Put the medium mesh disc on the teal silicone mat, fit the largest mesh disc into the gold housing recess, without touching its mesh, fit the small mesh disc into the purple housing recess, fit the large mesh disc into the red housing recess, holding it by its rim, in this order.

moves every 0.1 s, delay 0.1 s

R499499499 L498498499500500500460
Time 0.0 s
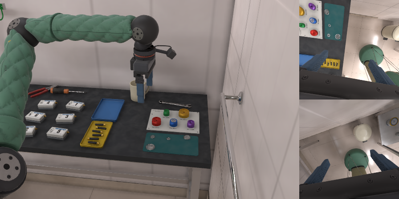C531 R518642303500600500477500403110e463603190 L496621463500600500477500403110e380583512

L500501503500501500460
L503505509500502500460
L508512518500503500460
L514520528500505500460
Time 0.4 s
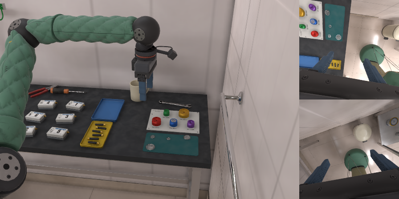C531 R518642303500600500477500403110e463603190 L498624467500600500474500403062e381585513

L517525535500506500466
L518526538501507499500
R498498499 L518526539501507499500
L518526539501507500500
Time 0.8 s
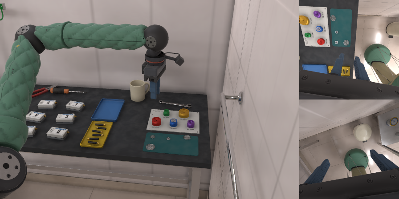C531 R518642303500600500477500403110e463603190 L506636484500600500465500406028e384593516

L518526539501507500500
L518526539501507499500
L519527540501507499500
L519527539500507499500
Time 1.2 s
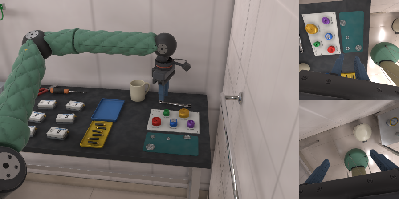C531 R518642303500600500477500403110e463603190 L514647499500600500456500410028e388597518

L518527539501507500500
L517528538501507500500
L516533533501507499500
L513539528501507499500
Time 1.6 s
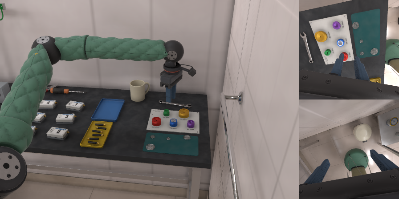C531 R518642303500600500477500403110e463603190 L523663518500600500446499416028e396605521

L508542519501506499500
L504545509501505499500
L501538503
L499525500
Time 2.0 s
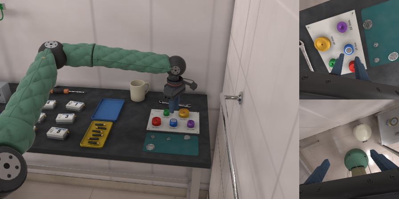C531 R518642303500600500477500403110e463603190 L526682523500600500440500420028e400609522

L499512500500500500500
hold
L499499499
hold
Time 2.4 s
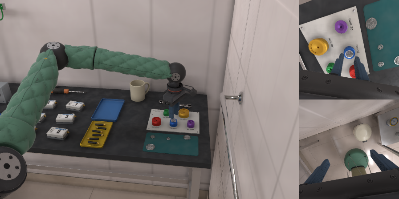C531 R518642303500600500477500403110e463603190 L526686523500600500440500420028e400610522

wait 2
L499497500
L498496499
hold
L498496499
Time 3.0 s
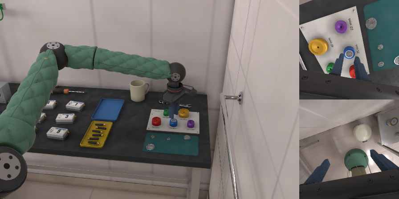C531 R518642303500600500477500403110e463603190 L526686523500600500440500420028e400610522

hold
hold
L499503499
L499507499
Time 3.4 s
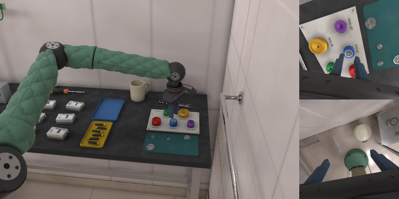C531 R518642303500600500477500403110e463603190 L526685523500600500440500420028e400610522

L500508500
L500508500
L499506499
L498503499
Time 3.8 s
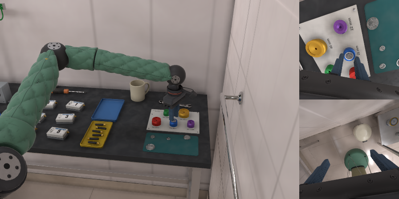C531 R518642303500600500477500403110e463603190 L526689523500600500440500420028e401610522

hold
hold
L499498500
hold
hold
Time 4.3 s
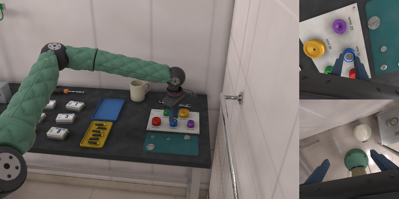C531 R518642303500600500477500403110e463603190 L526691523500600500440500420028e401611522

L499498499
L499499499
L499501499
L499501499
L499501499
L499500499
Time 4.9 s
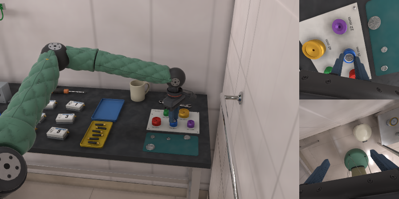C531 R518642303500600500477500403110e463603190 L526692523500600500440500420028e401611522

L498500498
hold
L497500497
hold
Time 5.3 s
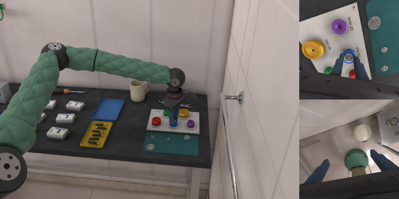C531 R518642303500600500477500403110e463603190 L526692523500600500440500420027e401611522

hold
L498499498
L498498498
L498497498
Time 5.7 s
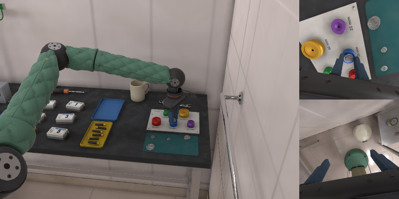C531 R518642303500600500477500403110e463603190 L526692523500600500440500420028e401610522

hold
hold
hold
L498495498
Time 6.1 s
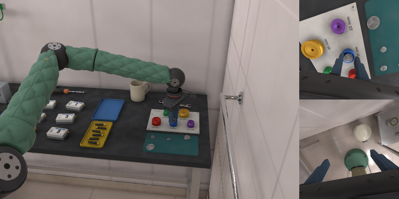C531 R518642303500600500477500403110e463603190 L526692523500600500440500420029e401610522

L498493498
L497493497
L496493496
L496492495
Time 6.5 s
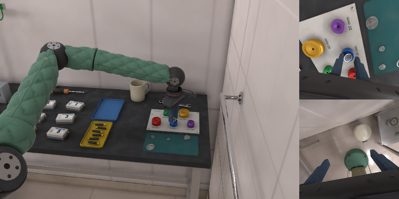C531 R518642303500600500477500403110e463603190 L525690522500600500440500420028e400609522

L497493496
hold
L498497499
hold
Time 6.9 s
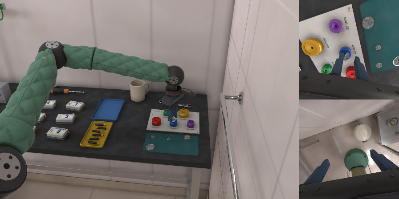C531 R518642303500600500477500403110e463603190 L524688521500600500440500420028e399609522

hold
L499498500500500500472
hold
hold
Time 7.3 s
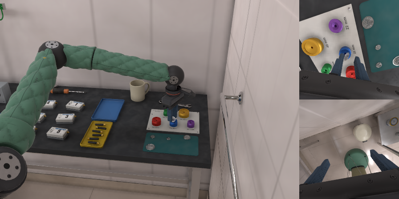C531 R518642303500600500477500403110e463603190 L524688521500600500440500420012e399609522

hold
L498497498
L497493496
L496489492
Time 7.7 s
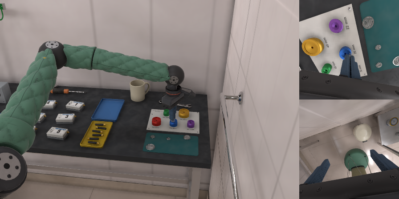C531 R518642303500600500477500403110e463603190 L524688520500600500440500420001e399608522

L492488479498500502500
L488490465495500504500
L486494458492500505500
L485497457491500506500
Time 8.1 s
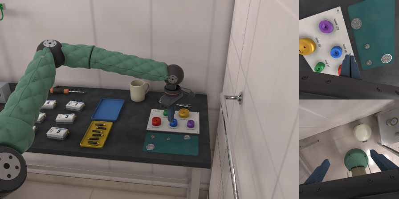C531 R518642303500600500477500403110e463603190 L521684510496600495440494420001e398607522

L485500456491500507500
L485502457492500507500
L487507462492500506500
L489512470493500505500
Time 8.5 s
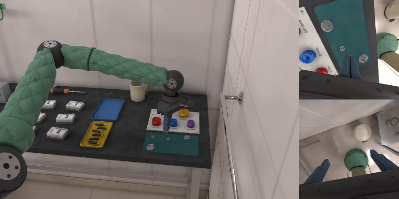C531 R518642303500600500477500403110e463603190 L515684493487598484441480422001e398608522

L492516481495500503500
L496517490497500502500
L498514496
L499509499
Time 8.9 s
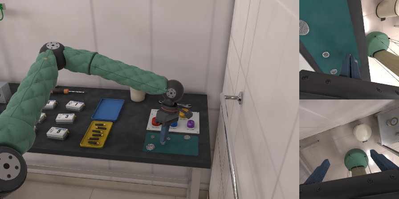C531 R518642303500600500477500403110e463603190 L512691484482596477442471424001e401610522

hold
L499499499
hold
hold
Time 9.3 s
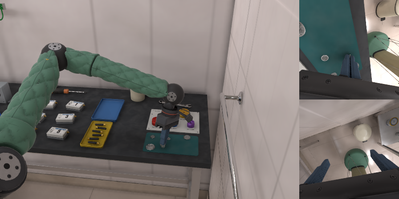C531 R518642303500600500477500403110e463603190 L512694484482596477442470424001e401611522

L499498500500500500514
hold
hold
hold
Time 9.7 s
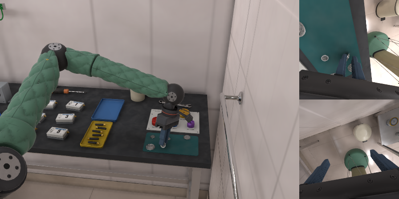C531 R518642303500600500477500403110e463603190 L512694484482595477443470424015e401611522

hold
L500498501
L501499504
L502502504
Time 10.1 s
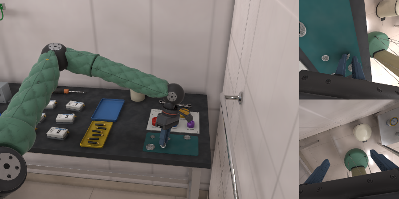C531 R518642303500600500477500403110e463603190 L513694484482595477442470424015e402611522

L502504503
L501503502
L501502502
L501500502
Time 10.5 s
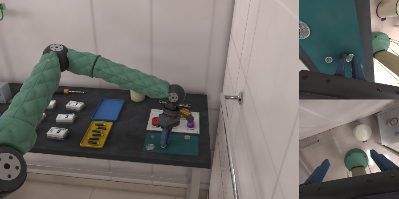C531 R518642303500600500477500403110e463603190 L514696486482595476443470424015e403612522

L501498503
hold
hold
hold
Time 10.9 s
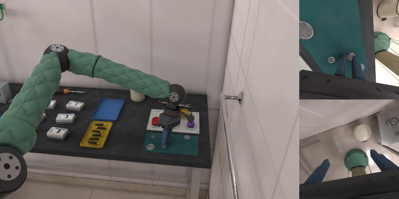C531 R518642303500600500477500403110e463603190 L514697487482595477443470424015e403613523

L499492499501500499528
L498486499501501498500
L491480498504505496500
L484478497508508493500
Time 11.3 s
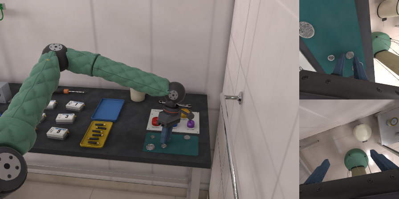C531 R518642303500600500477500403110e463603190 L513692487484597480439474425043e400610522

L476483495509510491500
L471493494509510491500
L472505494509510491500
L478513495508510492500
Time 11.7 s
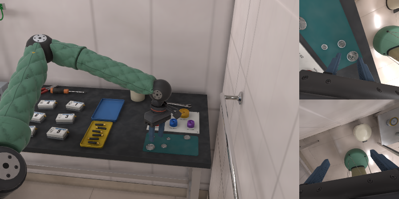C531 R517642303500600500477500403110e463603190 L502689485496600496426494433043e387599519

L487515497505506495500
L495512499502502498500
R499499499 L498507499
hold
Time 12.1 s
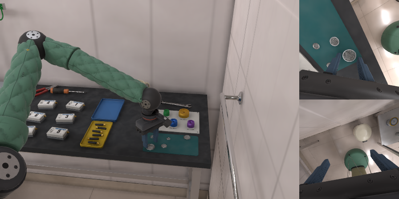C531 R518642303500600500477500403110e463603190 L499695484500600500422500437043e384597518

hold
hold
L499501499
L499504500
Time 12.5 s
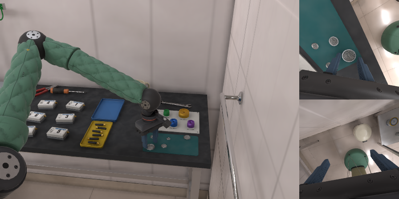C531 R518642303500600500477500403110e463603190 L499696484500600500422500437043e384597518

R499499500 L499505500
L499504499
L499503499
L499501499
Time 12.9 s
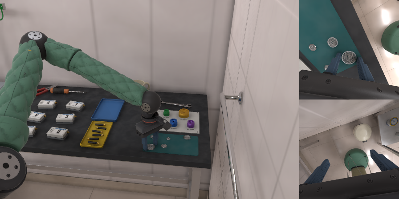C531 R518642303500600500477500403110e463603190 L499698484500600500422500437043e385598519

hold
hold
L499499500500500500496
hold
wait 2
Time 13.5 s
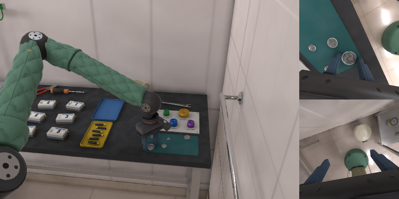C531 R518642303500600500477500403110e463603190 L499698484500600500422500437039e386598519

L498500499500500500497
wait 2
L499496499500500500496
L499492499500500500509
L499488499
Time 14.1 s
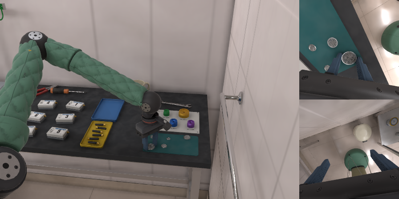C531 R518642303500600500477500403110e463603190 L499697484500600500422500437039e385598519

L498488499
hold
hold
hold
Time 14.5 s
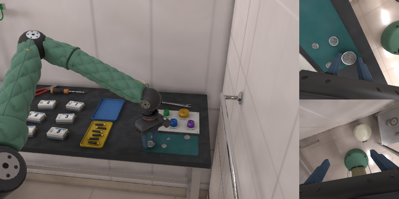C531 R518642303500600500477500403110e463603190 L499695484500600500422500437040e384597518

hold
hold
hold
L500491501
L502484504
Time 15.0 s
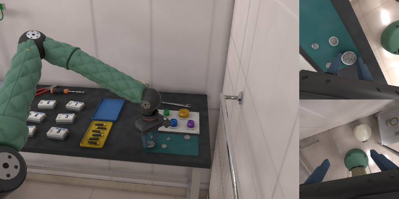C531 R518642303500600500477500403110e463603190 L499694484500600500422500437040e384597518

L511482516
L521484530
L527490539
L529496542
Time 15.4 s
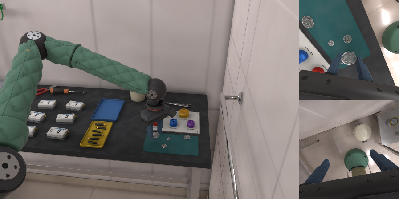C531 R518642303500600500477500403110e463603190 L507688496499600500422499437040e387599519

L529498542
L529498543
L528498542
L528498542
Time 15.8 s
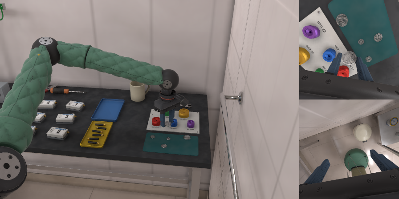C531 R518642303500600500477500403110e463603190 L519688513499600499422499437040e394605521

L529498542
L528499540
L525499537
L522500533
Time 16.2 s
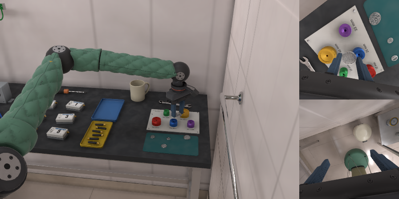C531 R518642303500600500477500403110e463603190 L534688533499600499422499437040e408616523

L517501526
L513502519
L507504511
L503505505
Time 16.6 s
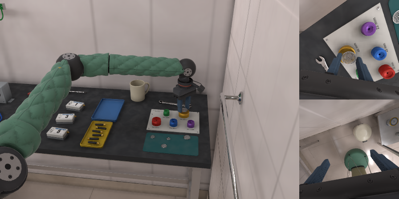C531 R518642303500600500477500403110e463603190 L540690542500600499422499437040e415623523

L500502502501500499500
hold
hold
L498498499
L498499499
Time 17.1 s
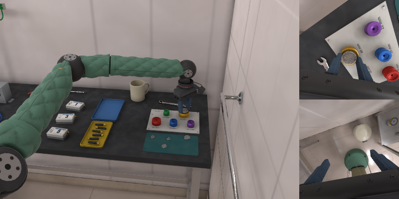C531 R518642303500600500477500403110e463603190 L540691543500600500422500437040e415623523

L498500499
L499500499
L499499499
hold
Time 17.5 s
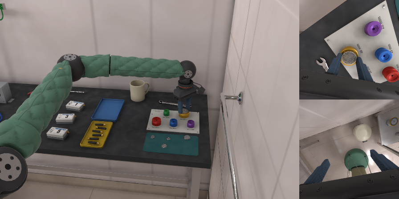C531 R518642303500600500477500403110e463603190 L540692543500600500422500437040e415623523

hold
L499499499500500500510
L499499499500500500505
hold
L498499499
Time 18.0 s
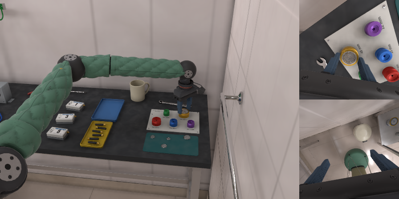C531 R518642303500600500477500403110e463603190 L540692543500600500422500437049e415624523

hold
hold
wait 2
L497493498500500500480
L494489494
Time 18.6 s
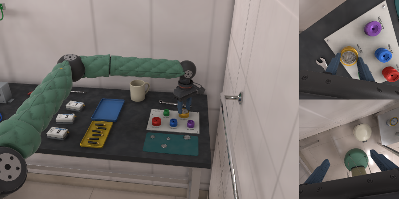C531 R518642303500600500477500403110e463603190 L541691543501600500422501437033e415623523

L483489483500496501500
L472490472499491501500e483486500
L467496465498487502500e483485499
L472494471499484501500e486488499
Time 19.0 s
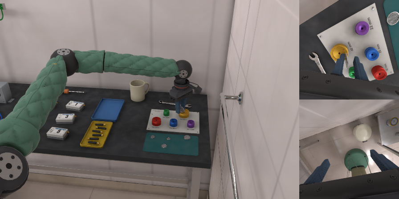C531 R517642303500600500477500403110e463603189 L532687534501600501430501428025e405614523

L476499473499483501500
L476501473499483500500
L474499473499482500500
L474496472499483500500
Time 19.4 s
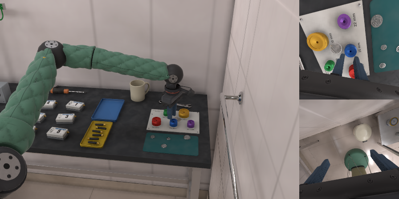C531 R518642303500600500477500403110e463603190 L523688524500600501448501414025e399608522

L473496471499483500500
L473497472500483500500
R499499499 L474499473500483500500
L475502473499483500500
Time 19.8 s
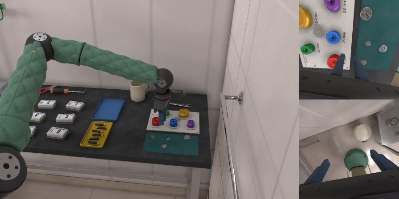C531 R518642303500600500477500403110e463603190 L510688510500600501476501403025e388598519

L477507475499486501500
L479511478499489501500
L486513486500494500500
L494512495
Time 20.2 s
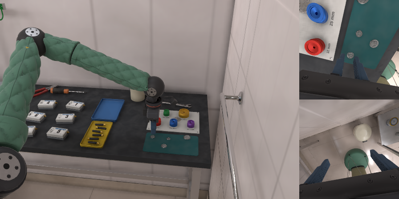C531 R518642303500600500477500403110e463603190 L502693501500600501493501400025e384593517

L499506498
L499501499
hold
hold
L498501500
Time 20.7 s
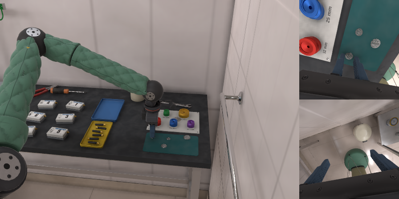C531 R518642303500600500477500403110e463603190 L502695501500600501493501400025e384594517

L498505500
L499506500
L499504499
L499503499
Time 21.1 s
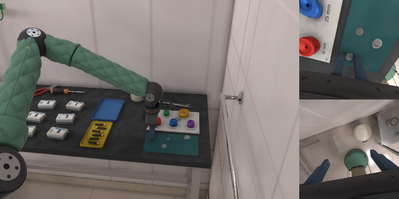C531 R518642303500600500477500403110e463603190 L501698501500600501493500400025e385594517

L499501499
hold
L499500500
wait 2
L499500500500500500496
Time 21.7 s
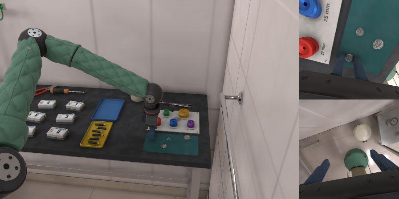C531 R518642303500600500477500403110e463603190 L501698501500600500493500400025e385595517

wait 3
L499500499
L499501499
L499499499
L499496499
L499492499
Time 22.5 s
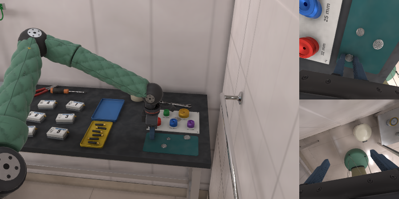C531 R518642303500600500477500403110e463603190 L501698501500600500493500400022e385595517

L498487499
L498488499
hold
hold
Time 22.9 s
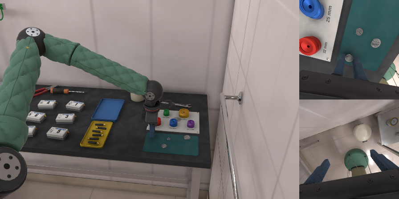C531 R518642303500600500477500403110e463603190 L501695501500600500492500400022e384593517

hold
hold
L500490500
L504483502
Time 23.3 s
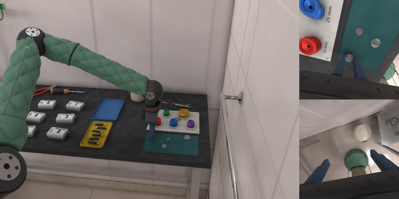C531 R518642303500600500477500403110e463603190 L501695501500600500492500400022e384593517

L518482508
L534485514
L544491519
L546497520
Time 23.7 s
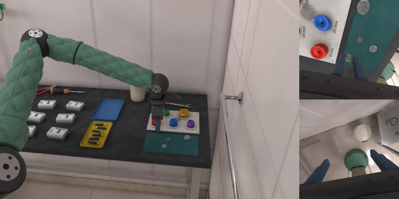C531 R518642303500600500477500403110e463603190 L512688506500600500492500400022e393599519

L547498521
L544498519
L540498517
L536499516
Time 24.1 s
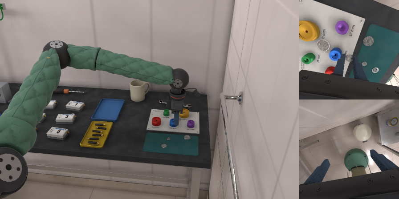C531 R518642303500600500477500403110e463603190 L533688515499600500492500400022e410614522

L529501513
L521503509
L512504505
L505504502
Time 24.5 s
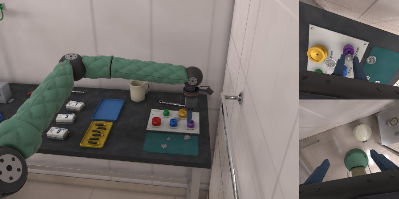C531 R518642303500600500477500403110e463603190 L545690520499600500493500400022e419625522

L500501501
L499499500
hold
hold
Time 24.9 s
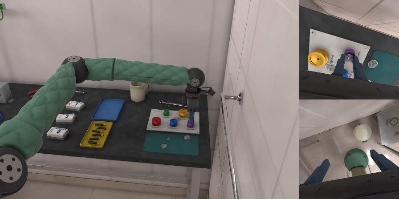C531 R518642303500600500477500403110e463603190 L546691521500600500492500400022e419625522

hold
L498498499
L498498498
L498499498
L498500498
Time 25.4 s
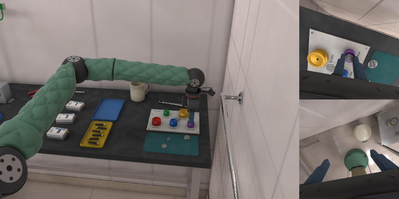C531 R518642303500600500477500403110e463603190 L546691520500600500493500400022e419625522

L498500499
hold
L499499499
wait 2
L498499500500499500504
hold
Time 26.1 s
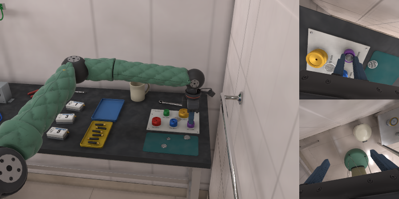C531 R518642303500600500477500403110e463603190 L546692520500600500493500400022e419625522

hold
L499499499
hold
hold
L498493497500501500510
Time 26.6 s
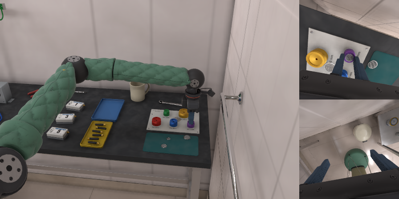C531 R518642303500600500477500403110e463603190 L546692520500600500493500400026e419625522

L497489494500503500500
L496488491500509499500
L495491488500515499500
L494494487500517500500
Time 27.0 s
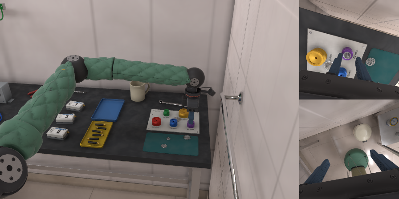C531 R518642303500600500477500403110e463603190 L545689518500600500484500401036e417623523

L495496486500518500500
L495497486500518500500
L495498485500518500500
L495498486500517500500
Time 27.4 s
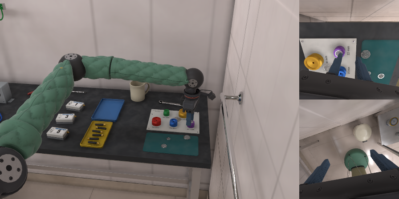C531 R518642303500600500477500403110e463603190 L543688512500600500457500410036e416622523

L494498486500517500500
L494499486500517500500
L494500486500518500500
L495501486500518500500
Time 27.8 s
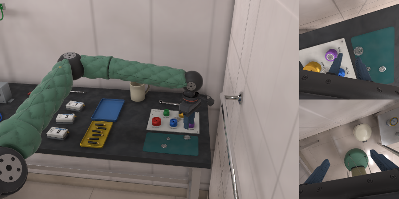C531 R518642303500600500477500403110e463603190 L541688506500600500435500424036e415621523

L495503487500517500500
L496506489500517500500
L496508491500516500500
L497510494500511500500
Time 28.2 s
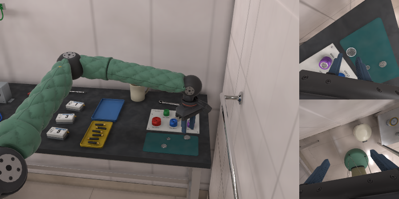C531 R518642303500600500477500403110e463603190 L540690501500600500419500441036e415621523

L498510497500505500500
L498506499
hold
hold
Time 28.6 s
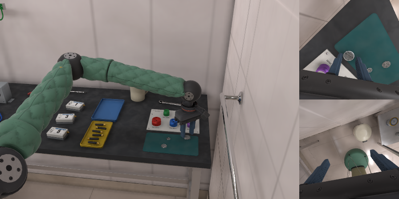C531 R518642303500600500477500403110e463603190 L539695500499600500413500450036e416621523

hold
L499501500
L500504500
L500505500
L499504499500500499500
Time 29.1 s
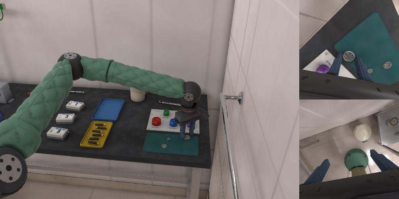C531 R518642303500600500477500403110e463603190 L539696500500600500413500450036e416622523

L498503499
L498501499
hold
hold
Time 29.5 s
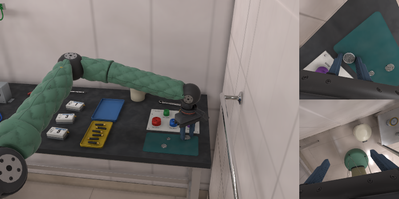C531 R518642303500600500477500403110e463603190 L539698500500600500413500450035e416622523

L499499500500500500495
hold
hold
hold
hold
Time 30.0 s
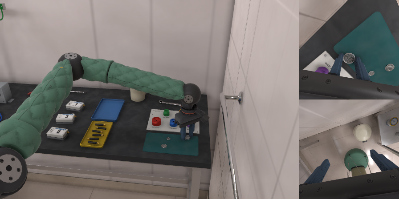C531 R518642303500600500477500403110e463603190 L539698500500600500413500450032e416622523

L498500499
hold
L498498499
L499495499
L499490499
L498486500
L498490500
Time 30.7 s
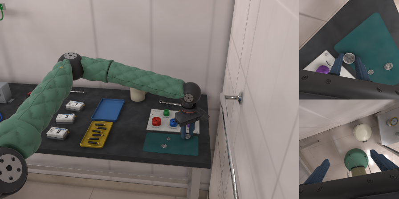C531 R518642303500600500477500403110e463603190 L539695500500600500413500450032e415621523

L499495499
hold
hold
L498492500
L496485502
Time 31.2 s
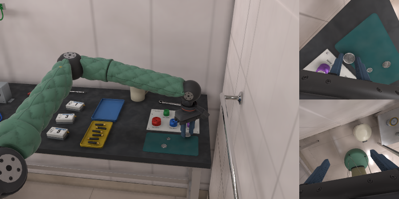C531 R518642303500600500477500403110e463603190 L539695500500600500413500450032e415621523

L485482510
L473484519e481481499
L466488526e474477498
L462494528
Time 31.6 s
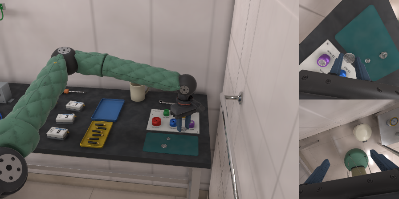C531 R518642303500600500477500403110e463603190 L532688506500600500413500450032e405611522

L462497529
L463498529
L468499524
L471500521
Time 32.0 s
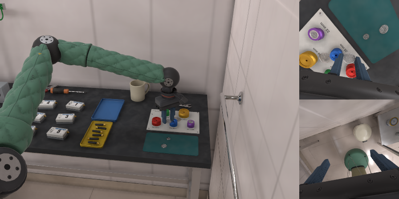C531 R518642303500600500477500403110e463603190 L518688517500600500413500450032e394602520

L477501516
L483502512
L490504507
L495505502
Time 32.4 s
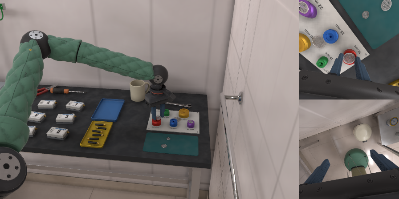C531 R518642303500600500477500403110e463604190 L507689526500600500413500450032e385597518

L498503500
hold
hold
hold
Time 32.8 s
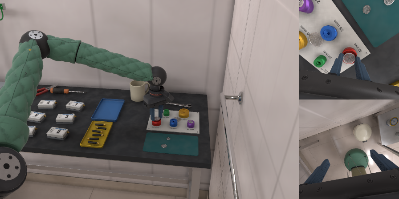C531 R518642303500600500477500403110e463604190 L506691526500600500413500450032e385597518

L498498499
L499499499
L499500499
L499501499
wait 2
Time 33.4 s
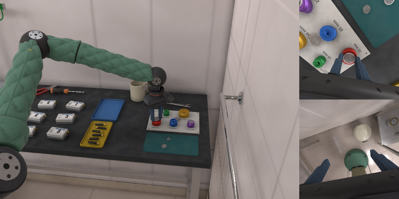C531 R518642303500600500477500403110e463604190 L506692526500600500413500450032e385597518

hold
hold
L499498500500500500505
hold
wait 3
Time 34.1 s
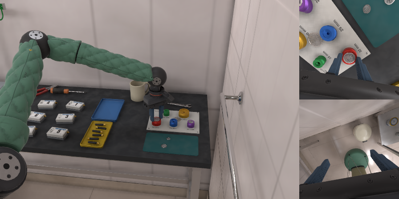C531 R518642303500600500477500403110e463604190 L506692526500600500413500450037e386597518

hold
L499492499500500500534
L499484499
L498471499
L498461499
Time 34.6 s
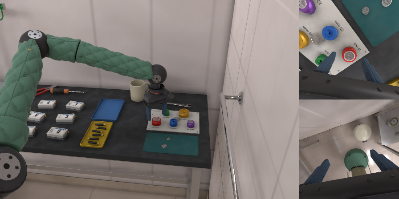C531 R518642303500600500477500403110e463604190 L506686526500600500413500450071e384596518

L499456499
L499458499
L499468499
L499480500
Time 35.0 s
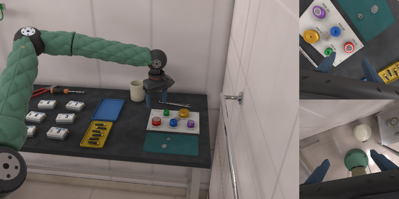C531 R518642303500600500477500403110e463604190 L506669526500600500413500450071e381593516

L499490500
L499495500
hold
hold
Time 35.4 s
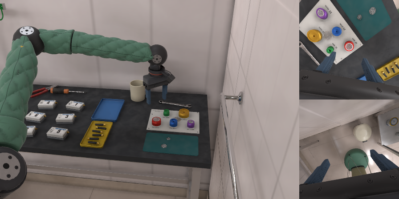C531 R518642303500600500477500403110e463604190 L506667526500600500413500450071e381592516

L499504499500500500465
L499511499
L499522499500498500500
L499530499500497500500
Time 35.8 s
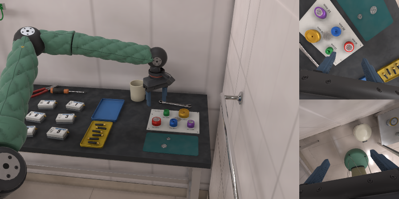C531 R518642303500600500477500403110e463604190 L506673526500600500414500449048e382593517

L498532499500496500500
L498530499500496499500
L499524499501497499500
L499518499
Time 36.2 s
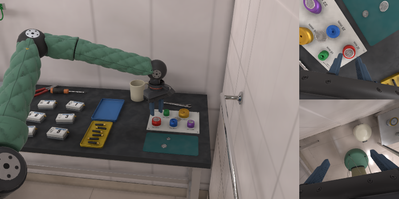C531 R518642303500600500477500403110e463604190 L506685526500600500417500445036e384595517

L498511499500499500500
L498507499
L499503500
hold
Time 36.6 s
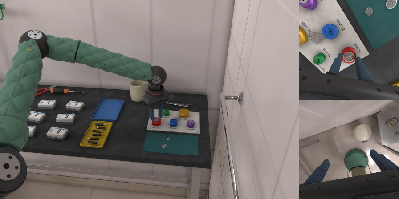C531 R518642303500600500477500403110e463604190 L506691526500600500417500444036e385597518

L499498499
hold
hold
L499499499
L499500499
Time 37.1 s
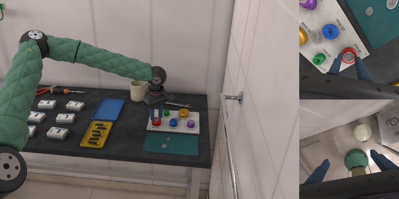C531 R518642303500600500477500403110e463604190 L506691526500600500417500444036e385597518

L499501500
L499502500
hold
hold
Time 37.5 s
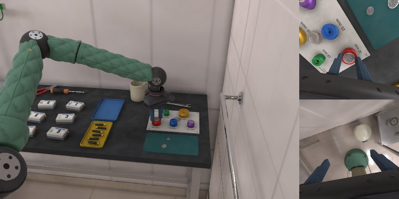C531 R518642303500600500477500403110e463604190 L506692526500600500417500444035e386597518

L499499499500500500495
hold
hold
hold
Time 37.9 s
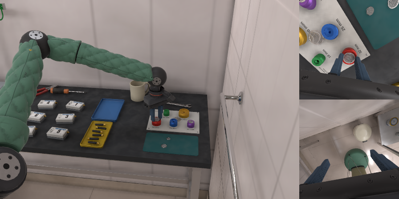C531 R518642303500600500477500403110e463604190 L506692526500600500417500444031e386597518

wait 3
L499497499
L499495499
L498493499
L498493499
hold
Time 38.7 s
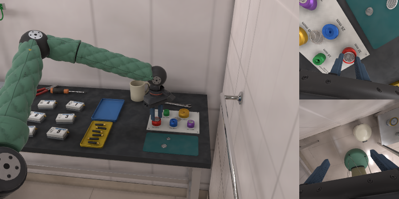C531 R518642303500600500477500403110e463604190 L506690526500600500417500444030e385597518

hold
hold
L499499500500500500505
L499499500
L499499499
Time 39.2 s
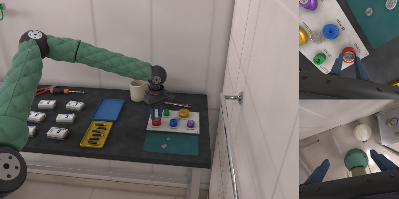C531 R518642303500600500477500403110e463604190 L506690526500600500417500444035e385597518

hold
hold
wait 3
L499500500
L499502500
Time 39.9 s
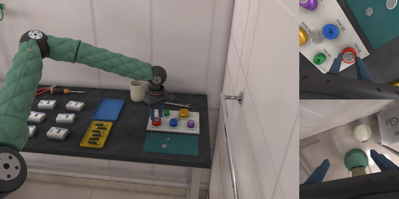C531 R518642303500600500477500403110e463604190 L506691526500600500417500444035e385597518

L499503500
L499502499
L499500499
L500500500
L501500501
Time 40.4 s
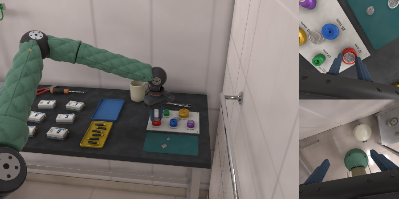C531 R518642303500600500477500403110e463604190 L506692526500600500417500444035e386597518

hold
hold
hold
L500498500
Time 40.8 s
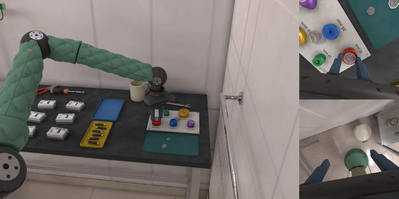C531 R518642303500600500477500403110e463604190 L507692526500600500417500444035e386598518

L500497500
L500496500
hold
hold
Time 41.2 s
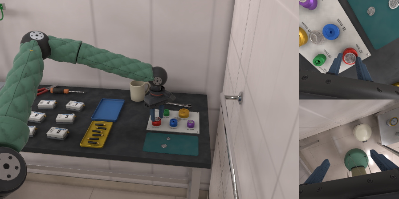C531 R518642303500600500477500403110e463604190 L507692526499600500417499444036e386598518

hold
hold
L500495500
L501492501
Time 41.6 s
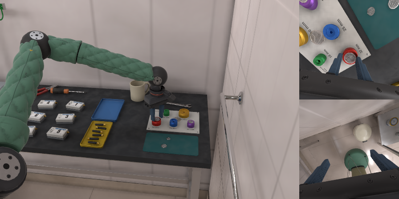C531 R518642303500600500477500403110e463604190 L507691526499600500417499444036e386598518

L503490502
L504490503
L504492503
L503493503
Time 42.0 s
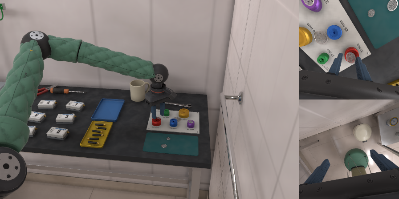C531 R518642303500600500477500403110e463604190 L509688527500600500417500444035e387598519

L501494501
hold
hold
hold
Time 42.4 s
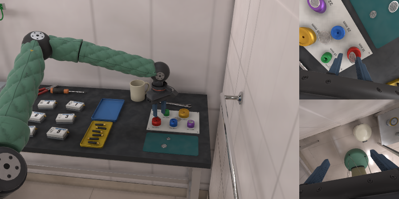C531 R518642303500600500477500403110e463604190 L509687528500600500417500444035e387598519

L499498499500500500474
hold
hold
hold
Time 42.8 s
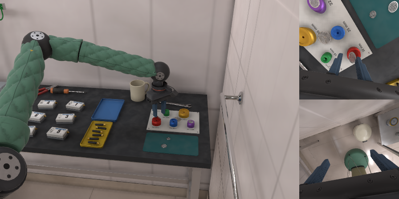C531 R518642303500600500477500403110e463604190 L510687528500600500417500444023e387598519

hold
hold
hold
L499497500
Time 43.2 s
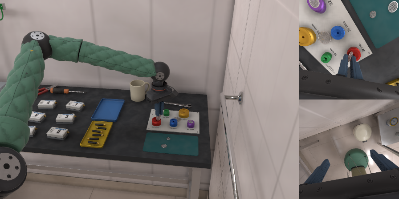C531 R518642303500600500477500403110e463604190 L509687528500600500417500444009e387598519

L499495500
L499493499
L498492499
L498494499
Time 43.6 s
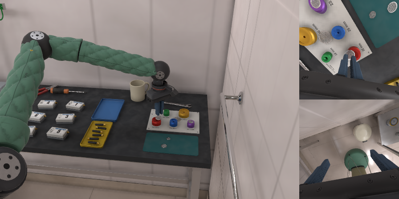C531 R518642303500600500477500403110e463604190 L510686528500600500417500444009e387598518

hold
hold
hold
hold
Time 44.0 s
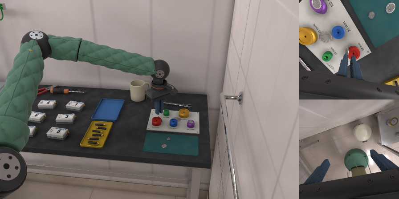C531 R518642303500600500477500403110e463604190 L509685528500600500417500444009e387597518

L499501499504500495500
L499504500507499490500
L498504500509498487500
L498505500510498487500
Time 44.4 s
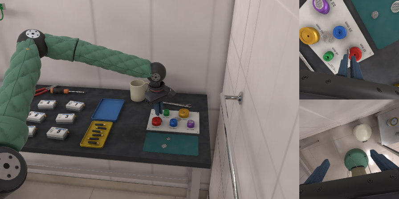C531 R518642303500600500477500403110e463604190 L509686528509599507419512443009e383596518

L499505500509499488500
L500506500508499489500
L501505500504499493500
L501504500
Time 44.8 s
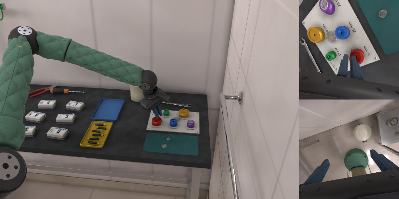C531 R518642303500600500477500403110e463604190 L510690528525595519423532444009e377592515

L500501501500500499500
hold
hold
hold
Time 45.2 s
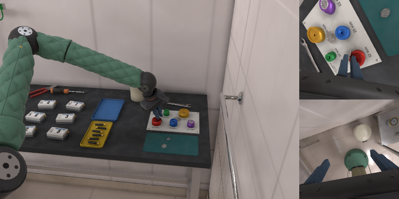C531 R518642303500600500477500403110e463604190 L510691529527594519424533444009e377592516

hold
L499498499
hold
hold
L498497499501500500492
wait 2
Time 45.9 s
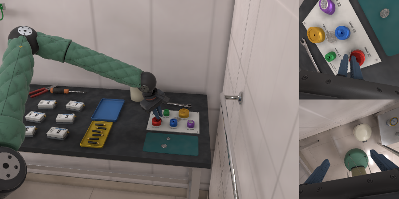C531 R518642303500600500477500403110e463604190 L510691529527594520424533444001e377592515

hold
hold
hold
L499497499
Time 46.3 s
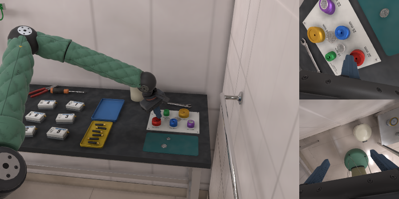C531 R518642303500600500477500403110e463604190 L510691529527594520424533444000e377592515

L499492499
L499484499
L498474493
L496468485
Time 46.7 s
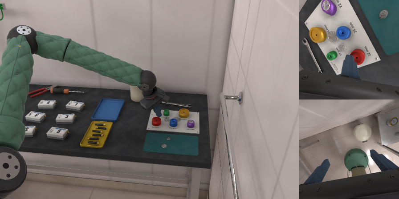C531 R518642303500600500477500403110e463604190 L510686528527594520424533444000e375590514

L494479471
L492493458
L492500452
L492503455
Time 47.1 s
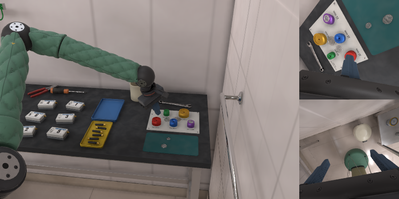C531 R518642303500600500477500403110e463604190 L507679514527594521424534444000e373586512

L493509464499500500500
L494516474
L497519486
L499518496
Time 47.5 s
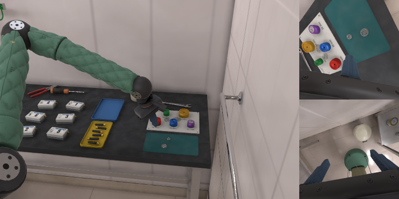C531 R518642303500600500477500403110e463604190 L505685500527594520424533444000e375586513

L499513499
L498508499
L498503499
hold
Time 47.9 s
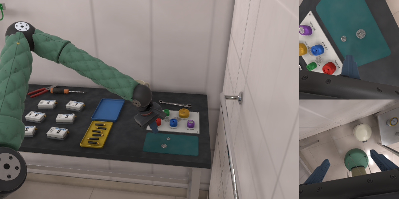C531 R518642303500600500477500403110e463604190 L505691500526594520424533444000e377587513

hold
hold
L503494502500500500526
L508489504500499500500
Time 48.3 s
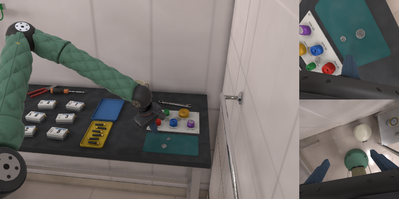C531 R518642303500600500477500403110e463604190 L505691500526594520424533444000e377587513

L514490507498493501500
L519494510496487502500
L521497511495485502500
L522497510495483502500
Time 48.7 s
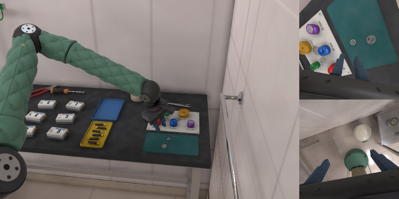C531 R518642303500600500477500403110e463604190 L514688504521596518433528431026e385591516

L520497510495482502500
L519497510495483503500
L520497510494483503500
L520498510494483502500
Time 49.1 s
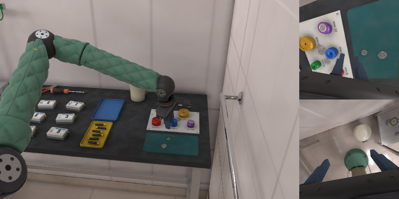C531 R518642303500600500477500403110e463604190 L522688508513598515450520416026e393596518

L521499511495482502500
L520498511495483502500
L520498510495483503500
L520498510495483503500
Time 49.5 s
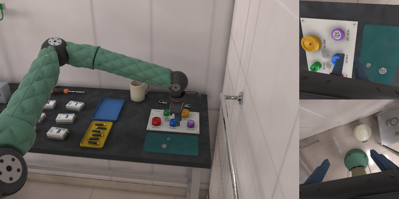C531 R518642303500600500477500403110e463604190 L533688514505600508477509403026e406607521

L520499510495482502500
L520500510495483502500
L519501510496487502500
L517502509498492501500
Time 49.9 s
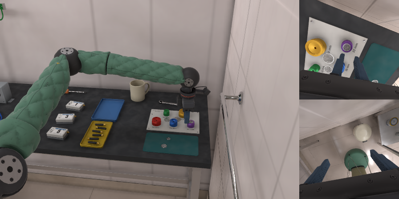C531 R518642303500600500477500403110e463604190 L541688518500600502500502400026e413616522

L511503506499496500500
L505504502
hold
L499499499
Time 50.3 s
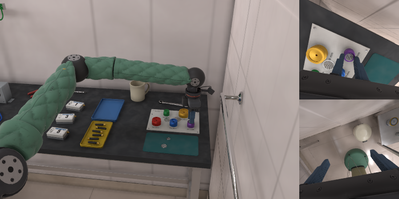C531 R518642303500600500477500403110e463604190 L546691520499600500505500400026e419624522

hold
hold
L499500500
L498501501
L498501500
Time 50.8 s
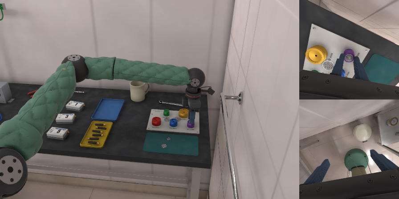C531 R518642303500600500477500403110e463604190 L546691520500600500505500400026e419624522

L498500499
L499500500
hold
L499500501
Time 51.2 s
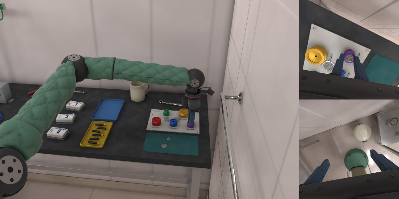C531 R518642303500600500477500403110e463604190 L546692521500600500505500400026e419624522

L499500502
hold
hold
L499498501
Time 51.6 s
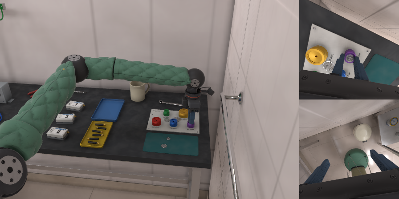C531 R518642303500600500477500403110e463604190 L546692521500600500505500400026e420624522

L499497501
L498496501
hold
hold
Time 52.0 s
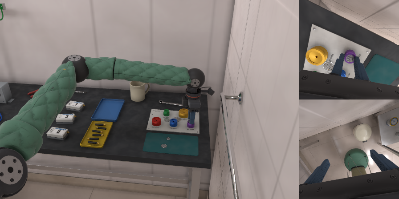C531 R518642303500600500477500403110e463604190 L546692521499600499505499400026e419623522

hold
L499498497
L499499495
L499500496
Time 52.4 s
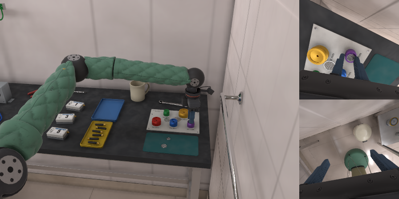C531 R518642303500600500477500403110e463604190 L546691521500600500505500400026e419623522

L499501498
L499500498
L499500497
hold
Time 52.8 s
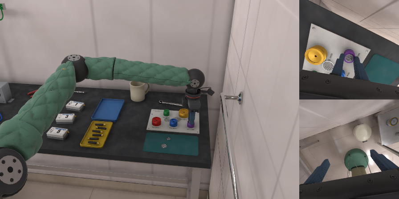C531 R518642303500600500477500403110e463604190 L546692520500600500505500400026e419624522

L499500496
hold
hold
L499498498
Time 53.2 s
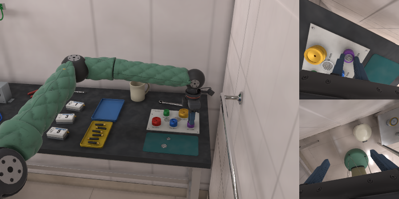C531 R518642303500600500477500403110e463604190 L546692520500600500505500400025e419624522

L499497498
L498496498
L498497498
hold
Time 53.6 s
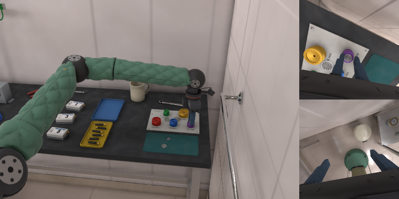C531 R518642303500600500477500403110e463604190 L546692519499600500505500400026e420624522

hold
hold
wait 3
L498498500
hold
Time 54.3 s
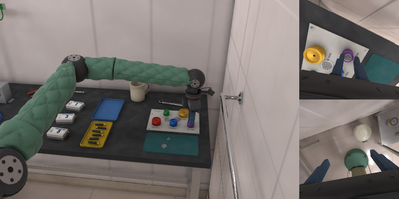C531 R518642303500600500477500403110e463604190 L546692519500600500505500400026e419624522

hold
hold
L498497500501494500500
L498497500501487500500
L498498500500484500500
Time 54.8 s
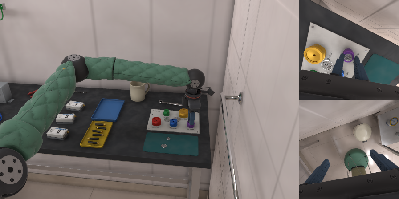C531 R518642303500600500477500403110e463604190 L546691520499600500509500400026e419623522

L499498501500483499500
L499498501500484499500
L498498501500484500500
L498498500500484500500
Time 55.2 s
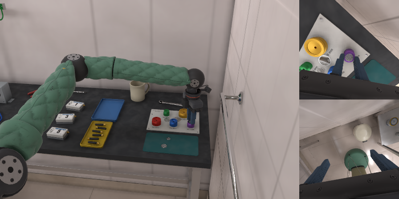C531 R518642303500600500477500403110e463604190 L546691520500600500536500407026e419623522

L499499500500485500500
L499500500500491500500
L498501500500497500500
hold
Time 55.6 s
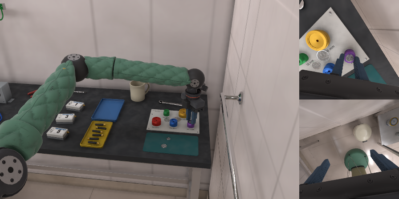C531 R518642303500600500477500403110e463604190 L546692521500600500551500414026e419623522

L497500501
hold
L497500501
hold
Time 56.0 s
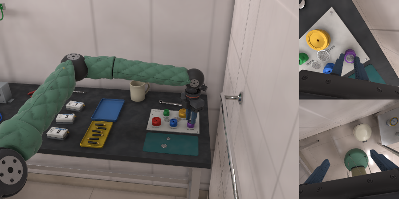C531 R518642303500600500477500403110e463604190 L545692521500600500552500415027e419622522

L498500501
L498498501
L498497501
hold
hold
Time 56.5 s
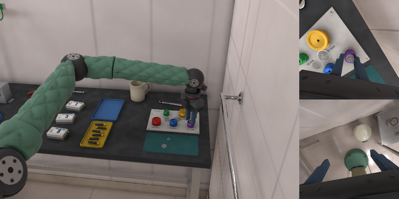C531 R518642303500600500477500403110e463604190 L545692521500600500552500415027e419622522

hold
hold
hold
L498496501
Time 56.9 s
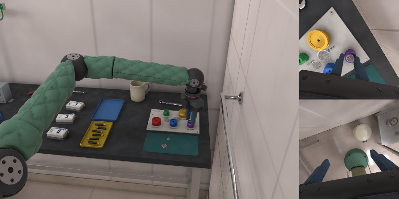C531 R518642303500600500477500403110e463603190 L545692521500600500552500415027e419622522

L497494502
L497493503
L496493503
L496493503
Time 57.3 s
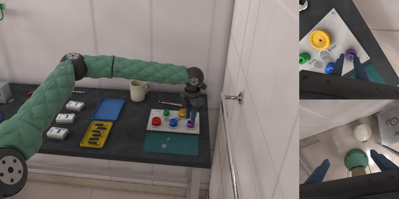C531 R518642303500600500477500403110e463604190 L545690522500600500552500415026e418621522

L497493502
L498495501
hold
hold
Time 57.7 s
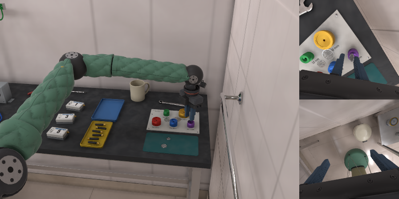C531 R518642303500600500477500403110e463604190 L544689523500600500552500414026e418621522

hold
L498498500500500500474
hold
hold
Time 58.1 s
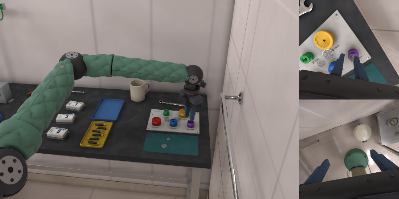C531 R518642303500600500477500403110e463604190 L544689523499600500552500414026e418621522

L499497499
hold
hold
L498496498
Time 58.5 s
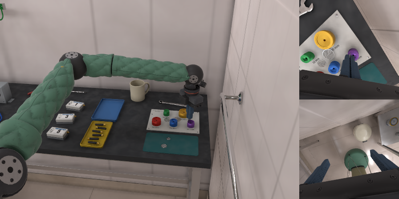C531 R518642303500600500477500403110e463604190 L544688523499600500552500414001e418621522

L498491495
L496488486503500501500
L492489472507500503500
L490493461509500506500
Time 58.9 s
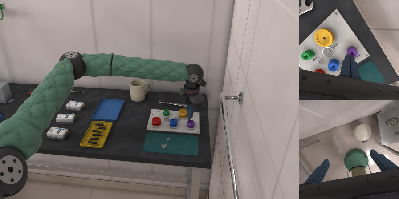C531 R518642303500600500477500403110e463604190 L543685519498600503552504415001e418620522

L490498458510500507500
L491505461511500506500
L492511467510500506500
L493515477507500505500
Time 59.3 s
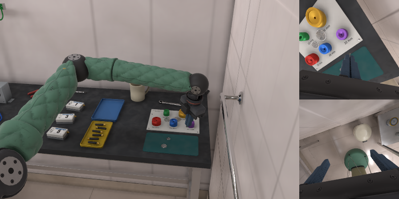C531 R518642303500600500477500403110e463604190 L540686502489597519551522417001e423627522

L495517487505500503500
L497514495503500502500
L498510498
L498506499
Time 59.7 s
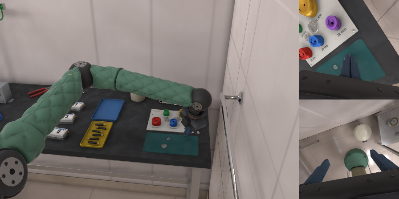C531 R518642303500600500477500403110e463604190 L538694497484595526550530418001e426632521

hold
L499499500
hold
hold
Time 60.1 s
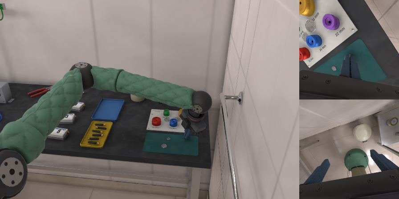C531 R518642303500600500477500403110e463604190 L538695497484595526549530418001e426632521

L499499500500500500514
hold
hold
hold
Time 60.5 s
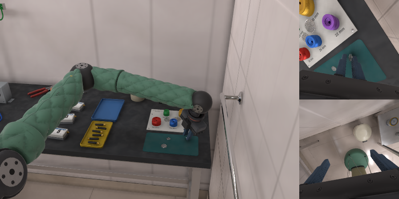C531 R518642303500600500477500403110e463604190 L539695497484595525549530418015e427633521

L498497498
L500497496
L501499496
L501503496
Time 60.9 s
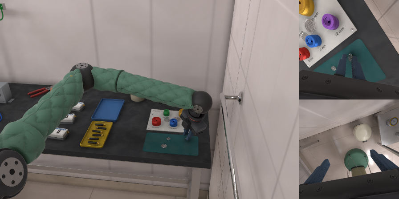C531 R518642303500600500477500403110e463604190 L539695496484595525549530418015e427634521

L501503497
L500502497
L500500497
L500498496
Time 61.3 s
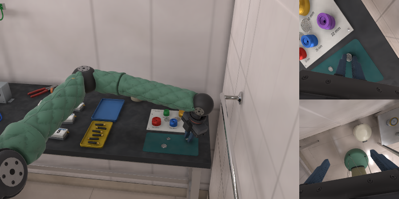C531 R518642303500600500477500403110e463604190 L540697495484595525549530418015e428636521

L500497496
hold
hold
hold
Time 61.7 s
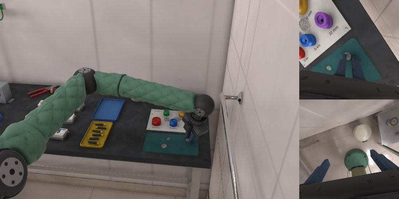C531 R518642303500600500477500403110e463604190 L540697494484595525549530418015e429638521

L498492500500500499528
L498485501
L497478508498498498500
L494477517496496497500
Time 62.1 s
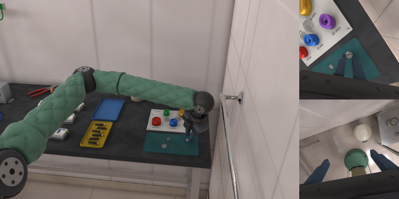C531 R518642303500600500477500403110e463604190 L540693494485596525550529418029e428637521

L491484529494495496500e482472502
L489492539493495494500
L488497545493494494500
L488498545493494494500
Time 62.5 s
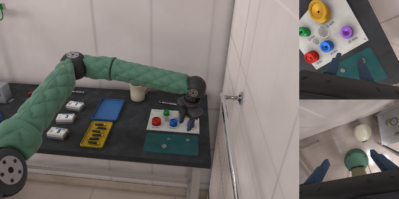C531 R517642303500600500477500403110e463603190 L536688512491599513559516421043e416616522

L489498543493494494500
L488498544493494494500
L489504537494495495500
L491509529496495496500
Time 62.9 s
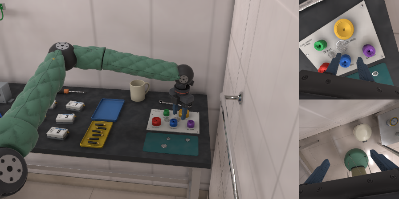C531 R518642303500600500477500403110e463603190 L532688528497600503566504425043e409610521

L495513515498497498500
L498512504
L499507499
L499501499
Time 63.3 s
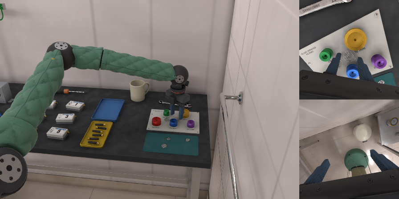C531 R518642303500600500477500403110e463604190 L531694534500600500569500427043e407610521

hold
hold
hold
L499498499
L500498499
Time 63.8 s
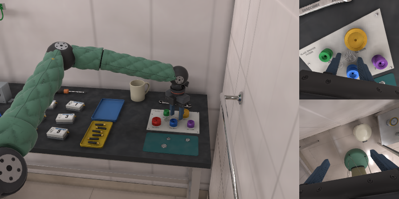C531 R518642303500600500477500403110e463603190 L530695534500600500569500427043e407610521

L500498498
hold
hold
hold
L499501499
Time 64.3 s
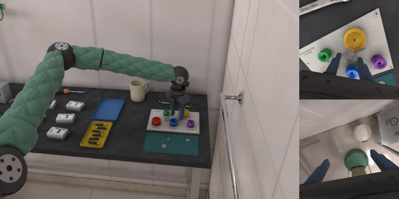C531 R518642303500600500477500403110e463603190 L531695534500600500569500427043e408610521

L499504499
L499505499
L499504499
L499503499
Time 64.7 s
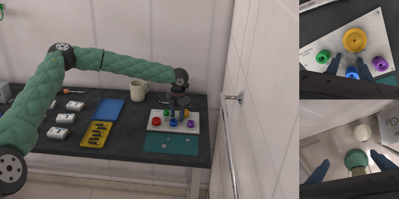C531 R518642303500600500477500403110e463603190 L531697534500600500569500427043e408610522

L498501499
L498500499
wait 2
L498500499500500500495
hold
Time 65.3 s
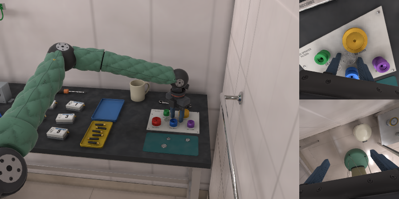C531 R518642303500600500477500403110e463603190 L531698534500600500569500427043e408611522

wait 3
L499501499
L499500499
L499497499
L499493499
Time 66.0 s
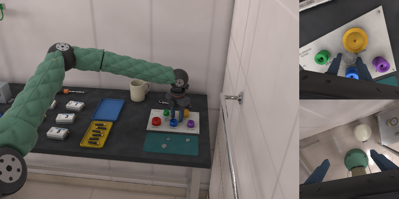C531 R518642303500600500477500403110e463604190 L531698534500600500569500427040e408611522

L499487500
L498487500
hold
L499497499
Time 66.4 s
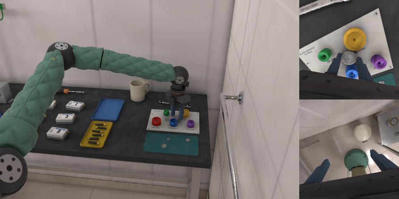C531 R518642303500600500477500403110e463603190 L531694534500600500569500427040e407610521

hold
hold
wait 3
L498498500
hold
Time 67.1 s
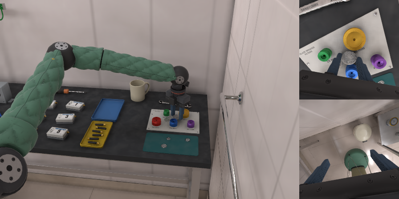C531 R518642303500600500477500403110e463603190 L531694534500600500569500427040e407610521

hold
hold
L499492499
L500487500
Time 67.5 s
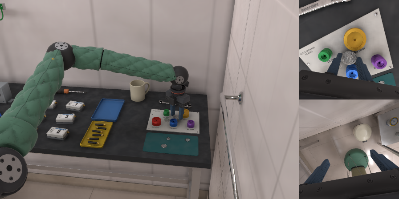C531 R518642303500600500477500403110e463603190 L531694534500600500569500427040e407610521

L504483504
L509482510
L515488515
L518496517
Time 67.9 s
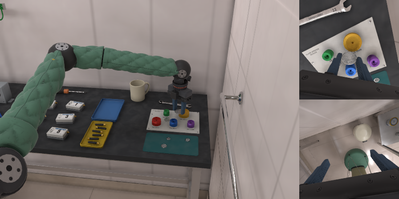C531 R518642303500600500477500403110e463603190 L535687538500600500569500427040e410613522

L515502513
L509504509
L503504504
L499503501
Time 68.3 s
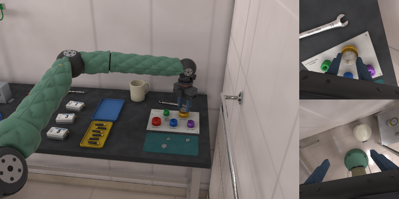C531 R518642303500600500477500403110e463603190 L540690543500600500569500427040e415619522

L498501499
hold
hold
hold
L499499499
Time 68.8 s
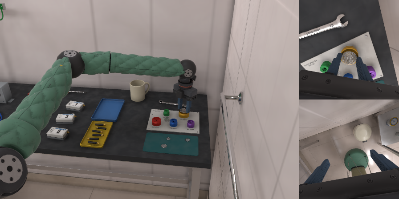C531 R518642303500600500477500403110e463603190 L540691543500600500569500427040e415619522

L499500499
L499501499
L499500499
L499499499
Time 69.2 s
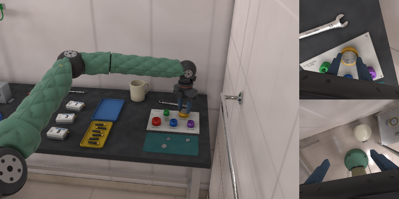C531 R518642303500600500477500403110e463603190 L540692543500600500569500427040e416619522

hold
hold
L499499499500500500505
hold
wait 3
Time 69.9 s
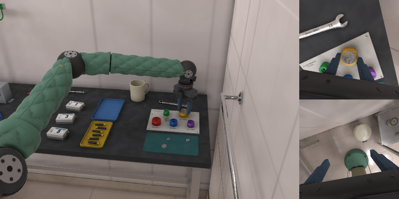C531 R518642303500600500477500403110e463604190 L540692543500600500569500427044e416619522

hold
L499494499
L499490498
L498487495
L498487488500502500500
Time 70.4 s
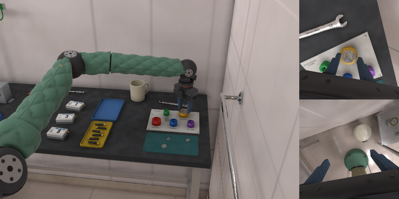C531 R518642303500600500477500403110e463604190 L541689542500600500569500427045e415619522

L498490475500507500500
L498494463500512500500
L498496459500516500500
L498497459500517500500
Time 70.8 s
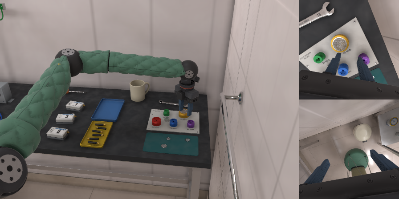C531 R518642303500600500477500403110e463604190 L540687528500600500556500417045e414617522

L498498457500518499500
L499498458500518499500
L498499457499519500500
L498501458499518501500
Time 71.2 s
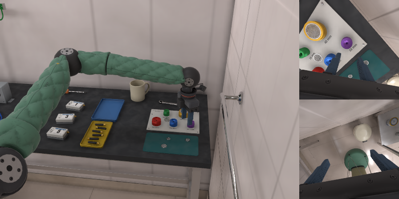C531 R518642303500600500477500403110e463603190 L540687509500600500530500405045e414617522

L498507461500516500500
L499513466500514500500
L499516478499509500500
L499514493
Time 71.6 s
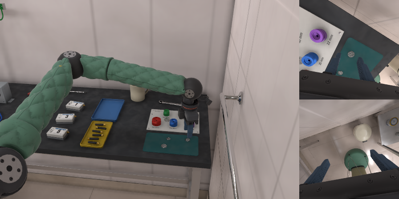C531 R518642303500600500477500403110e463603190 L540693495500600500511500401045e417621522

L498507499
hold
hold
L499498499501500500481
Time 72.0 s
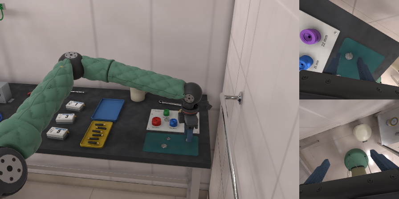C531 R518642303500600500477500403110e463603190 L540695495500600500511500401045e417621522

hold
hold
hold
hold
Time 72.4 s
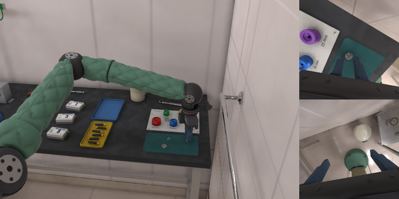C531 R518642303500600500477500403110e463603190 L540695495500600500510500401026e417621522

L498501500
L498504500
L498505499
L498504499
L499503499
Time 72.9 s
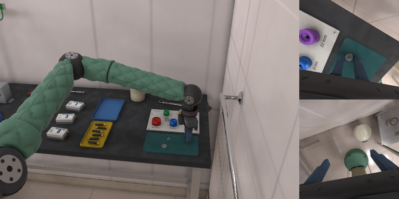C531 R518642303500600500477500403110e463603190 L539698495500600500510500401026e417621522

L499501500
L499500500
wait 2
L499500499500499500495
hold
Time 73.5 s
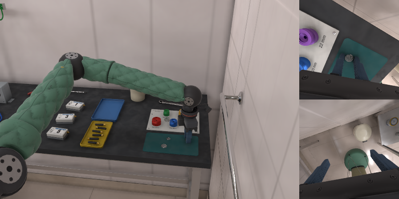C531 R518642303500600500477500403110e463603190 L539698495500600500511500401026e417621522

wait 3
L499501499
L499499499
L499496499
L499492499
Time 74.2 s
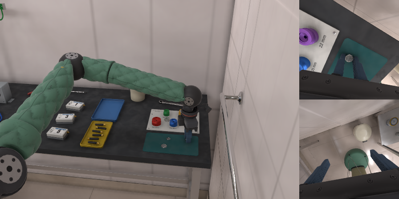C531 R518642303500600500477500403110e463603190 L540698495500600500511500401022e417621522

L498487500
L498488500
L498493499
hold
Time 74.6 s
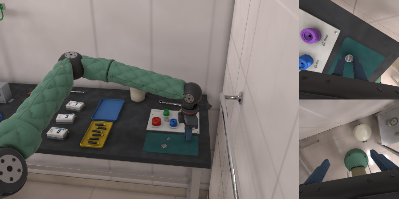C531 R518642303500600500477500403110e463603190 L539695495500600500511500401022e417621522

hold
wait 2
L499490501
L500483505
L504481520
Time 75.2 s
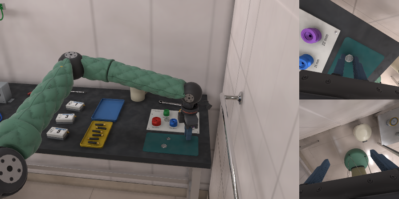C531 R518642303500600500477500403110e463603190 L540693496500600500511500401022e416620522

L508484535
L509491541
L508498539
L507501533
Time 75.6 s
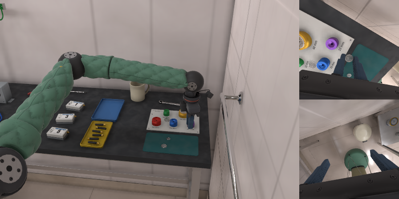C531 R518642303500600500477500403110e463603190 L543688511500600500511500401022e418622522

L505503524
L502505514
L500505506
hold
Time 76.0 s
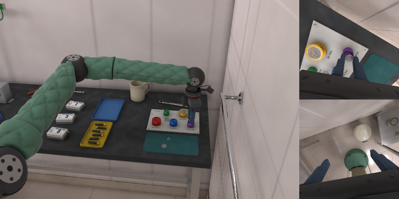C531 R518642303500600500477500403110e463603190 L546690520500600500511500401022e419624522

L499499500
hold
hold
L499499499
L499500499500501499500
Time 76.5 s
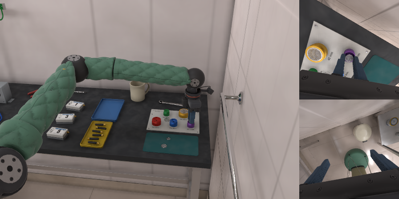C531 R518642303500600500477500403110e463603190 L546691520500600500511500401022e419624522

hold
L498499500
hold
hold
L499498499
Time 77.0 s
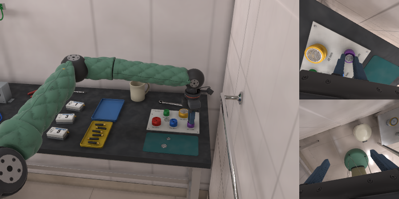C531 R518642303500600500477500403110e463603190 L546692520500600500511500401022e419624522

L499497499
L498498499
L498499499
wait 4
L499499499500500500504
hold
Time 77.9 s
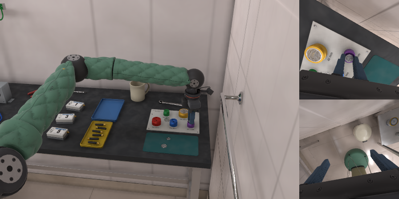C531 R518642303500600500477500403110e463603190 L546692520500600500510500401022e419624522

hold
hold
hold
hold
L499494499500500500509
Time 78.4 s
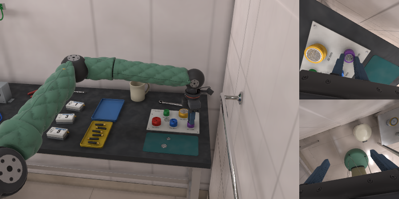C531 R518642303500600500477500403110e463603190 L546692520500600500511500401026e419624522

L498489500
L495486501
L492486502500501500500
L489490504500507500500
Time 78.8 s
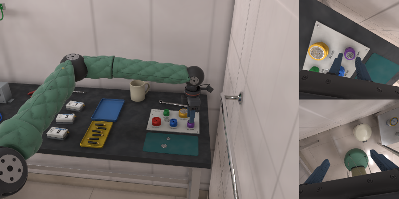C531 R518642303500600500477500403110e463603190 L544687521500600500510500400035e417622522

L486495505500514500500
L485498506500517499500
L484498506500518500500
L485497506500517500500
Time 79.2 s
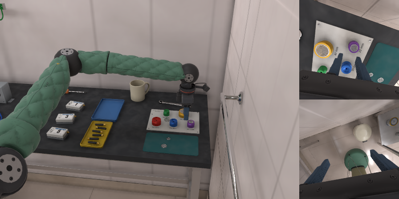C531 R518642303500600500477500403110e463604190 L538687524500600500486500401035e412615522

L485498506500517500500
L485498506500518500500
L486498506500518500500
L485498506500517500500
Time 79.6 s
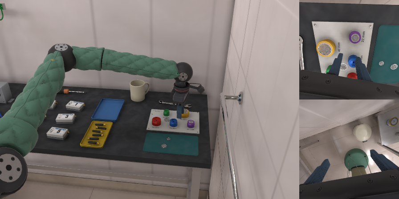C531 R518642303500600500477500403110e463604190 L532687527500600500459500409035e407611522

L485497506500517500500
L485498505500517500500
L485498506500518500500
L485498506500518500500
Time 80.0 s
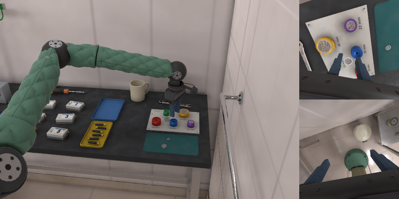C531 R518642303500600500477500403110e463604190 L526687530500600500436500423035e401607521

L485498506500517499500
L485499506500517499500
L486501505500518500500
L491506503501517500500
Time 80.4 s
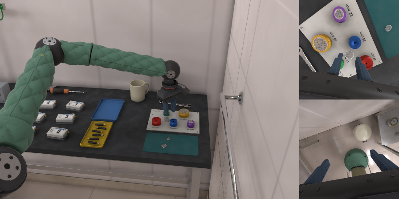C531 R518642303500600500477500403110e463604190 L520687532501600499418500443035e396605521

L495511502501516500500
L498514500500510500500
L498514499
L499507499
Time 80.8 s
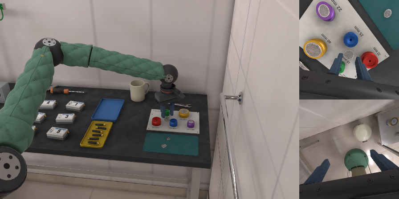C531 R518642303500600500477500403110e463604190 L519693533500600500410500456035e396606521

hold
hold
L498501500500503500500
L499505500500506500500
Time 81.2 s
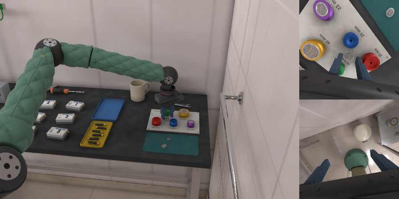C531 R518642303500600500477500403110e463604190 L519695533500600500410500457035e397606521

L500506500500506500500
L499504500500504500500
L499502500501503500500
L499501499
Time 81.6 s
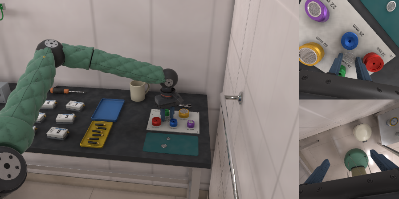C531 R518642303500600500477500403110e463604190 L519698533500600500407500464035e397607522

L499500499500500500500
hold
hold
L499500499500500500496
hold
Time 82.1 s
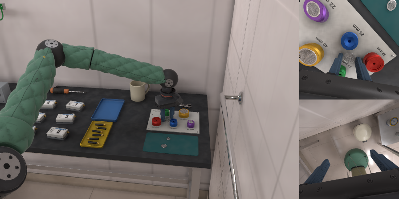C531 R518642303500600500477500403110e463604190 L519698533500600500407500464035e398607522

hold
L499501499
L499499499
L499496499
L499492499
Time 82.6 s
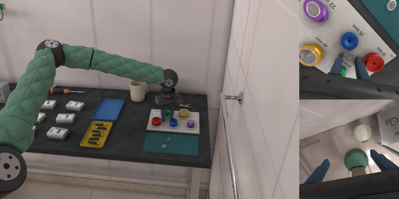C531 R518642303500600500477500403110e463604190 L520698533500600500407500464032e398607522

L499487499
L498488499
L498493499
hold
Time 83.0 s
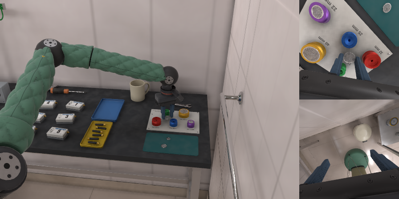C531 R518642303500600500477500403110e463604190 L519694533500600500407500464032e397607521

hold
hold
hold
L499492499
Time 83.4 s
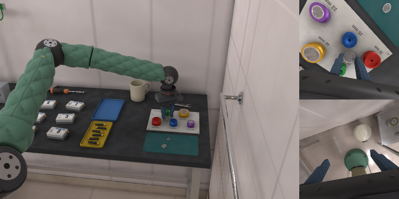C531 R518642303500600500477500403110e463604190 L519694533500600500407500464032e397607521

L497486499
L490483495
L482483490
L476488487
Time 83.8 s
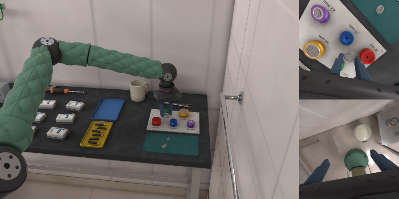C531 R518642303500600500477500403110e463604190 L516689531500600500407500464032e392603520

L474495487
L479502489
L485505492
L491506495
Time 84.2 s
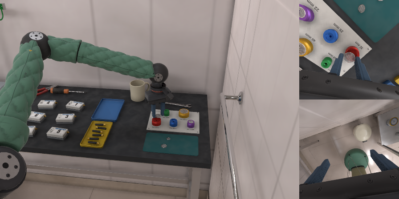C531 R518642303500600500477500403110e463604190 L507689527500600500407500464032e386598519

L497504498
L499502499
hold
L498498499
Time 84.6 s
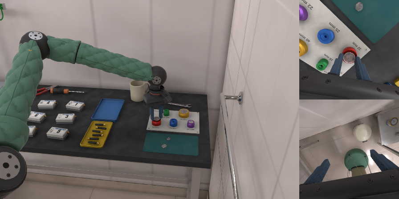C531 R518642303500600500477500403110e463604190 L506691526500600500407500464032e385598519

hold
hold
L499499499
L499500499
L498501499
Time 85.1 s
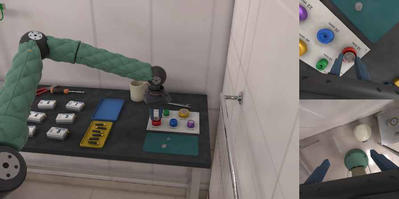C531 R518642303500600500477500403110e463604190 L506691526500600500407500464032e385598519

hold
L499499500
hold
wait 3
L499498499
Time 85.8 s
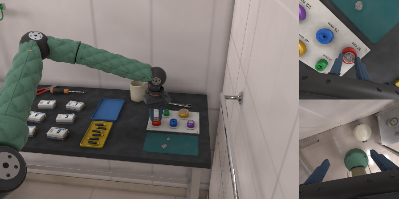C531 R518642303500600500477500403110e463604190 L506692526500600500407500464032e385598519

L499497499
hold
L499499500
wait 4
L499499499500500500505
hold
hold
hold
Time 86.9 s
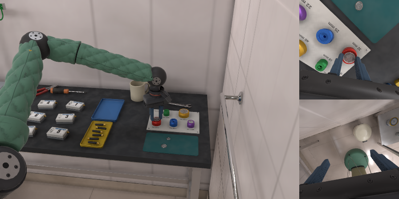C531 R518642303500600500477500403110e463604190 L506692526500600500407500464035e385598519

hold
hold
L499492499500500500534
L499484499
L499471500
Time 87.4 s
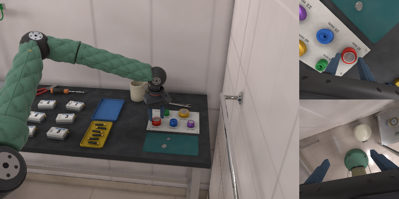C531 R518642303500600500477500403110e463604190 L506690526500600500407500464068e385597518

L499460499
L498456499
L499458499
L499468499
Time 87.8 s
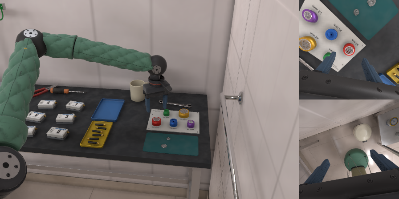C531 R518642303500600500477500403110e463604190 L506674526500600500407500464070e381594517

L499480499
L499490500
L499496500
hold
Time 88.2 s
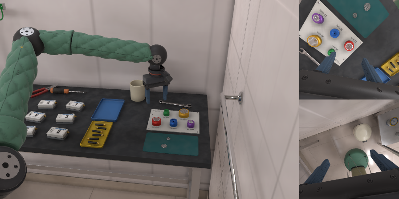C531 R518642303500600500477500403110e464604190 L506667526500600500407500464070e381593517

hold
hold
hold
hold
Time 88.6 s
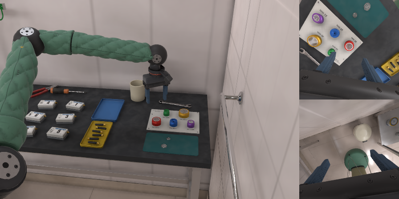C531 R518642303500600500477500403110e463604190 L506667526500600500407500464070e381593517

hold
hold
hold
hold
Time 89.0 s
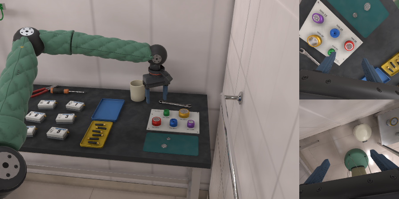C531 R518642303500600500477500403110e463604190 L506667526500600500407500464070e381593517

done
